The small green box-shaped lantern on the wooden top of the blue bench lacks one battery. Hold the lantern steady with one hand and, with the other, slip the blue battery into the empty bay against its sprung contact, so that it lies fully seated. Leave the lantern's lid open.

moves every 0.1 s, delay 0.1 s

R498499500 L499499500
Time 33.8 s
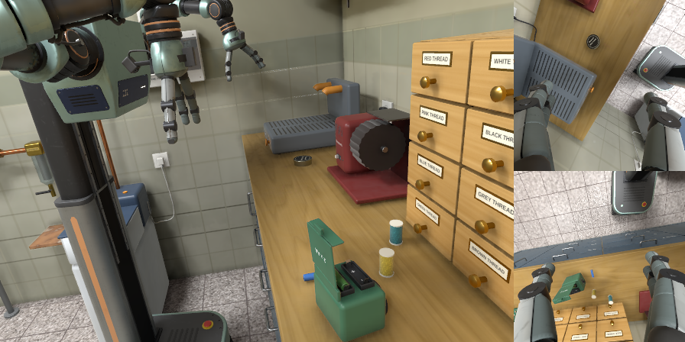C520 R460530405500600500503500600126t500425646i512574647m488574647e396488360 L485521586527596492415519451126t500575645i512426647m488426647e401452629

R502502498502499500500e504509500
R507506495505498501500e501500500
R514513491509497501500e502501500
R519518487512495501500e502503500
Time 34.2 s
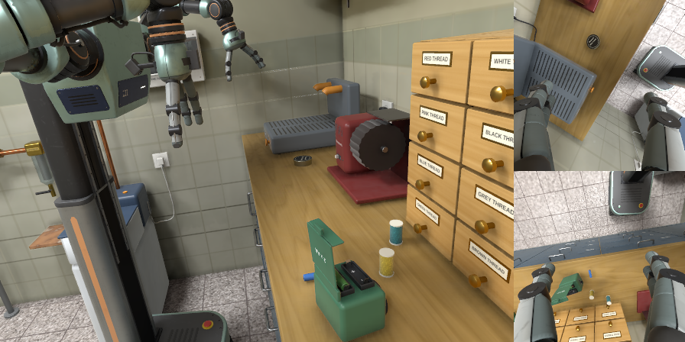C520 R462532403499600505501495600126t500425646i512574647m488574647e397489360 L485521586527596492415519451126t500575645i512426647m488426647e401451629

R524524484514494499500e501506500
R525529480515494497500e501496499
R525532477514494494500e501488501
R524532474512494491500e503490501
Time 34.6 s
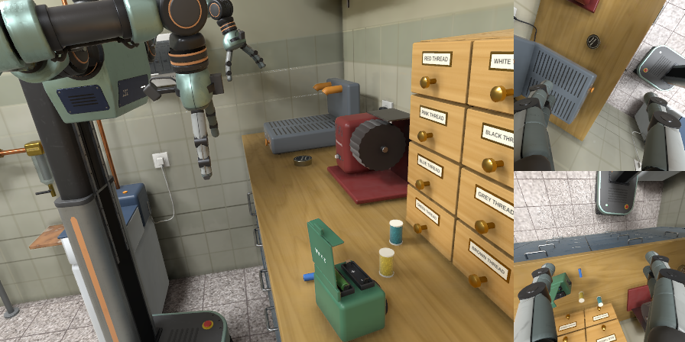C520 R473543397499597525493475597126t500425646i512574647m488574647e397489360 L485521586527596492415519451126t500575645i512426647m488426647e401451629

R523532473510494489500e506482502
R521533473509494487500e507487502 L498500501
R520534473507493484500e512489502
R519533475505494482500e509496501
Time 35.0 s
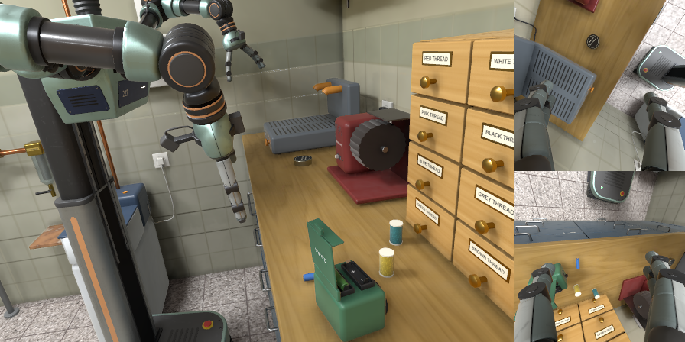C520 R482557386510591539480463591126t500425646i512574647m488574647e399483361 L485521586527596492415519451126t500575645i512426647m488426647e401451629

R517532477504495481500
R514530481502496480500
R513528484501498480500
R511524488500500480500
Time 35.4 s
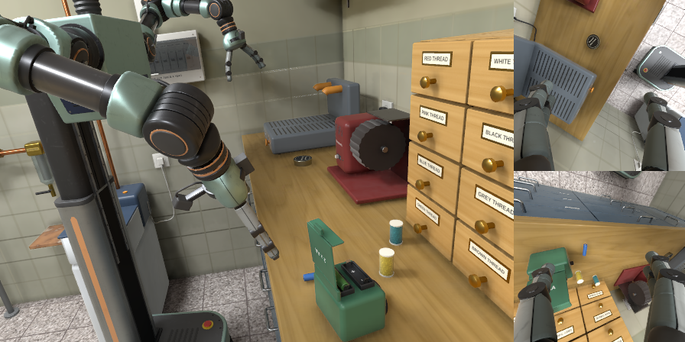C520 R490570377531583546464466587126t500425646i512574647m488574647e402483361 L485521586527596492415519451126t500575645i512426647m488426647e401452629

R510520490499501481500
R509517493499504481500
R508516493498507481500
R506512495498509483500e487518498
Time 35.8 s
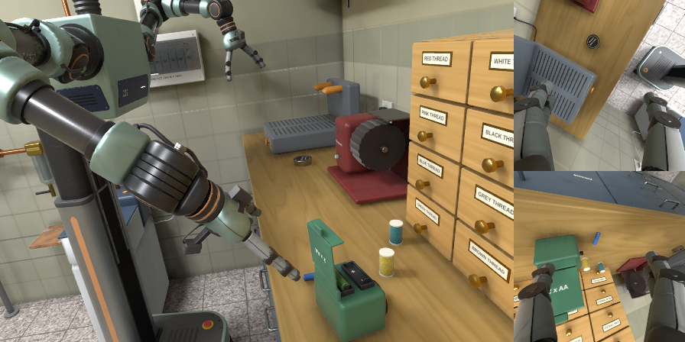C520 R495578373554572544460476588126t500425646i512574647m488574647e403486361 L485521586527596492415519451126t500575645i512426647m488426647e401451629

R505510494497510485500e490514499
R505507493496512488500e487515499
R505506493496514490500e484519500
R504503494497512493500e490512500
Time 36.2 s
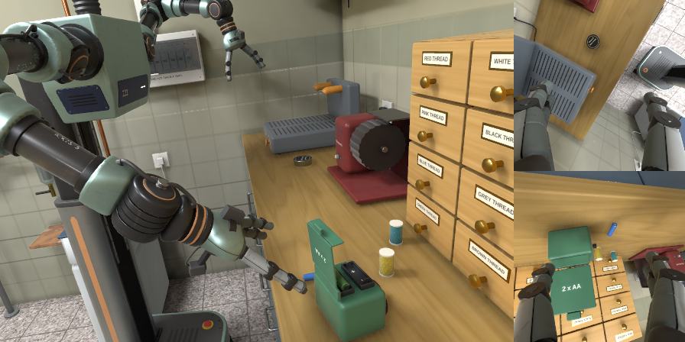C520 R498583370573562530471488595126t500425646i512574647m488574647e397493360 L485521586527596492415519451126t500575645i512426647m488426647e401451629

R501503494498510496500e496505500
R500502494498509498500e495505500
R501502494497509499500e491510501
R501502494496510501500
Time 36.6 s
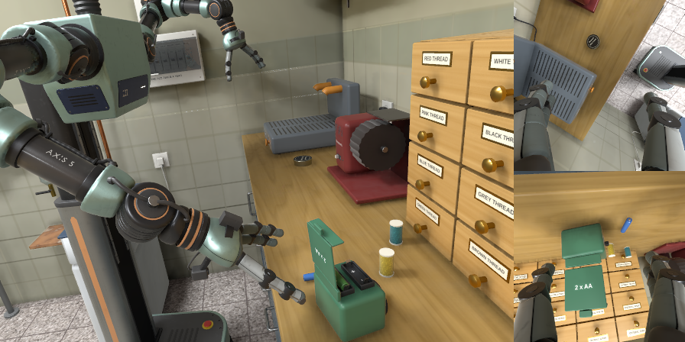C520 R500584367579558517484492598126t500425646i512574647m488574647e394497360 L485521586527596492415519451126t500575645i512426647m488426647e401451629

R501502491495510502500
R502501491496508504500e488521504
R502502493497504506500e491524505
R503503497498500508500e493528506
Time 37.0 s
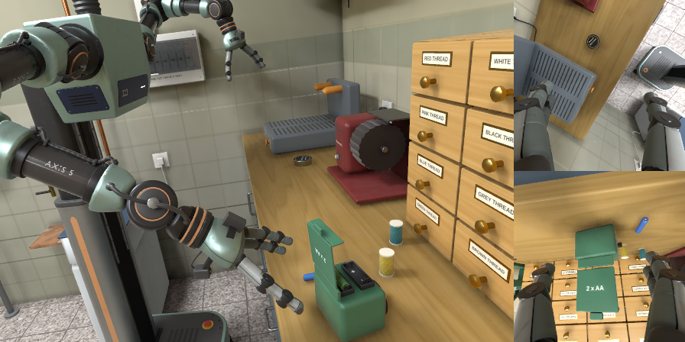C520 R501586363579562504497497600126t500425646i512574647m488574647e389504361 L485521586527596492415519451126t500575645i512426647m488426647e401451629

R505503498498496509500
R507501497498492508500
R507500494498490507500
R507500493498488506500
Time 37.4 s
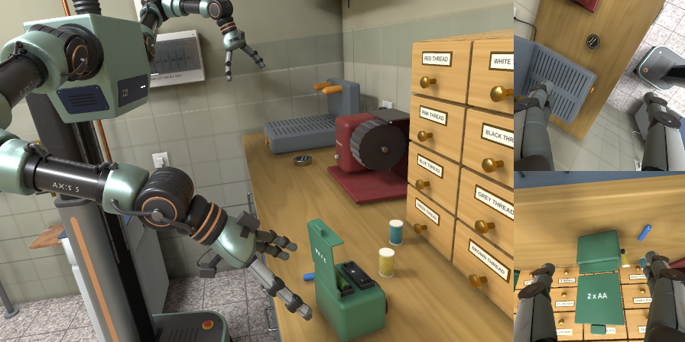C520 R503587361570571507490499600126t500425646i512574647m488574647e388516364 L485521586527596492415519451126t500575645i512426647m488426647e401451629

R507502492498488505500
R506504493498489504500
R506506494499492503500
R506508497499494502500
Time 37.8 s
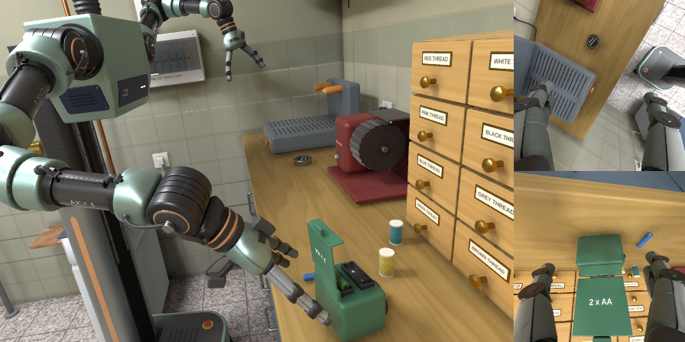C520 R506589358563576516475500597126t500425646i512574647m488574647e393527369 L485521586527596492415519451126t500575645i512426647m488426647e401451629

R505507500
R502503501500499501500
hold
hold
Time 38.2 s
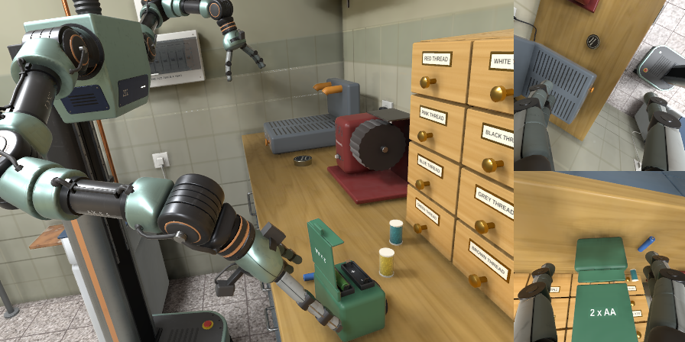C520 R508591358561577519471500596126t500425646i512574647m488574647e398533372 L485521586527596492415519451126t500575645i512426647m488426647e401451629

hold
hold
hold
R498498500
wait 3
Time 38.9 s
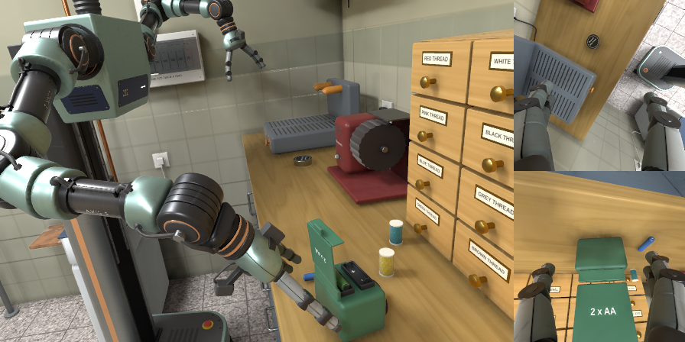C520 R508591358561577519471500596126t500425646i512574647m488574647e398532372 L485521586527596492415519451126t500575645i512426647m488426647e401451629

R506501503
R514504505499499500500
R519507507
R519510507
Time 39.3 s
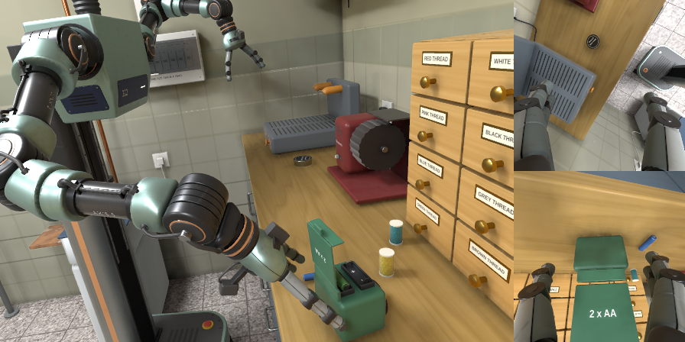C520 R511592359561577519470500595126t500425646i512574647m488574647e401535374 L485520586527596492415519451126t500575645i512426647m488426647e401451629

R516511507
R513510506
R508507503
R505504502
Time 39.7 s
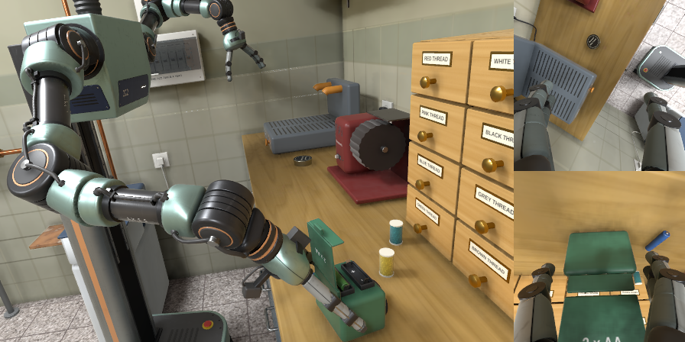C520 R518597362561577519470500595126t500425646i512574647m488574647e409542380 L485521586527596492415519451126t500575645i512426647m488426647e401451629

R502502501
hold
hold
hold
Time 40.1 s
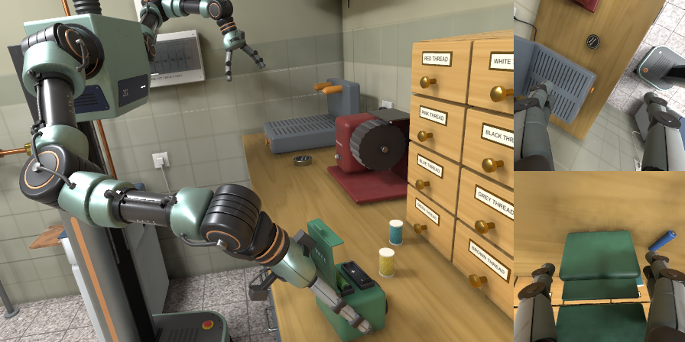C520 R520598362561577519470500595126t500425646i512574647m488574647e411543382 L485521586527596492415519451126t500575645i512426647m488426647e401452629

R498499500502500494500t500508500i500492500m500492500
R498500500503500489500t500512500i500488500m500488500
R498501499504500487500t500511500i500489500m500489500
R499501500504500488500t500509499i500490499m500490499
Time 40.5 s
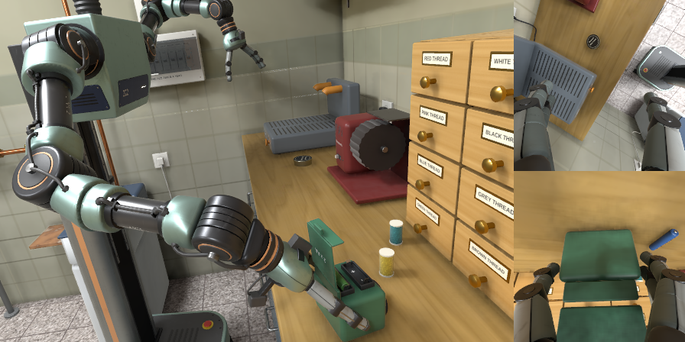C520 R520598362568570521470501595113t500434646i512564647m488564647e409543381 L485521586527596492415519451126t500575645i512426647m488426647e401452629

R499500500503501492500t500507500i500489500m500489500
R499499500t500506500i500489500m500489500
R499499500500500499500t500506500i500502500m500502500
R499498500t500506502i500494501m500494501
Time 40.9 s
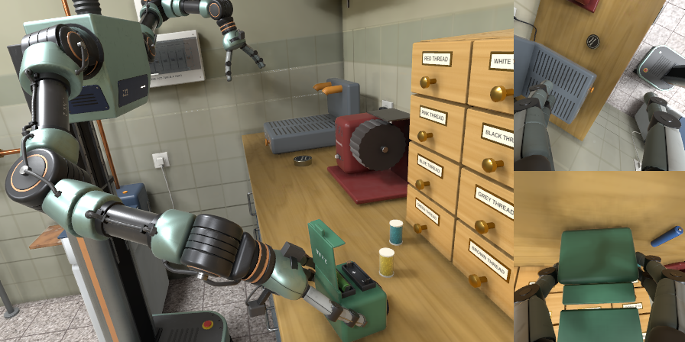C520 R520598362574563523471500596097t500440646i512554647m488554647e406543381 L485521586527596492415519451126t500575645i512426647m488426647e401451629

R498492503t500519502i500484501m500484501
R496486508t500528500i500473499m500473499
R493480523500501500500i500475499m500475499
R489478540500502500500t500531498i500472498m500472498
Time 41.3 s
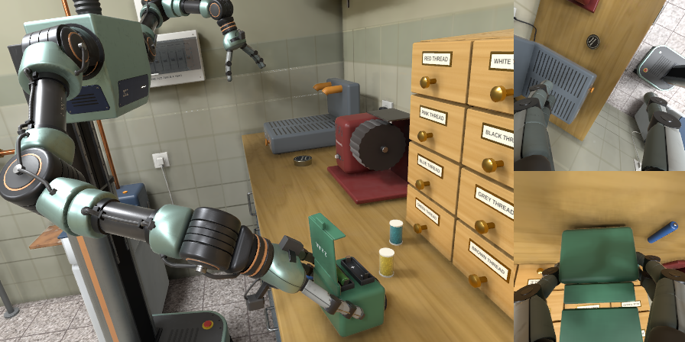C520 R519595364574563523471500596094t500443646i512554647m488554647e404543380 L486521586527596492415519451126t500575645i512426647m488426647e401451629

R489481553m500473498
R491486559500501499500
R494492560501501499500
R496495559501502499500
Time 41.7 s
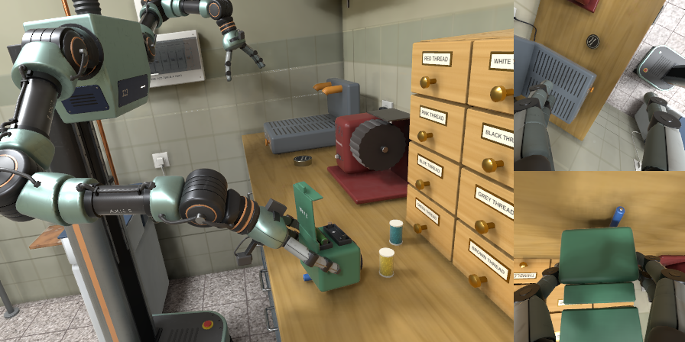C520 R515589385575563520473501596094t500443646i512554647m488554647e393541378 L485521586527596492415519451126t500575645i512426647m488426647e401452629

R498496560
R499496559500501500500
R500497557500501500500
R500498559
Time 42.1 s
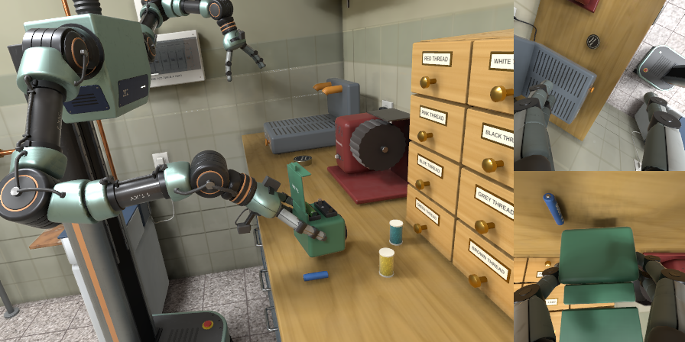C520 R515589412575563519476500597094t500443646i512554647m488554647e391557394 L485521586527596492415519451126t500575645i512426647m488426647e401451629

R501500559501501500500
R502501558
R503503558
R503505557
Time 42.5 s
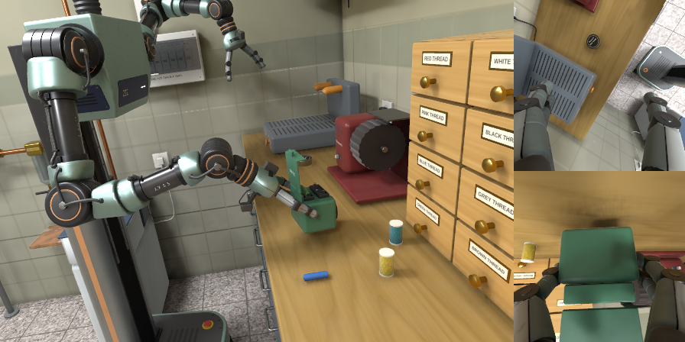C520 R516589433575563518477500597094t500443646i512554647m488554647e393567415 L485521586527596492415519451126t500575645i512426647m488426647e401451629

R502509553
R501512548
R499514533
R498513518500500499500
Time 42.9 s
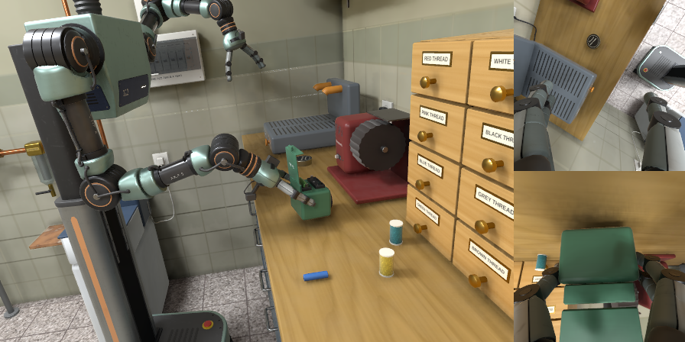C520 R517594454575563518477500597094t500443646i512554647m488554647e394571445 L485521587527596492415519451126t500575645i512426647m488426647e401451629

R498511507
R499507501
hold
R499500499
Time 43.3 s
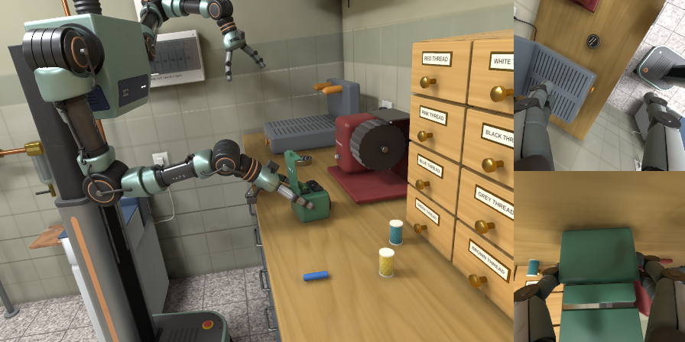C520 R517598457576563518477500597094t500443646i512554647m488554647e393570451 L485521586527596492415519451126t500575645i512426647m488426647e401451629

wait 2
Rt500523500i500480499m500480499
R499500499t500508501i500493501m500493501
Rt500499500i500501500m500501500
Rt500498500i500502500m500502500
Rt500497500i500503500m500503500
Rt500497500i500504500m500504500
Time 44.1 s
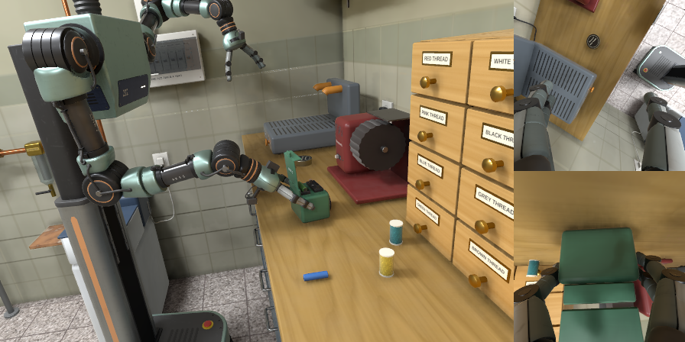C520 R517598458576562518477500597099t500440646i512556647m488556647e393570451 L485521587527596492415519451126t500575645i512426647m488426647e401451629

Rt500489500i500512500m500512500
Ri500513500m500513500
hold
Rt500497500
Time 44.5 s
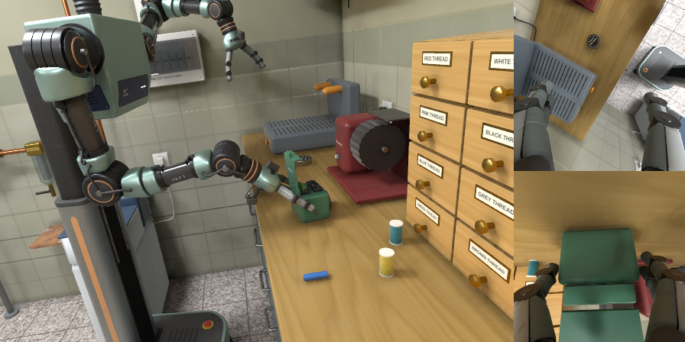C520 R517599457576563518477500597122t500430646i512569647m488569647e393570451 L485521587527596492415519451126t500575645i512426647m488426647e401451629

hold
hold
R497498499 L499500499t500496500i500504500m500504500
R490493497 L503505501501502498500t500495500i500505500m500505500
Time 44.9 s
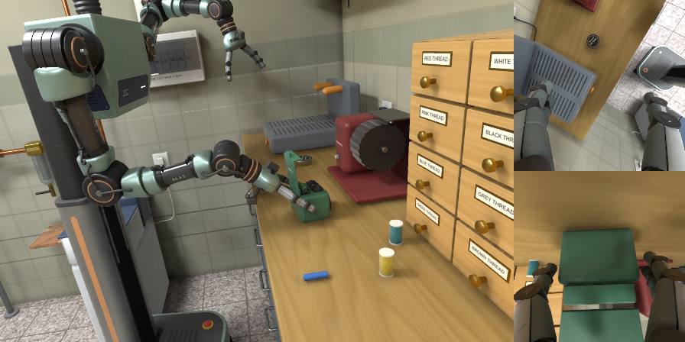C520 R517599458576563518477500597126t500428646i512571647m488571647e393570451 L485521587527596492415519451126t500575645i512426647m488426647e401451629

R480488495500500501500t500505500i500496500m500496500 L509512503503505496500t500495500i500505500m500505500
R468482491500499503500t500512500i500489500m500488500 L515520506505508493500t500496500i500504500m500504500
R462479488500497505500t500512500i500489500 L520527507506511491500t500496500i500504500m500504500
R469487485499494510500t500509499i500490499m500489499 L523530506506513489500i500503500m500503500
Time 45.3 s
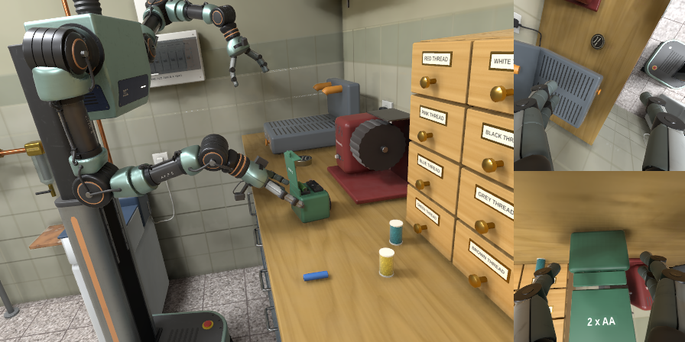C520 R507593455574565519476499597110t500436646i512563647m488563647e387570450 L491527589533594494413527459119t500568646i512433647m488433647e403455631

R480498483498493515500t500506500i500490500m500489500 L524530505507513488500t500499501
R490503476496493518500t500504500i500489500m500489500 L525530503506514486500t500489503i500509502m500509502
R497505471494494518500t500505500i500488500m500488500 L524526500505514486500t500498501i500502501m500502501
R502504464492497518500t500507500i500489500m500488500 L521523499504514485500t500489501i500509501m500509501
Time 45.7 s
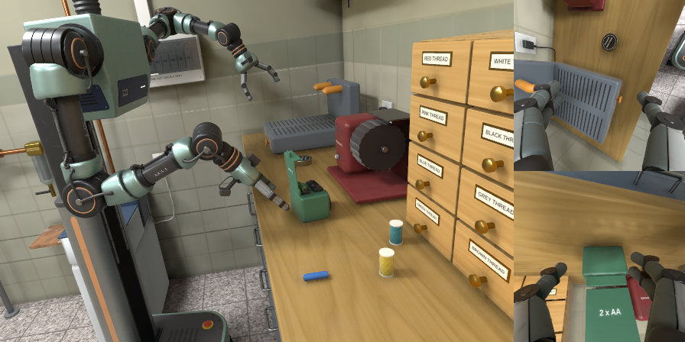C520 R500592447557579522467498594089t500444646i512551647m488550647e389571436 L501540591547588493413545479106t500562648i512439648m488439648e408464634

R506502457491499518500t500508500i500489500m500488500 L518520498504513485500t500502498i500499499m500499499
R512500451491502518500t500509500i500488500m500488500 L516517497503513485500t500505498i500496499m500496499
R516498447491505517500t500509500i500489500m500495500 L514514496503513484500
R519498446492507516500t500509500i500495500m500495500 L513511494503513484500i500496499m500496499
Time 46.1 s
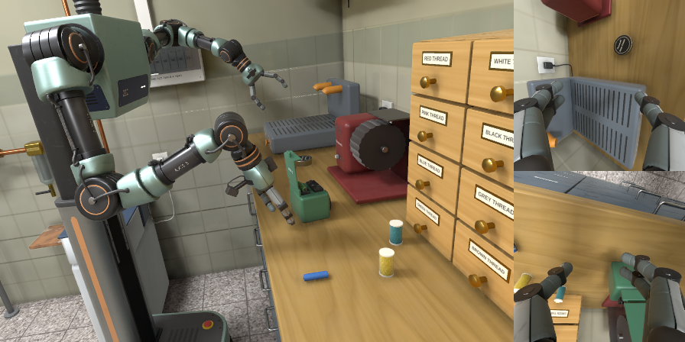C520 R504594426532594509469502595064t500455646i512536647m488535647e410566418 L511549590565575486424565500110t500564646i512437647m488437647e408481638

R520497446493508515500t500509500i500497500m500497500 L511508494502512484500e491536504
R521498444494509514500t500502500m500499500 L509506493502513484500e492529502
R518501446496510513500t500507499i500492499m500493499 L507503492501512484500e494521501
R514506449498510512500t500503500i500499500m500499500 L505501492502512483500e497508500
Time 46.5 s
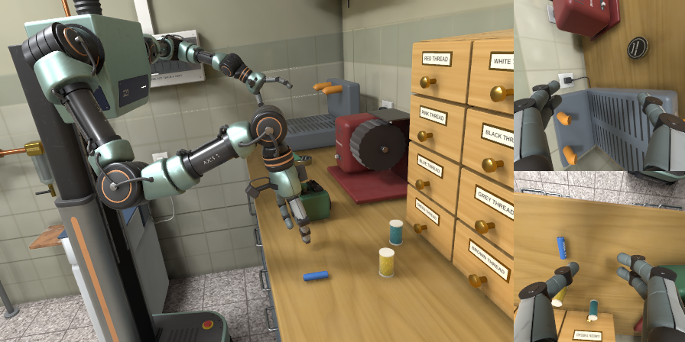C520 R511594406515599499478504598055t500461646i512533647m488533647e424559412 L515552587575561477440579513113t500565646i512436647m488436647e406491639

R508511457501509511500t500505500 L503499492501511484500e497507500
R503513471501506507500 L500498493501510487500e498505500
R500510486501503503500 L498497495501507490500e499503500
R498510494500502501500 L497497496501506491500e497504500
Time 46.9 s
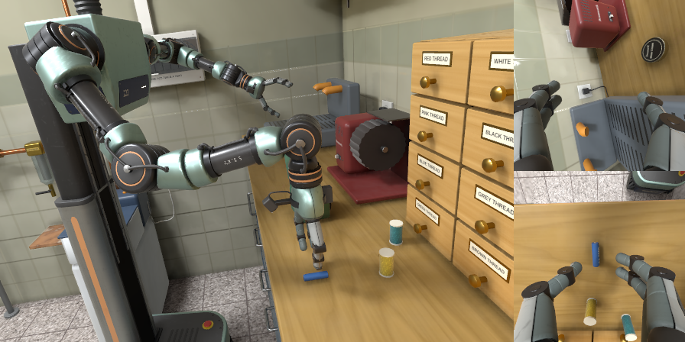C520 R515598391501600499488501599048t500466646i512532647m488532647e436550408 L517552584582546466459589522113t500566646i512436647m488436647e405494639

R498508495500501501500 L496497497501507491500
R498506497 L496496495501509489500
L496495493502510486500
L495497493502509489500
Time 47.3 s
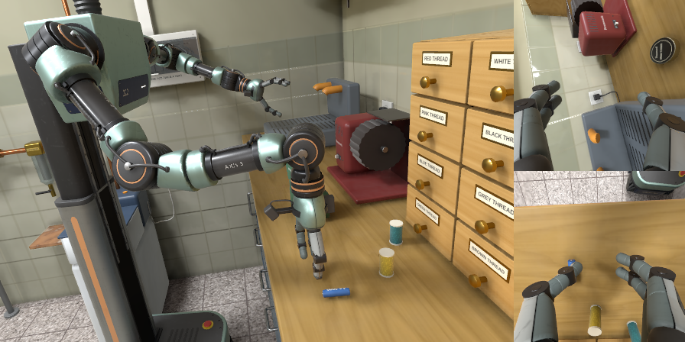C520 R514601389500600500490500599048t500467646i512532647m488532647e437548407 L517551581584534457475593527113t500566646i512436647m488436647e402500639

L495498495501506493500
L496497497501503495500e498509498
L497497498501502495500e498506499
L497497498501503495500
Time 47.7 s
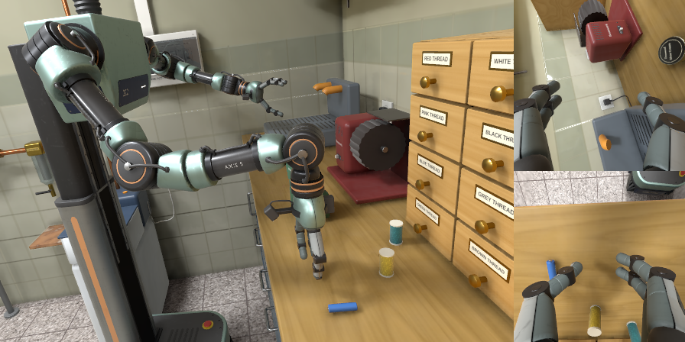C520 R514601389500600500490500599048t500467646i512532647m488532647e437549407 L516550579583527451487595530113t500566646i512436647m488436647e398509637

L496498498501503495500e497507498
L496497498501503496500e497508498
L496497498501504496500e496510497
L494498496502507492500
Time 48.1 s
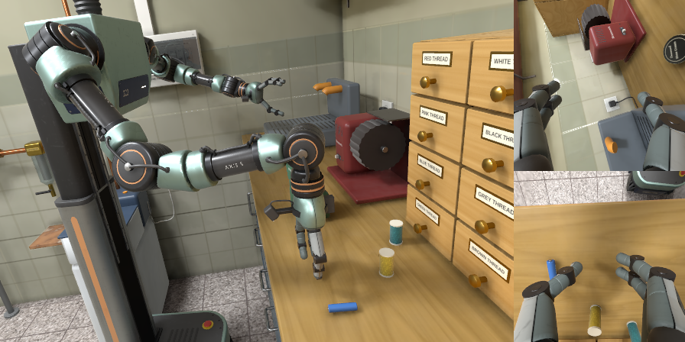C520 R514601389500600500490500599048t500467646i512532647m488532647e437549407 L515549578583522448494595531113t500566646i512436647m488436647e396512637

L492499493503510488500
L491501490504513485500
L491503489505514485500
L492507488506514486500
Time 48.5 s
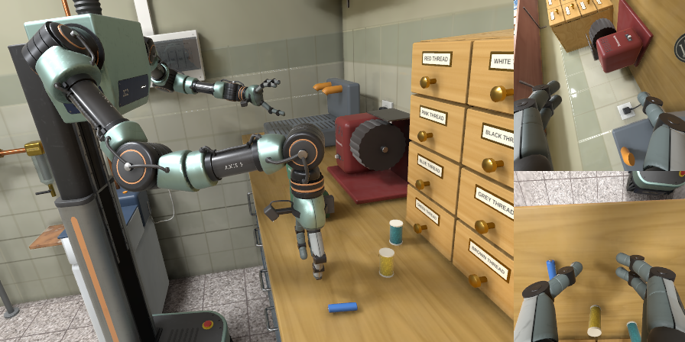C520 R514601389500600500490500599048t500467646i512532647m488532647e437549407 L513550575577511437515592535113t500566646i512436647m488436647e394522633

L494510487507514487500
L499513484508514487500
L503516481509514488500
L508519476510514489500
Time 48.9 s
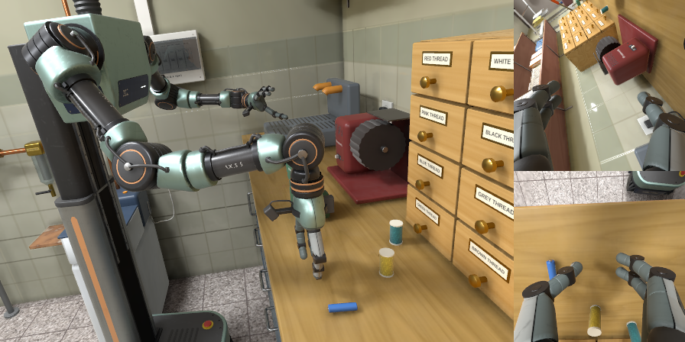C520 R514601389500600500490500599048t500467646i512532647m488532647e437549407 L512554569564505423540583539113t500566646i512436647m488436647e395539623

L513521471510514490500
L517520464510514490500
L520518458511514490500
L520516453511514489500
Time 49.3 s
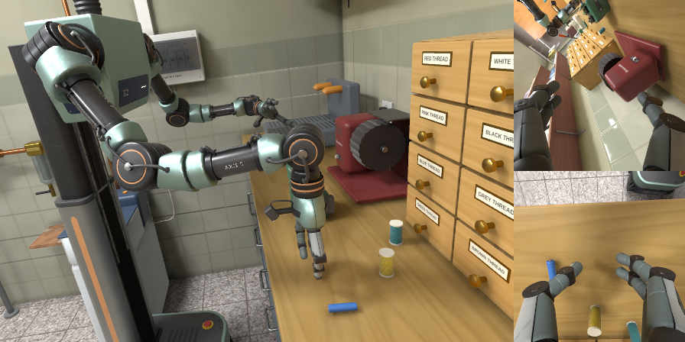C520 R514601389500600499490501599048t500467646i512532647m488532647e437549407 L518563556549507413559570539113t500566646i512436647m488436647e407555606

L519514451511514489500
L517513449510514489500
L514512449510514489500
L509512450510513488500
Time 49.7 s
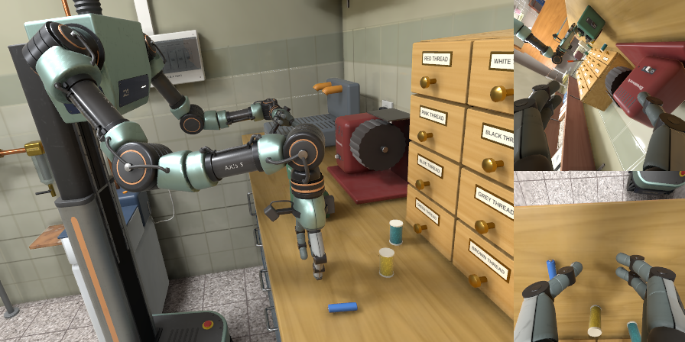C520 R514601389500600500490500599048t500467646i512532647m488532647e437549407 L526570535532514406577554534113t500566646i512436647m488436647e425560586

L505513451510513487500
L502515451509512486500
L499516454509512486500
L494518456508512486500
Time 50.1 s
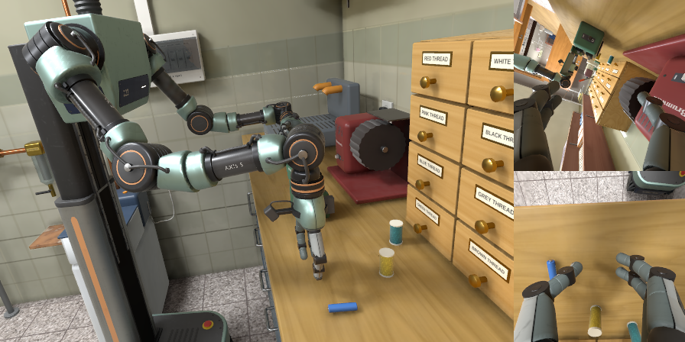C520 R514601389500600500490500599048t500467646i512532647m488532647e437549407 L528576514518522404591534525113t500566646i512436647m488436647e437559570

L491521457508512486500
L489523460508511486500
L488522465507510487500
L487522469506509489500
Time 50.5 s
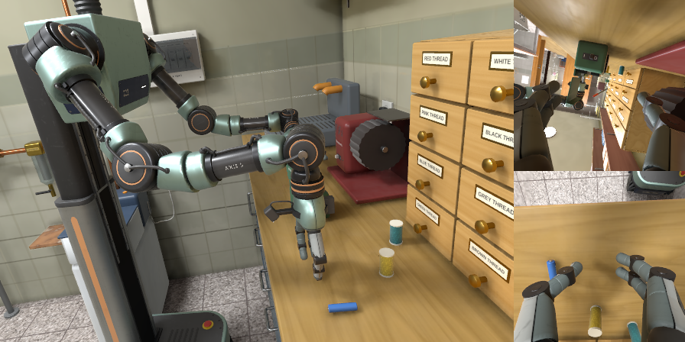C520 R514601389500600500490500599048t500467646i512532647m488532647e437549407 L525585497507530405598513512113t500566646i512436647m488436647e441557557

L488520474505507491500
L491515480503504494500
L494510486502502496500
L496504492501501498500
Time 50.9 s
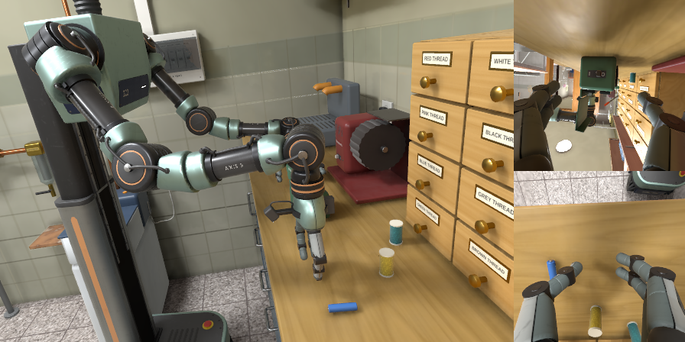C520 R514601389500600500490500599048t500467646i512532647m488532647e437549407 L520593486503535406600501503113t500566646i512436647m488436647e441556550

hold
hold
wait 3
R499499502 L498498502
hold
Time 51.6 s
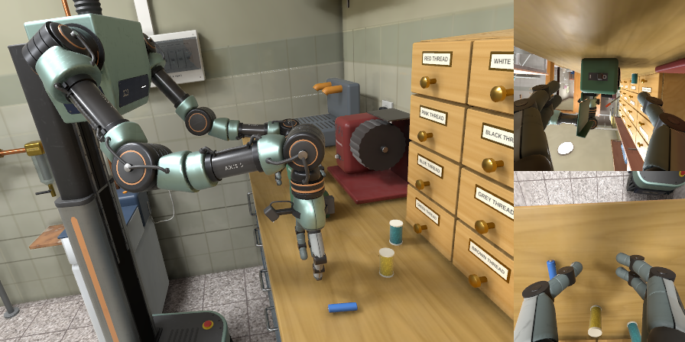C520 R514601389500600500490500599048t500467646i512532647m488532647e437549407 L520594485502536407600500503113t500566646i512436647m488436647e441556548

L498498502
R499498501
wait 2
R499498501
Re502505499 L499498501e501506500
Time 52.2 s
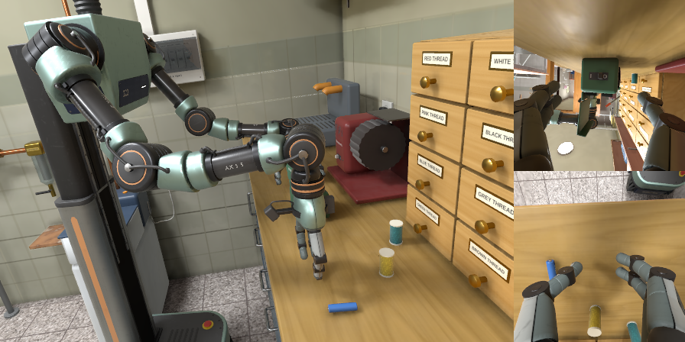C520 R514601389500600500490500599048t500467646i512532647m488532647e437549408 L520594485502536407600500503113t500566646i512436647m488436647e441556548

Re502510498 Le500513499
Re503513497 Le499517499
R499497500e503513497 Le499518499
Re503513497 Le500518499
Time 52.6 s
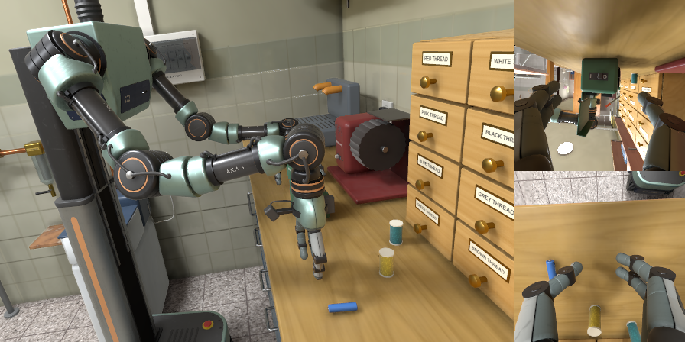C520 R514601390500600500490500599048t500467646i512532647m488532647e437552407 L520594485502536407600500503113t500566646i512436647m488436647e440561548

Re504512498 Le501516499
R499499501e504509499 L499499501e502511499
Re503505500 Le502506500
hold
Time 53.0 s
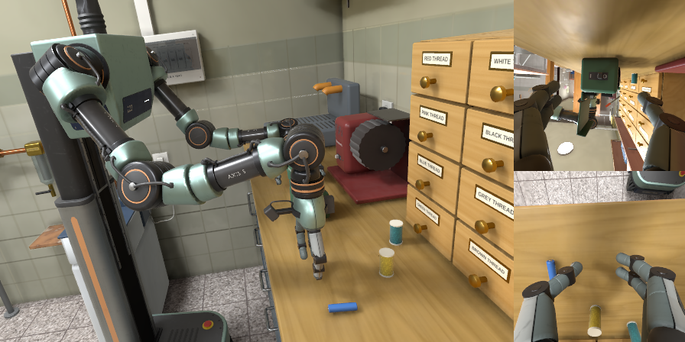C520 R514601389500600500490500599048t500467646i512532647m488532647e438558406 L520594485502536407600500503113t500566646i512436647m488436647e439569548

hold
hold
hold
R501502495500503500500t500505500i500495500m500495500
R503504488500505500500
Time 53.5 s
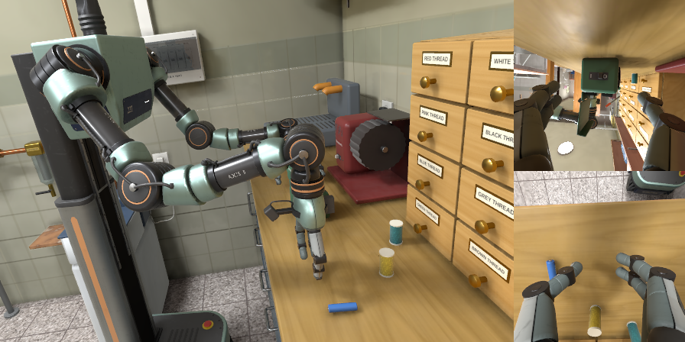C520 R514601389500600500490500599048t500467646i512532647m488532647e438558406 L520594485502535407600500502113t500566646i512436647m488436647e439569548

R507503477500505500500t500505500i500495500m500495500
R510501468500504500500t500507499i500494499m500494499
R512499463500504499500t500501500i500499500m500499500
R512499463500503499500t500501500
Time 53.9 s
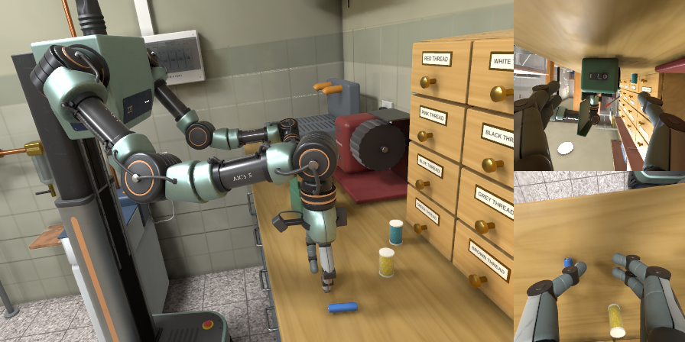C520 R518603379500600500497500600034t500474645i512525646m488525646e442553403 L520594485502536407600500503113t500566646i512436647m488436647e439569548

R509499471500503500500t500499500i500501500m500501500
R506498479
R502498490
R500498497499501499500
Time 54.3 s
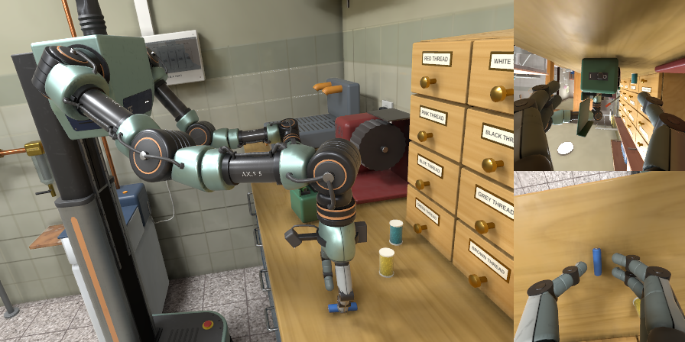C520 R522603367500600501500499600036t500473645i512526646m488526646e450541400 L520594485502536407600500503113t500566646i512436647m488436647e439569548

hold
hold
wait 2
R498498502
R498498503
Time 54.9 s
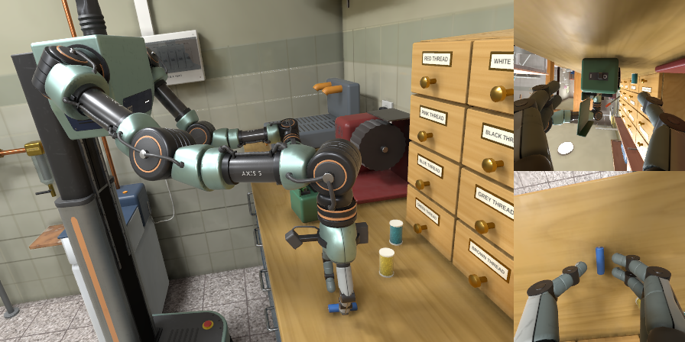C520 R522603367500600500501500600036t500473645i512526646m488526646e450541400 L520594485502536407600500503113t500566646i512436647m488436647e439569548

hold
hold
hold
R499499501t500501500i500499500m500499500
R500501502t500505499i500497499m500497499
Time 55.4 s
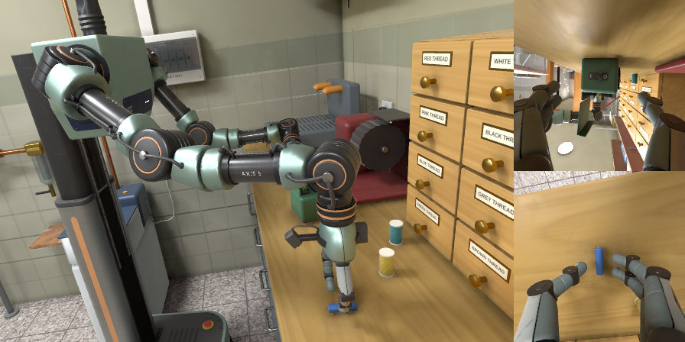C520 R522603367500600500501500600036t500473645i512526646m488526646e449542401 L520594485502536407600500503113t500566646i512436647m488436647e439569548

R500503502t500501500i500499500m500499500
R500504502500499500500t500504499i500496499m500497499
R499504501t500500501i500498501m500498501
R499503501t500503500i500499500m500499500
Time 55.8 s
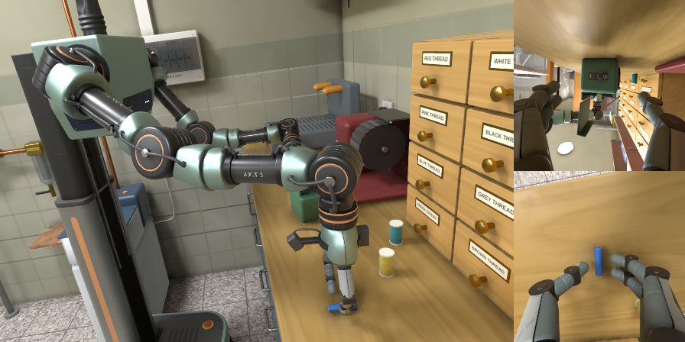C520 R523605367500600500500500600030t500476645i512523646m488524646e450541401 L520594485502536407600500503113t500566646i512436647m488436647e439569548

R498503501t500500501i500500501m500499501
R499503501
R498504501t500499500
R498504502
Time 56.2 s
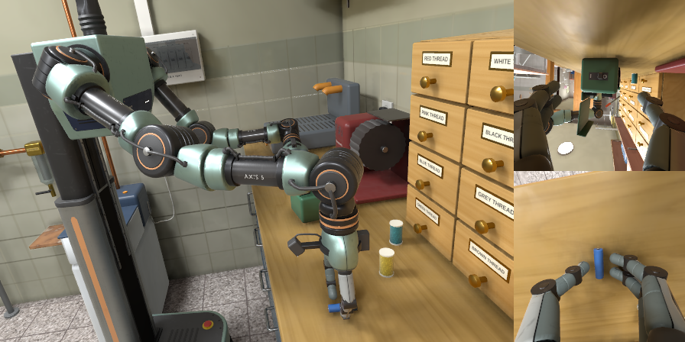C520 R523607367500600500500500600029t500477646i512523647m488523647e451540402 L520594485502536407600500503113t500566646i512436647m488436647e439569548

R498504502
R499504502
R498498501
hold
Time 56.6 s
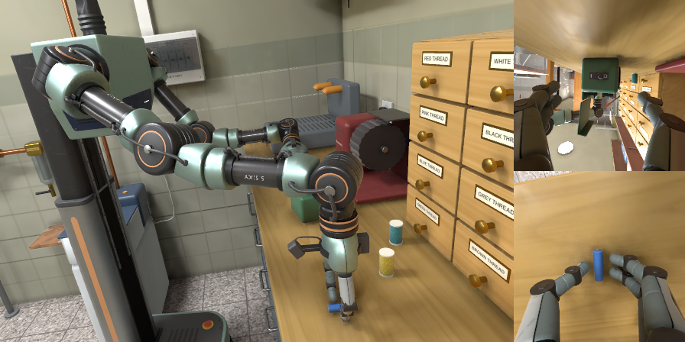C520 R523608367500600500500500600029t500477645i512523647m488522647e452539402 L519594485502535407600500503113t500566646i512436647m488436647e439569548

hold
hold
hold
hold
Rt500504500i500494500m500494500
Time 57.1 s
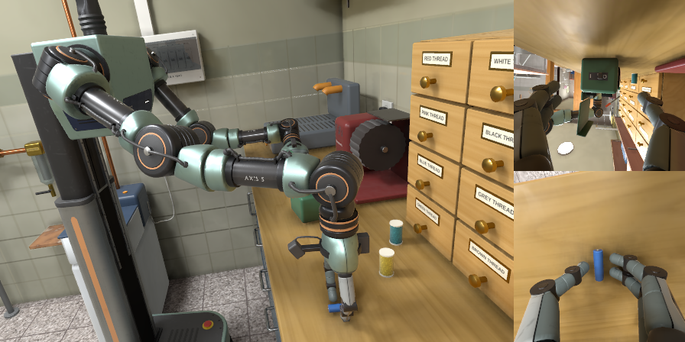C520 R523608367500600500500500600029t500477645i512523647m488522647e451540402 L520594485502536407600500503113t500566646i512436647m488436647e439569548

R499498501
Rt500504500i500494500m500494500
Rt500504501i500494500m500494500
Rt500504500i500494500m500494500
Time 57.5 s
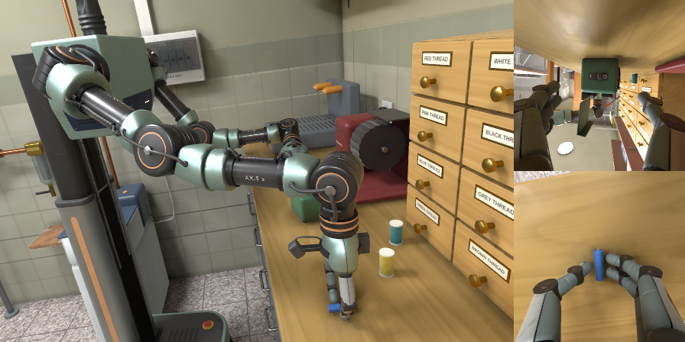C520 R523608367500600500500500600018t500481645i512516647m488516647e451540402 L520594485502536407600500503113t500566646i512436647m488436647e439569548

Rt500505500i500494500m500494500
Rt500506500i500494500m500494500
Rt500501500i500494500m500494500
Rt500503498i500497498m500497498
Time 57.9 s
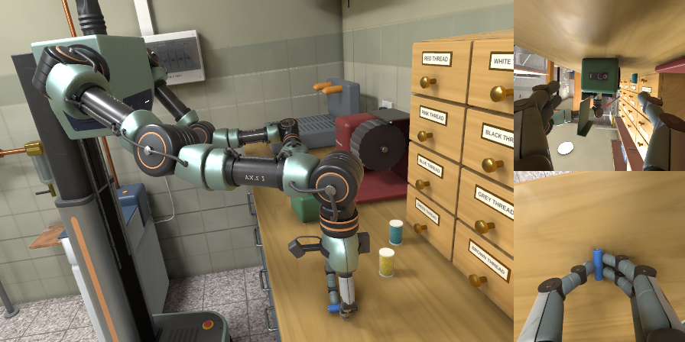C520 R523608367500600500500500600010t500484646i512512648m488512648e451540402 L520594485502535407600500503113t500566646i512436647m488436647e439569548

Rt500508496i500494497m500494497
Rt500513495i500493496m500493496
hold
Ri500492497m500492497
hold
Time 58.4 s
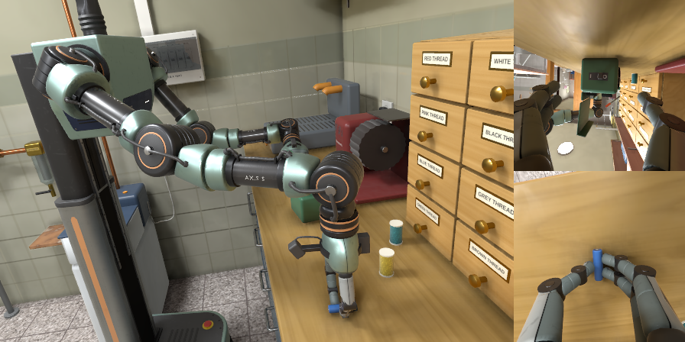C520 R523608367500600500500500600009t500485645i512511647m488511647e451540402 L520594485502535407600500503113t500566646i512436647m488436647e439569548

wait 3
R498495502e503494501 L499500501e502495501
R498490502e503489501 Le503490501
R498485502e503484501 Le504484501
R498482501e503480501 Le504481502
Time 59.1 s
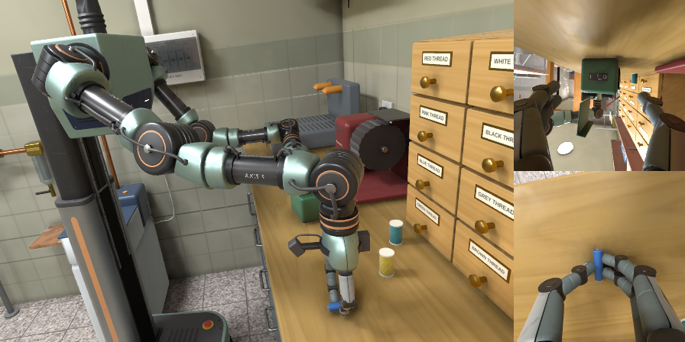C520 R523607367500600500500500600009t500485645i512511647m488511647e451538402 L520594485502535407600500503113t500566646i512436647m488436647e439567548

R498481501e503479501 Le505479502
R498481501e503480501 Le505480501
R498483502e502483501 L499498501e505482501
R498488502e502487501 Le504486501
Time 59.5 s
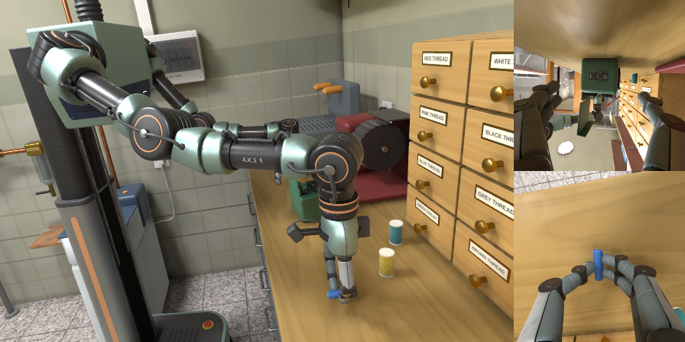C520 R523600367500600500500500600009t500485645i512511647m488511647e452531402 L520594485502535406600500502113t500566646i512436647m488436647e440560548

R498493502e502492501
hold
hold
R499495506501504501500
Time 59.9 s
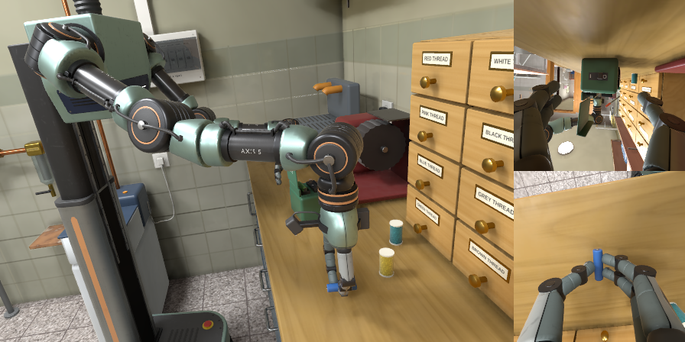C520 R523597367500600500500500600009t500486645i512511647m488511647e451529402 L520594485502535407600500503113t500566646i512436647m488436647e441556549

R499492512503508501500
R501488520505512501500
R501485527506515502500 L498499500
R504479534506517502500 L498502491
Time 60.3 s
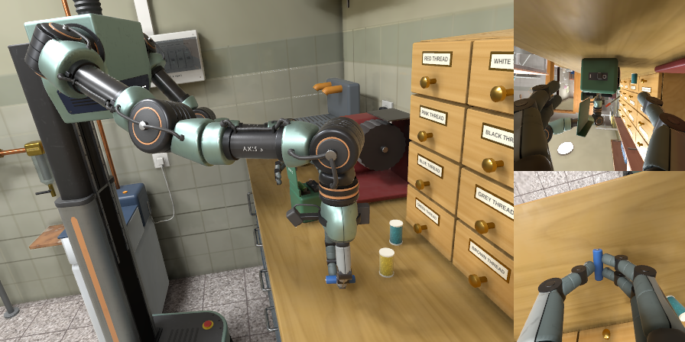C520 R524595372499600504511496599009t500485645i512511647m488511647e452529402 L520594485502536407600500503113t500566646i512436647m488436647e441556549

R506476539504518503500 L499505481
R510476543500518502500 L500506472
R513476548496517502500 L500507468
R515478549493517501500 L500507470
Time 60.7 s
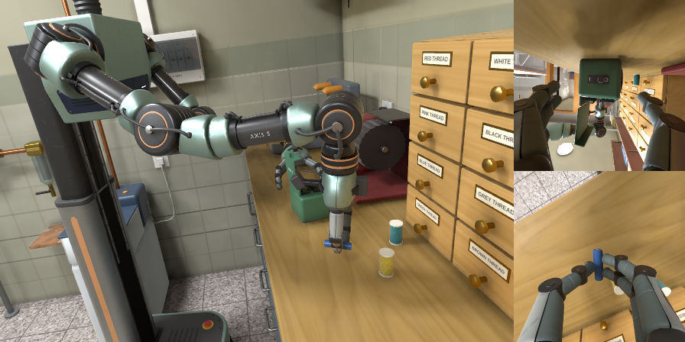C520 R527586387498600510535492593009t500486645i512511647m488511647e452532407 L520596478502535406600500502113t500566646i512436647m488436647e442554545

R516479550492517499500 L499505476
R516483550493518498500 L499503484
R514486550494518499500 L498502490t500495500i500504500m500504500
R513489549496519499500 L499500496t500487500i500512500m500512500
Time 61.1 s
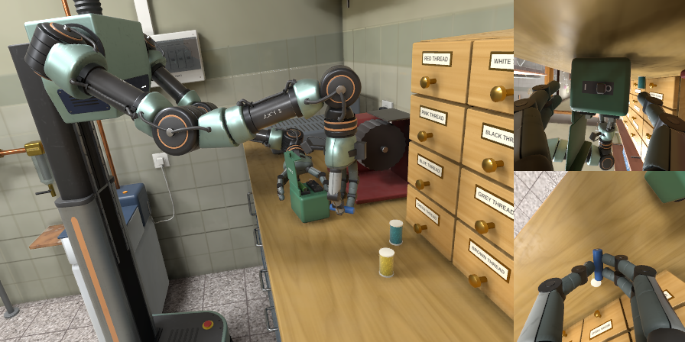C520 R534579406499600500556500583009t500486645i512511647m488511647e456535420 L520599467502535406600500502113t500566646i512436647m488436647e446550540

R512492550497519500500 Li500512500m500512500
R509494550498519501500 Lt500492500i500512500m500512500
R506495550498518502500 Lt500496500i500512500m500512500
R502497550499518502500 Lt500496500i500512500m500512500
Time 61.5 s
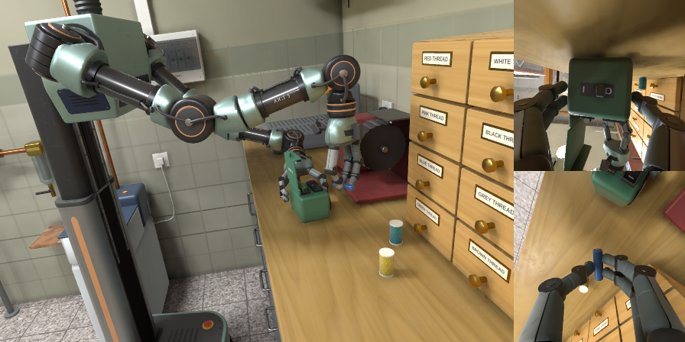C520 R539576426498600495576504564009t500486645i512511647m488511647e461531434 L521599466502535407600500502089t500554646i512448647m488448647e447549539

R498499550499518503500 Lt500494500i500512500m500512500
R494502548499518505500 Li500498500m500505500
R491503547499518506500 Lt500492500i500506499m500506499
R488505539499515505500 Lt500479499i500515498m500514498
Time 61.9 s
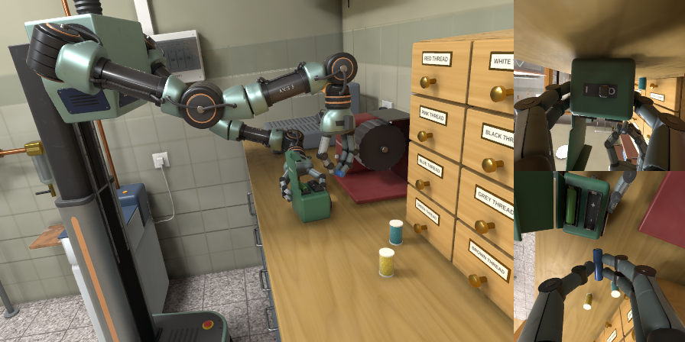C520 R539576447492600494590510542009t500486645i512511647m488511647e464526446 L521599466502535407600500503078t500552646i512456647m488458647e447549539

R486506531500512504500 Lt500469496i500525496m500523496
R485508520500509503500 Li500523497
R486509512500506503500 Lt500466495i500527496m500526496
R491506505
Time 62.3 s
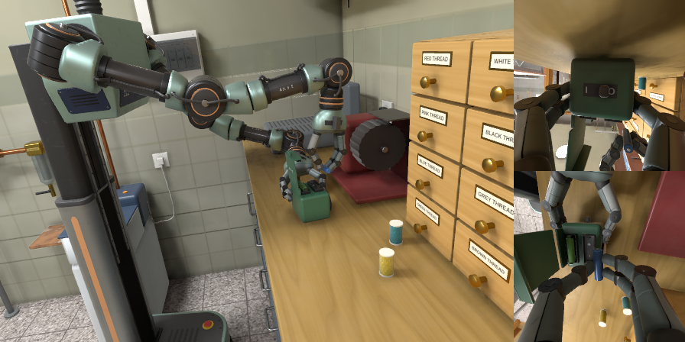C520 R534579460485599495595516525009t500486645i512511647m488511647e463525453 L521599466502535407600500503075t500550646i512457646m488459646e447549539

hold
L498498500
R498498500
hold
hold
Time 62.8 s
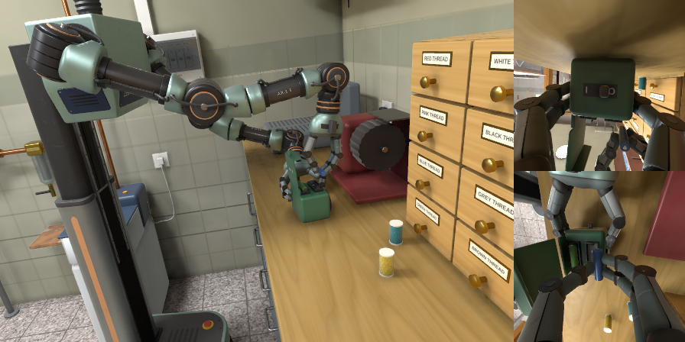C520 R532581462483598496596518523009t500486645i512511647m488511647e463526454 L521599466502535407600500503075t500550646i512458646m488459646e447549539

hold
R498499499 L498498500
R497499498 L498497499
hold
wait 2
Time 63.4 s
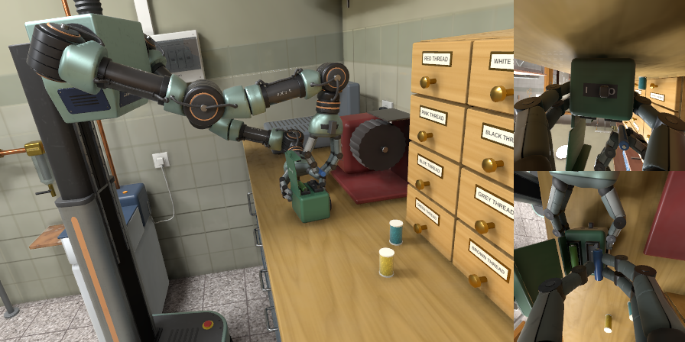C520 R532581461483598496596518523009t500486645i512511647m488511647e462527454 L521599466502536407600500503075t500550646i512458646m488459646e447549539

L498498501
R497500500
R495502499500501500500t500510496m500491496
R494503498
R495503498
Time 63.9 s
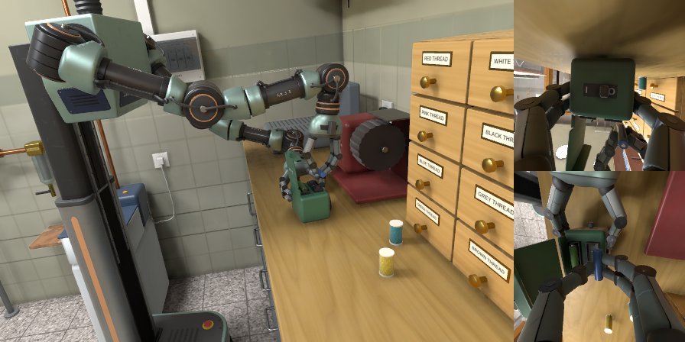C520 R532581461483598496596518523009t500485645i512511647m488511647e462528454 L520599466502535407600500503075t500550646i512458646m488459646e446549539

R495503499
R495502499499501499500
R494502499
R494503499500501500500
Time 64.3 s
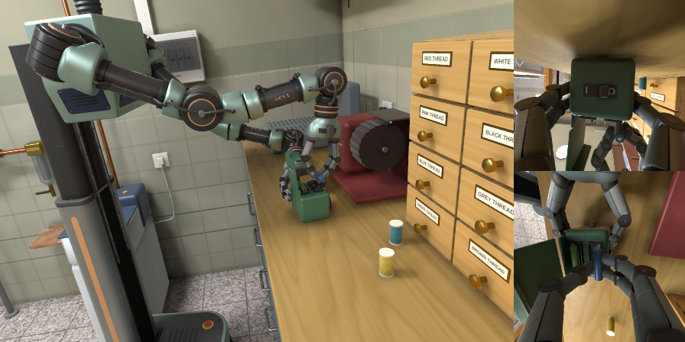C520 R530583460483598496596517522008t500485645i512511647m488511647e461530454 L520599466502535407600500503075t500550646i512457646m488459646e446549539

R494503499500501500500
R495503499500502500500
R495504499
R496504499
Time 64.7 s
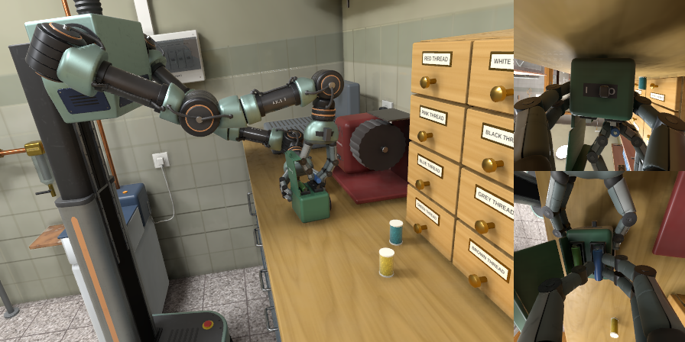C520 R529585460483598496596517520008t500485645i512511647m488511647e459533454 L520599466502535407600500503075t500550646i512458646m488459646e447549539

R497504500
R497503500
R496504500
R496504500
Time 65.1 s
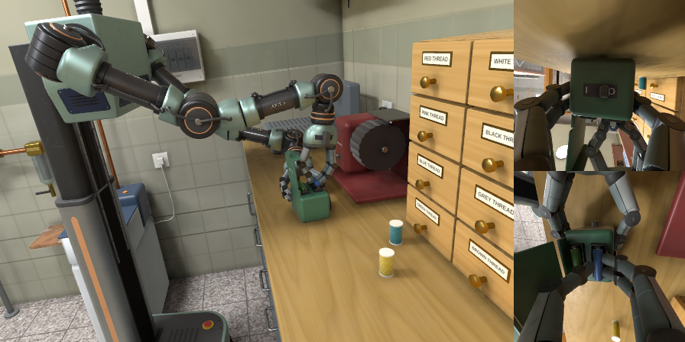C520 R528587459483598496597517519008t500485645i512511647m488511647e458534453 L520599466502536407600500503075t500550646i512457646m488459646e447549539

R498499500 L498498500
hold
hold
hold
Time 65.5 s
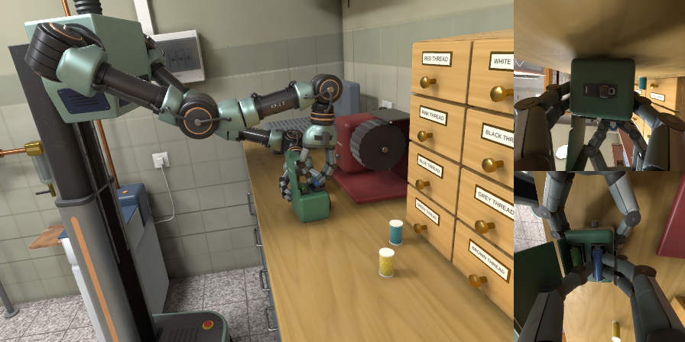C520 R528587459483598496597517519008t500485645i512511647m488510647e458534453 L520599466502535407600500503075t500550646i512457646m488459646e447549539

L498498501
hold
Rt500509496i500493497m500493497
Rt500504499i500497499m500497499
Rt500499500i500501500m500501500
Rt500498500i500502500m500502500
Rt500497500i500503500m500503500
Rt500497500i500504500m500503500
Rm500503500
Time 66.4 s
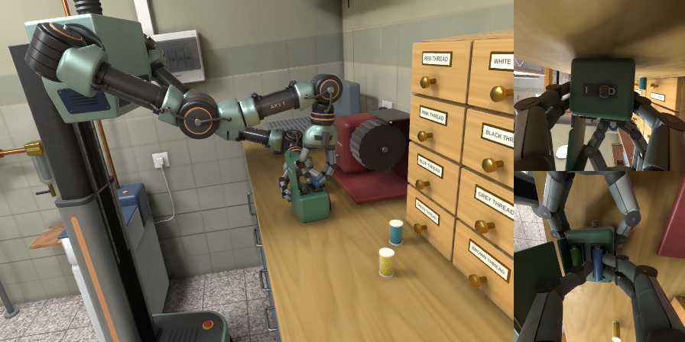C520 R528587459483598496597517519013t500483646i512512647m488512647e458534453 L520599466502535407600500503075t500550646i512457646m488459646e446549539

Rt500500499m500503500
R498498500t500501500i500503500m500503500
R499496500t500501500i500502500
R501493501i500501500
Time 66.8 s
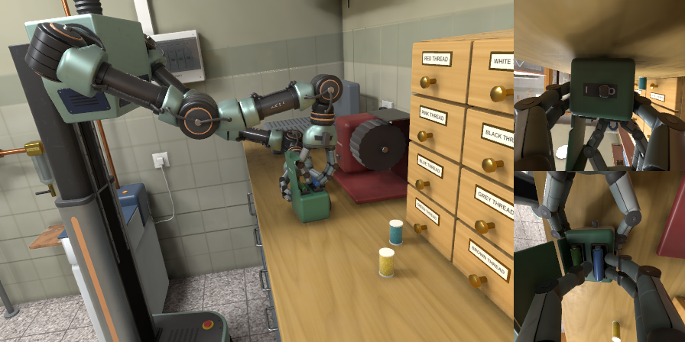C520 R528587459483598496597517519018t500482645i512516647m488516647e458534453 L520599466502535407600500503075t500550646i512457646m488459646e446549539

R503492500
R504492499
R505495498
R505498499
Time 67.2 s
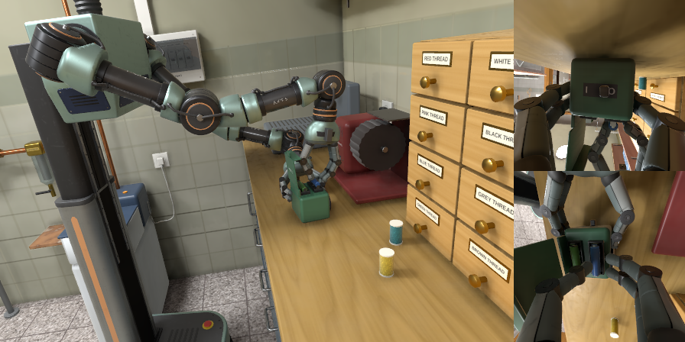C520 R530585459483598496597517520018t500482646i512517647m488517647e460532453 L520599466502535407600500503075t500550646i512457646m488459646e446549539

R503502500
R501505500
R499508500
R498510500
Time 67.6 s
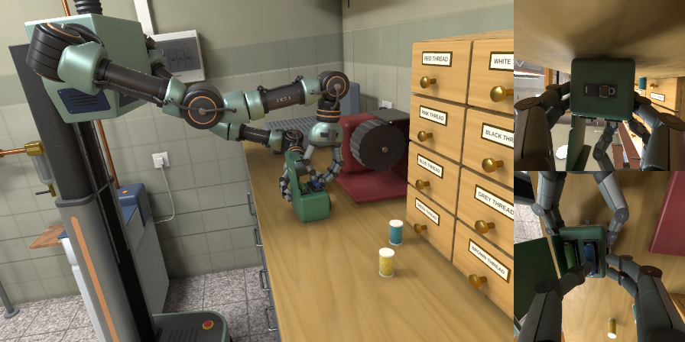C520 R532586459483598496597518519018t500482646i512517647m488517647e462529452 L520599466502535407600500503075t500550646i512458646m488459646e446549539

R498508500
hold
R498501500
R497495501
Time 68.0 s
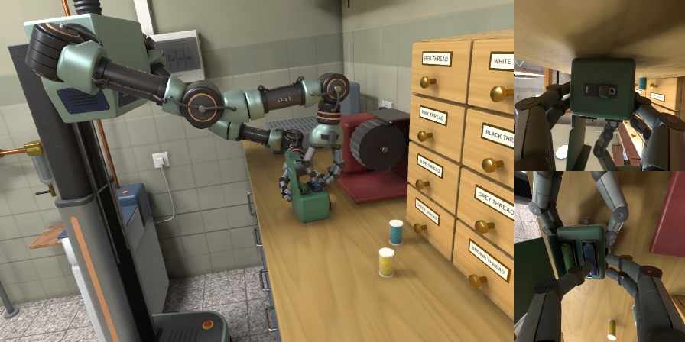C520 R532587459483598496596518519018t500482645i512517647m488517647e462528452 L520599466502535407600500503075t500550646i512458646m488459646e447549539

R497493506
R495492513
R495494515
R495497513
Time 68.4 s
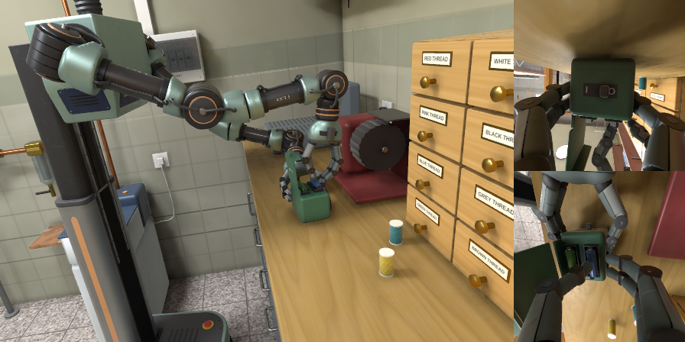C520 R531585462483598496597517519018t500482646i512517647m488517647e462529454 L520599466502535407600500503075t500550646i512458646m488459647e446549539

R497501507
R497505503
R498506500
R498507499
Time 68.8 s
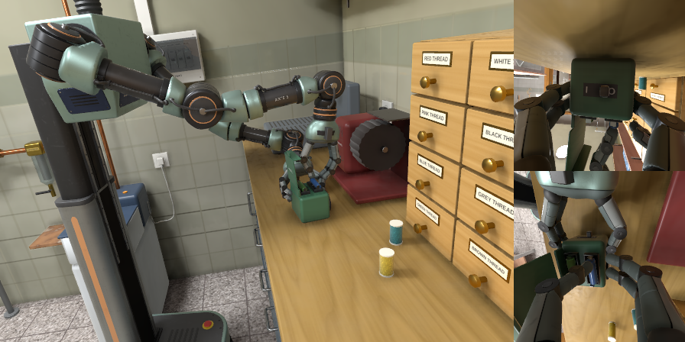C520 R530586465483598496597517519018t500482645i512517647m488517647e461529456 L520599466502535407600500503075t500550646i512458646m488459647e446549539

R498510498
R498513498
R499510498
hold
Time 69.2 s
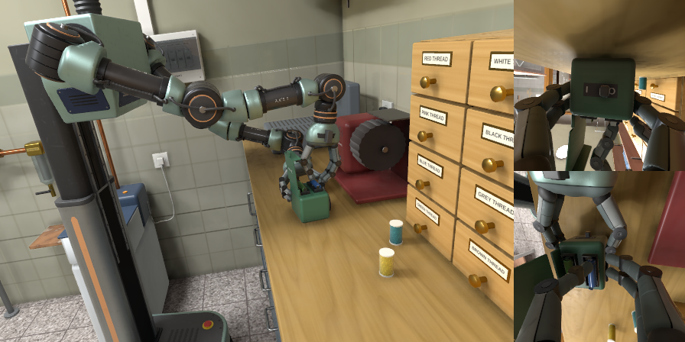C520 R531587465483598496597517519018t500482645i512517647m488517647e461528455 L520599466503536407600500503075t500550646i512458646m488459647e447549539

hold
R496509498
R494508498
R493507498t500501502
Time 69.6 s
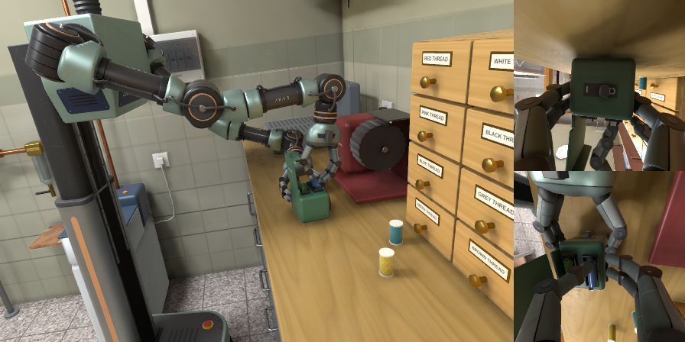C520 R530588465483598496597518519018t500482644i512517647m488517647e462527455 L520599466502535407600500503075t500550646i512458646m488459647e447549539

R494505499
R495500499t500498503
R497495500t500496503
R501491500t500496502
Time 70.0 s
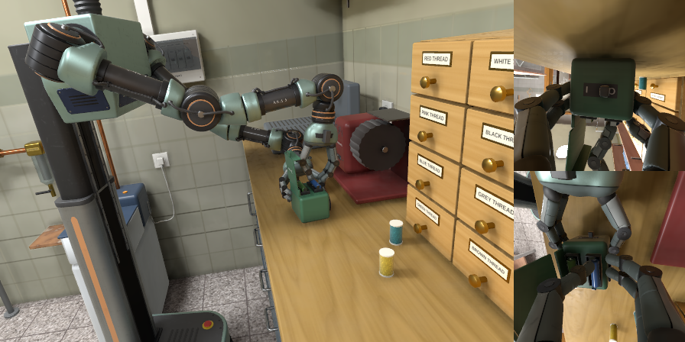C520 R529587464483598496596518519017t500483646i512517647m488517647e460531456 L520599466502535407600500503075t500550646i512458646m488459647e447549539

R506487498500500499500t500498500 Lt500474497i500520497m500519497
R512485488501499496500t500500499 Lt500491500i500507500m500507500
R517484475503498492500 Lt500501500i500499500m500499500
R518485461504496488500t500501499 Lt500502500i500498500m500498500
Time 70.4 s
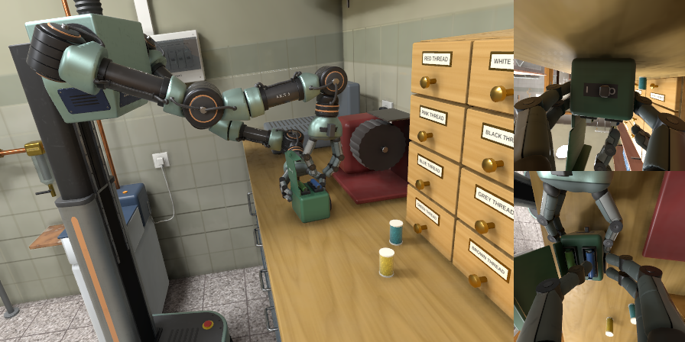C520 R533582462486599497597514520019t500481646i512517647m488517647e462528455 L520599466502535406600500503076t500551645i512457647m488459647e446549539

R516486451503494486500 Lt500503500i500497500m500497500
R509487447501491485500 Lt500503500i500496500m500496500
R502487447499488485500 Lt500510500i500486500m500485500
R493489452496485486500 Lt500511500i500484500m500483500
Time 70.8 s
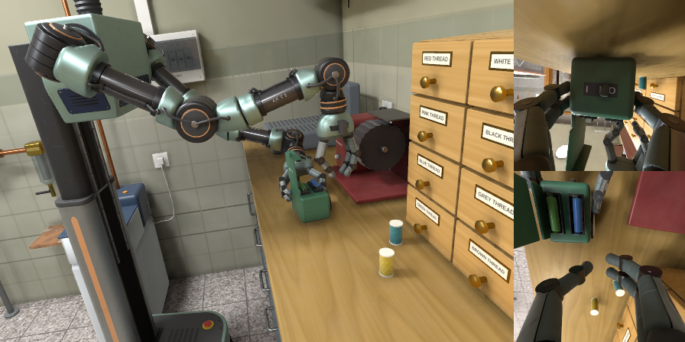C520 R540577442506600500595494530018t500482646i512517647m488517647e459534444 L520599466502535407600500503084t500555645i512453647m488455647e446549539

R487490459493484488500 Lt500506500i500488500
R482493467492484491500
R480493473492484493500 Lt500499500
R478495478491483494500
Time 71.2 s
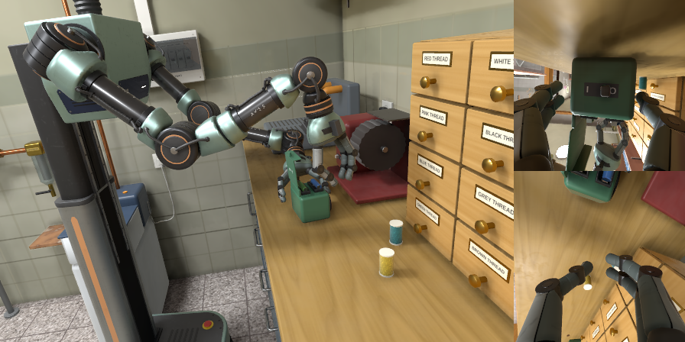C520 R535574425523597495584483552018t500482646i512517647m488517647e450546433 L520599466502535407600500503106t500563646i512439647m488439647e446549539

R476496482490483495500 L499499502
R475497486490483496500 L499497507
R476497490491483497500 L499495515
R475498493491483497500 L498493525
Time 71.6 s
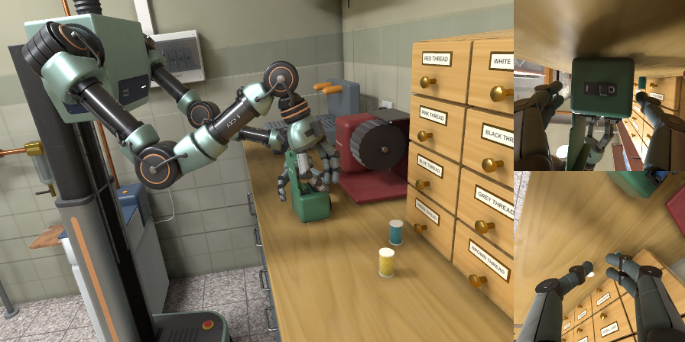C520 R525572417533594488564487576018t500482646i512517647m488517647e436556426 L520599468502536407600500503106t500562646i512439647m488439647e446550540

R475499496490483497500 L499490532
R475500499490482498500 L499489537
R475501502490482499500 L499489538
R476502504491482499500 L499490535
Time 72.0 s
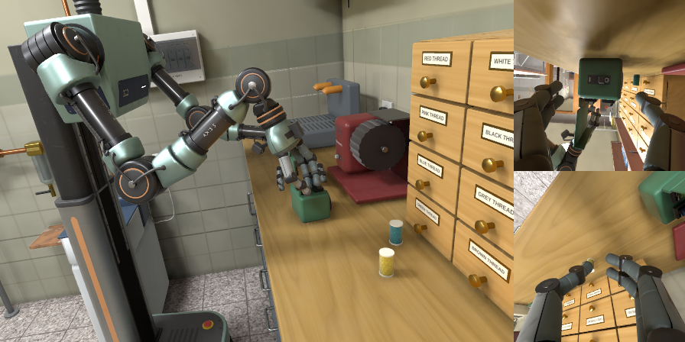C520 R517572416539591485546495589018t500482646i512517647m488517647e428561424 L520595480503536407600500503106t500562646i512439647m488439647e443554545

R477503506492482498500t500496500i500504500m500504500 L500491531
R477505508492482498500t500493500i500507500m500507500 L500493524
R477506510492481499500t500497500i500503500m500503500 L499495518
R478507514493481498500t500491500i500509500m500509500 L498497510
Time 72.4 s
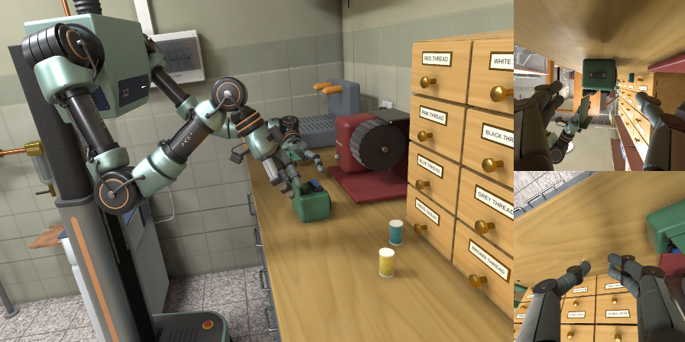C520 R507574418545588485521506598027t500477646i512521647m488521647e416565422 L521592492502536407600500503106t500562646i512439647m488439647e441556552

R480508516494481497500t500497500i500504500m500504500 L499498503
R481510520495481496500t500489500i500511500m500511500
R483511524496481495500t500497500i500503500m500503500
R486513529499482493500t500490500i500510500m500510500
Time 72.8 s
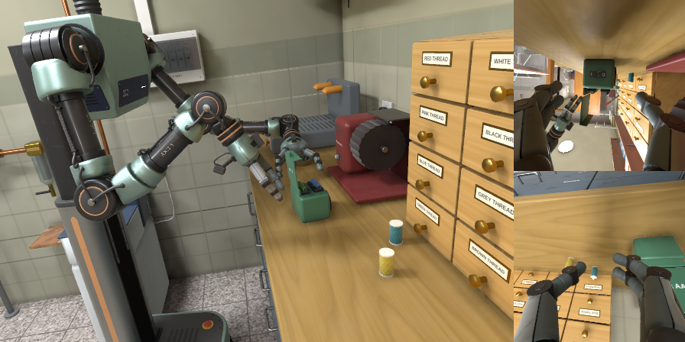C520 R499578426552585491494514599042t500470646i512529647m488529647e403569425 L521592494502535407600500503106t500562646i512439647m488439647e441557553

R490516534502483491500t500497500i500503500m500503500
R496519540506487488500t500490500i500511500m500511500
R502518541509492486500t500484500i500516500m500516500
R508517538511496486500t500477500i500523500m500523500
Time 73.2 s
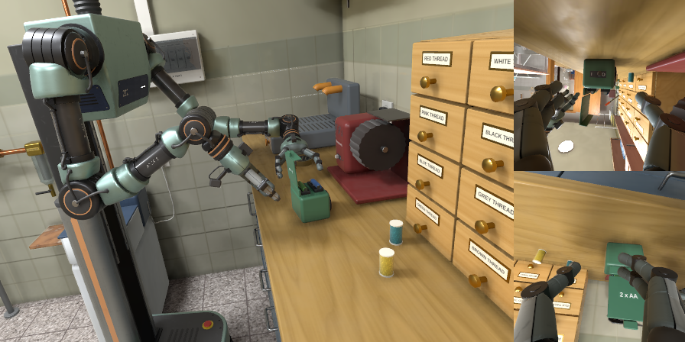C520 R497585440564576507475512596058t500462646i512537647m488537647e388571434 L521592493502535407600500503106t500562646i512439647m488439647e441557553

R511513531511500488500t500474499i500526499m500526499
R513510523510502492500t500474499i500525499m500525499
R512508515507502495500t500484499
R508504507504501497500t500492500i500509500m500509500
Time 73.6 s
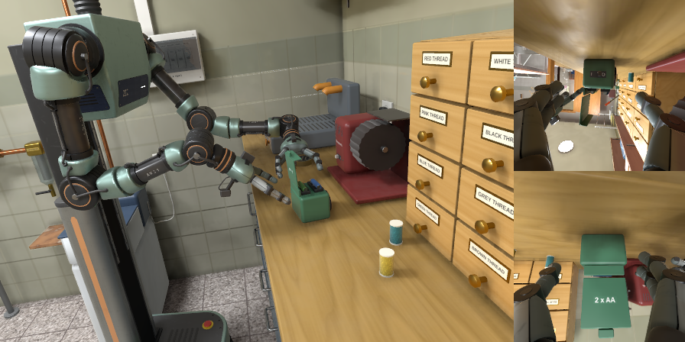C520 R502590452574565517476502597120t500430646i512568647m488568647e381570447 L521592494502535407600500503106t500562646i512439647m488439647e441557553

Rt500497500i500503500m500503500
Rt500499500
R498499500
hold
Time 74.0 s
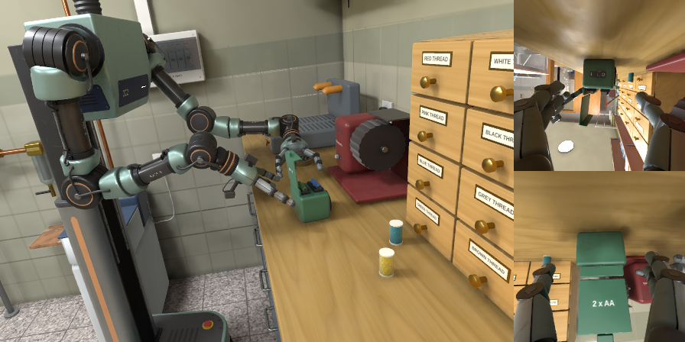C520 R504591453576563518477500597126t500426646i512573647m488573647e381570449 L521592493502535407600500503106t500562646i512439647m488439647e441557553

hold
R500499501
L500500501
R500499500
hold
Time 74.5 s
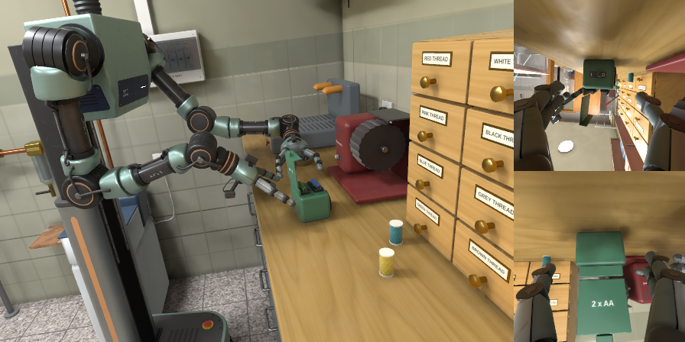C520 R504591454576563518477500597126t500426646i512573647m488573647e382570449 L521592494502535407600500503106t500562646i512439647m488439647e441556553

hold
hold
R506503502
R515508504
R521511506 L499499500
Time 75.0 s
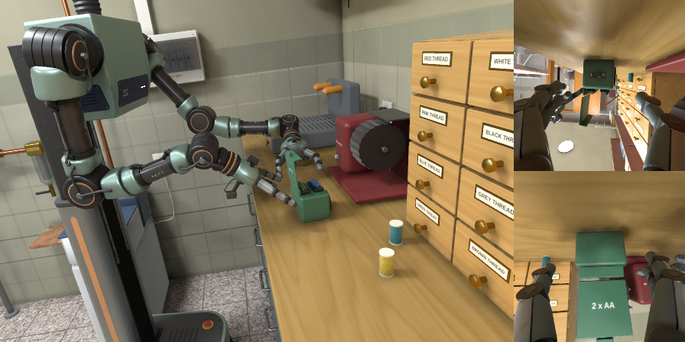C520 R506592454576563518477500597126t500426646i512573647m488573647e383570449 L521592494502535407600500503106t500562646i512439647m488439647e441556554

R523512506
R520511505
R515509504
R510507503
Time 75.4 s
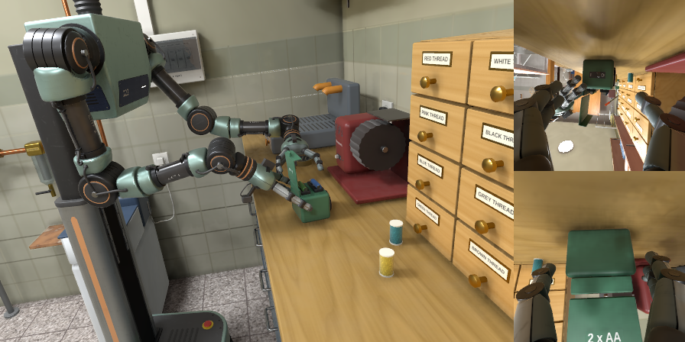C520 R515597456575563518477500597126t500426646i512573647m488573647e391570450 L521592494502535407600500503106t500562646i512439647m488439647e441556554

R506504502
R503501501
R501499500
hold
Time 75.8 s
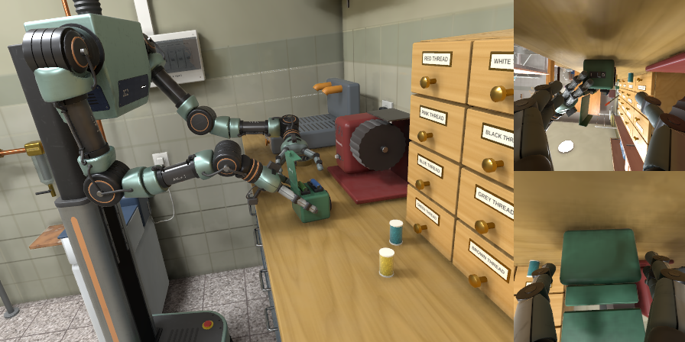C520 R518599457576563518477500597126t500426646i512573647m488573647e394570451 L521592494502535407600500503106t500562646i512439647m488439647e441557554

hold
Rt500508500i500491500m500492500
Rt500512500i500488500m500488500
Rt500511500i500489500m500489500
Rt500508500i500489500m500489500
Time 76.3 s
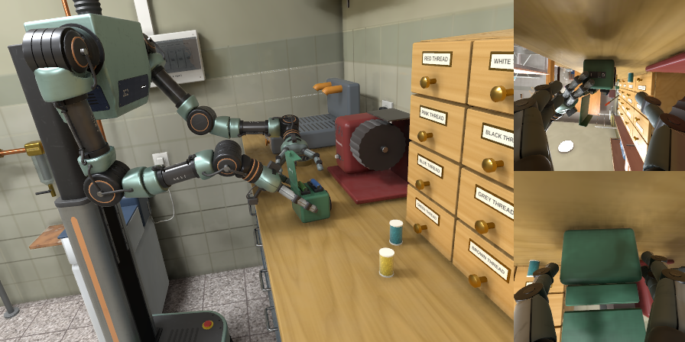C520 R518599457576563518477500597115t500433646i512565647m488566647e394570451 L521592494502535407600500503106t500562646i512439647m488439647e441556554

Rt500506500i500489500m500489500
Rt500506500i500489500m500489500
Rt500502500i500503500m500489500
Rt500507502i500494501m500494501
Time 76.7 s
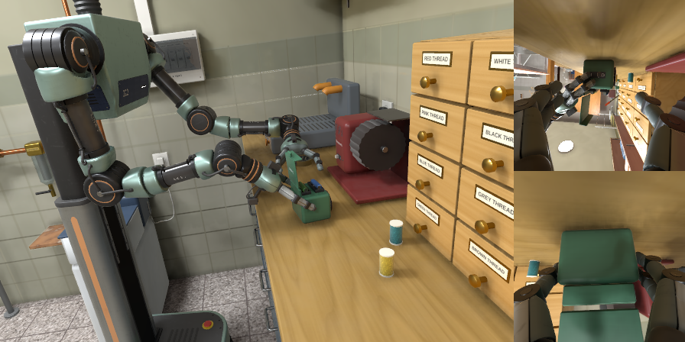C520 R517599457576563518477500597097t500440646i512555647m488554647e394570451 L521592494502535407600500503106t500562646i512439647m488439647e441556554

Rt500520502i500484501m500486501
Rt500532500i500474499m500478500
Ri500476499m500477499
Rt500532498i500473498m500473498
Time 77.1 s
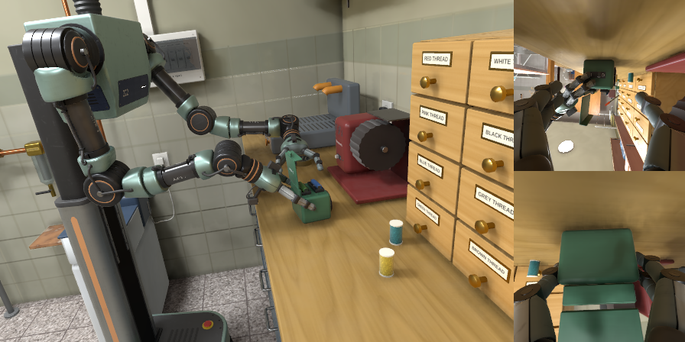C520 R518599457576563518477500597094t500443646i512554647m488554647e394570451 L521592494502535407600500503106t500562646i512439647m488439647e441556554

R499496499
R499490497
R499482485
R499477467
R499479451
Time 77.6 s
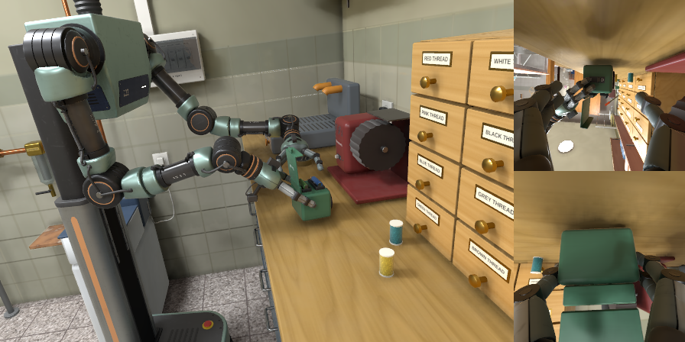C520 R517595453575563518477500597094t500443646i512554647m488554647e394571448 L521592494502535406600500503106t500562646i512439647m488439647e441557554

R499485445
R500490442
R500493442
R500495443500499499500
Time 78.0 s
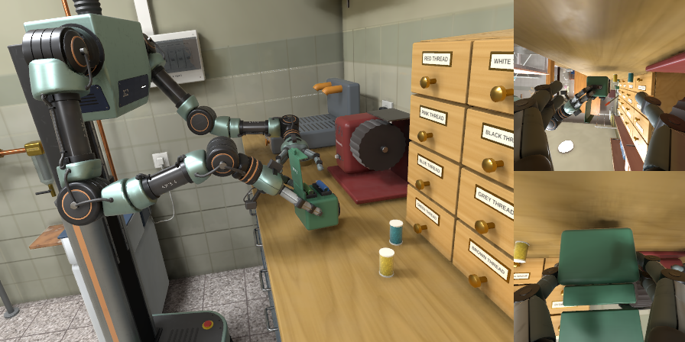C520 R518590431575563518477500597094t500443646i512554647m488553647e395569421 L521592493502536407600500503106t500562646i512439647m488439647e441557554

R499496442499498499500
R499498444499498500500
R499498443
R499499444500499500500
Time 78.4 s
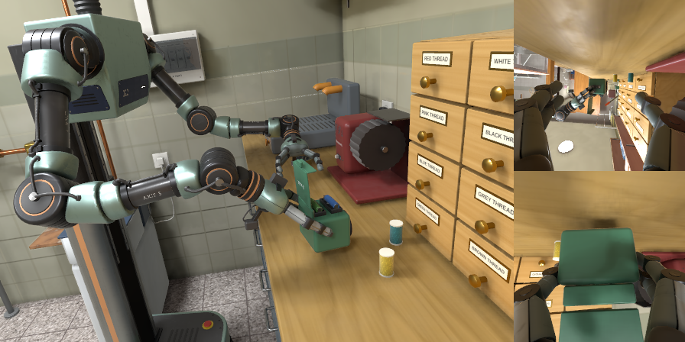C520 R518589406575563520474500597094t500443646i512554647m488553647e395557394 L521592493502536407600500503106t500562646i512439647m488439647e441557554

R499500444500498499500
R500501442
R500502443499499499500
R500506446499498500500
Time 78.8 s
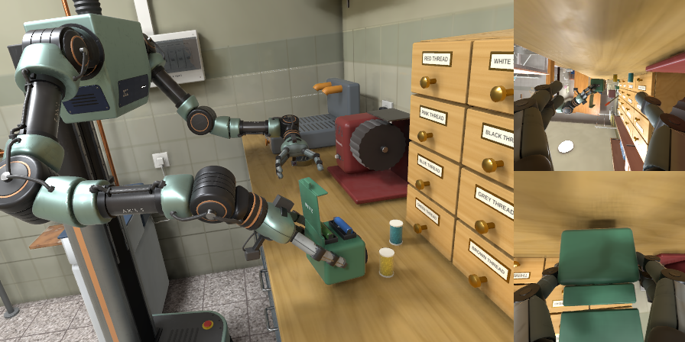C520 R519590383575563522472500596094t500443646i512554647m488553647e396545381 L521592493502536407600500503106t500562646i512439647m488439647e441557554

R499510450500498500500
R499513461500498500500
R499513476
R499511489
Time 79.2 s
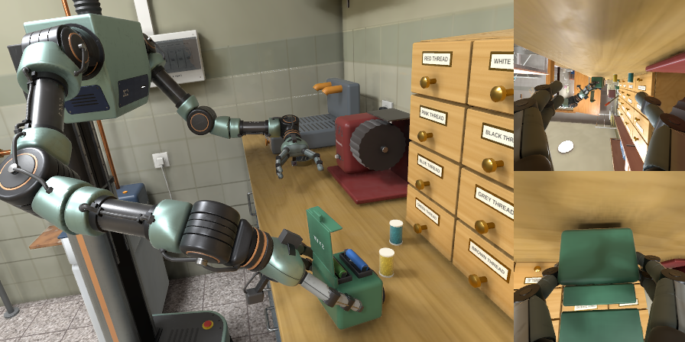C520 R519595363574563524469500595094t500443646i512554647m488553647e403542379 L521592493502536407600500503106t500562646i512439647m488439647e441557554

R498507497
R498503500
hold
hold
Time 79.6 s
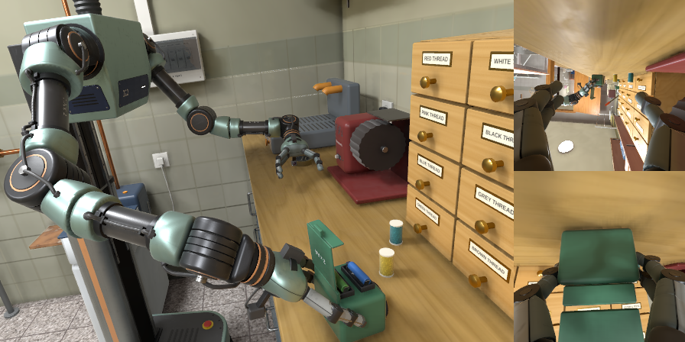C520 R519599361574563524469500595094t500443646i512554647m488553647e406543381 L521592494502536407600500503106t500562646i512439647m488439647e441557554

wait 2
R499499502t500524500i500479499m500480499
Rt500508501i500493501m500493501
Rt500499500i500501500m500501500
Rt500498500i500502500m500502500
Rt500497500i500503500m500503500
Rt500497500i500504500m500504500
Rt500488499i500512500m500512500
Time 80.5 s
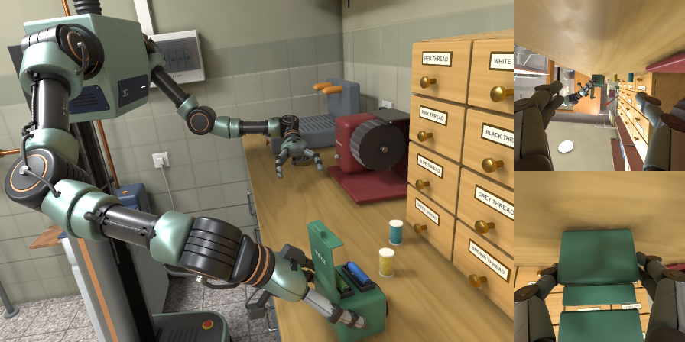C520 R519599361574563524469500595101t500439646i512557647m488557647e406543381 L521592494502536407600500503106t500562646i512439647m488439647e441556554

Rt500490500i500513500m500515500
Ri500512500
Rt500496501
Rt500498500i500502500
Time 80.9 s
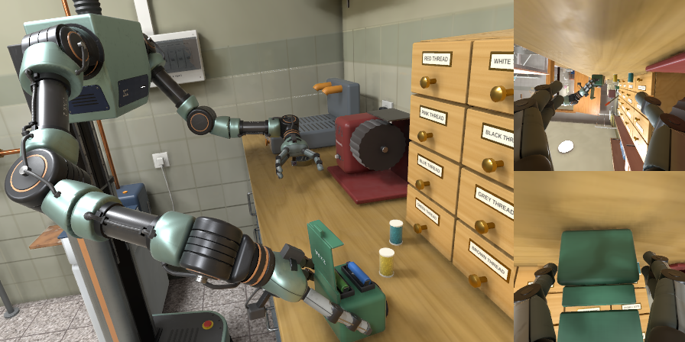C520 R519599362574563524469500595126t500428646i512572647m488572647e406543381 L521592493502536407600500503106t500562646i512439647m488439647e441556554

hold
R498497500
R494495499
R488491497
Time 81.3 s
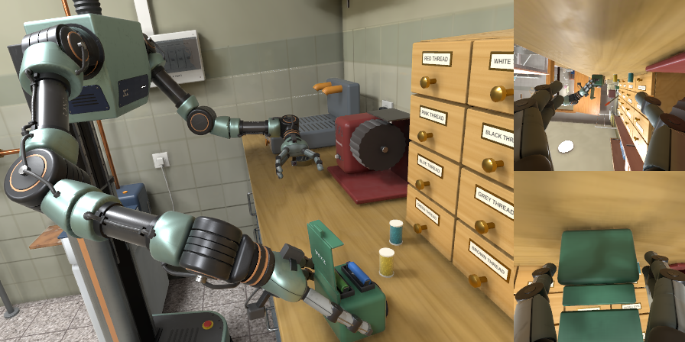C520 R519599361574563524469500595126t500427646i512572647m488572647e406543381 L521592493502536407600500503106t500562646i512439647m488439647e441557554

R480487495
R474483494
R471481493
R470480493
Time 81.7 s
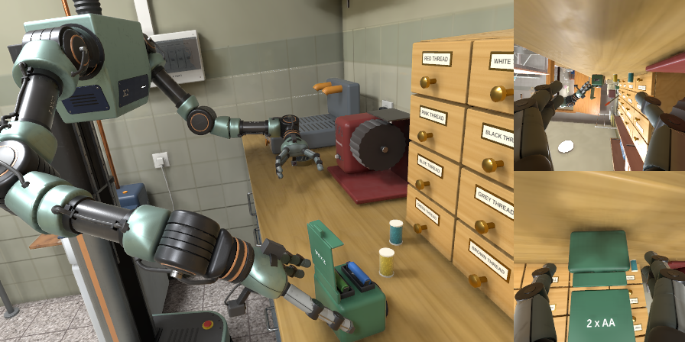C520 R511593359574563523469501595126t500427646i512572647m488572647e397537375 L521592493502535407600500502106t500562646i512439647m488439647e441557554

R472481493 L499499501
R476483494
R481486496
R486490498
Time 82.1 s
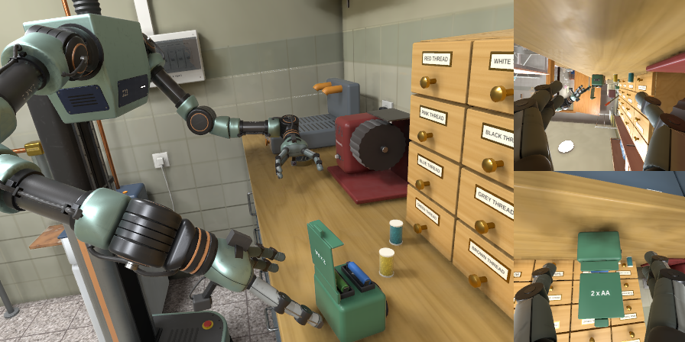C520 R500586355574563523469501595126t500427646i512572647m488572647e388514364 L521592493502535407600500502106t500562646i512439647m488439647e441556554

R491494499
R496496501
hold
hold
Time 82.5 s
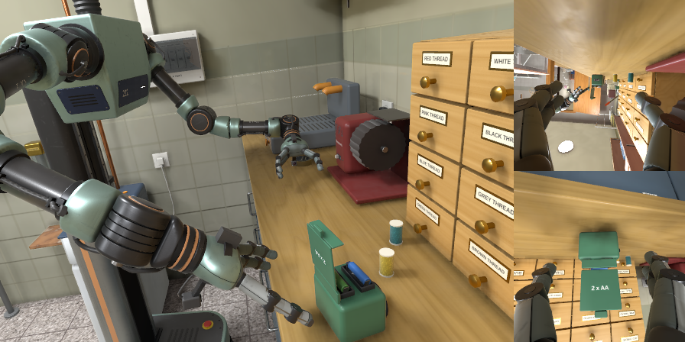C520 R498585355574563523469501595126t500427646i512572647m488572647e389508362 L521592493502536407600500503106t500562646i512439647m488439647e441556554

hold
hold
hold
hold
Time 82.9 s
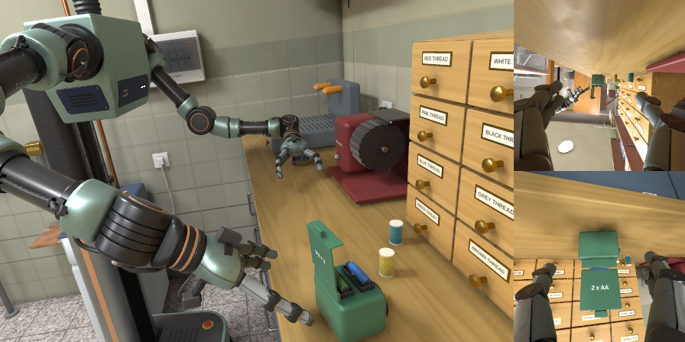C520 R498585355574563524469501595126t500427646i512572647m488572647e389508362 L521592493502536407600500503106t500562646i512439647m488439647e441556554

hold
hold
hold
hold
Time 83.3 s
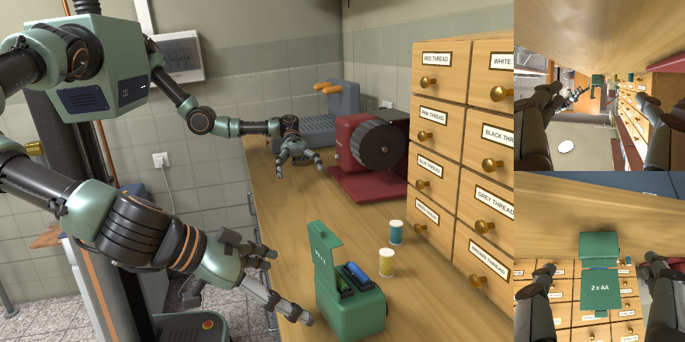C520 R498585355574563524469501595126t500427646i512572647m488572647e389508362 L521592493502536407600500503106t500562646i512439647m488439647e441556554

done
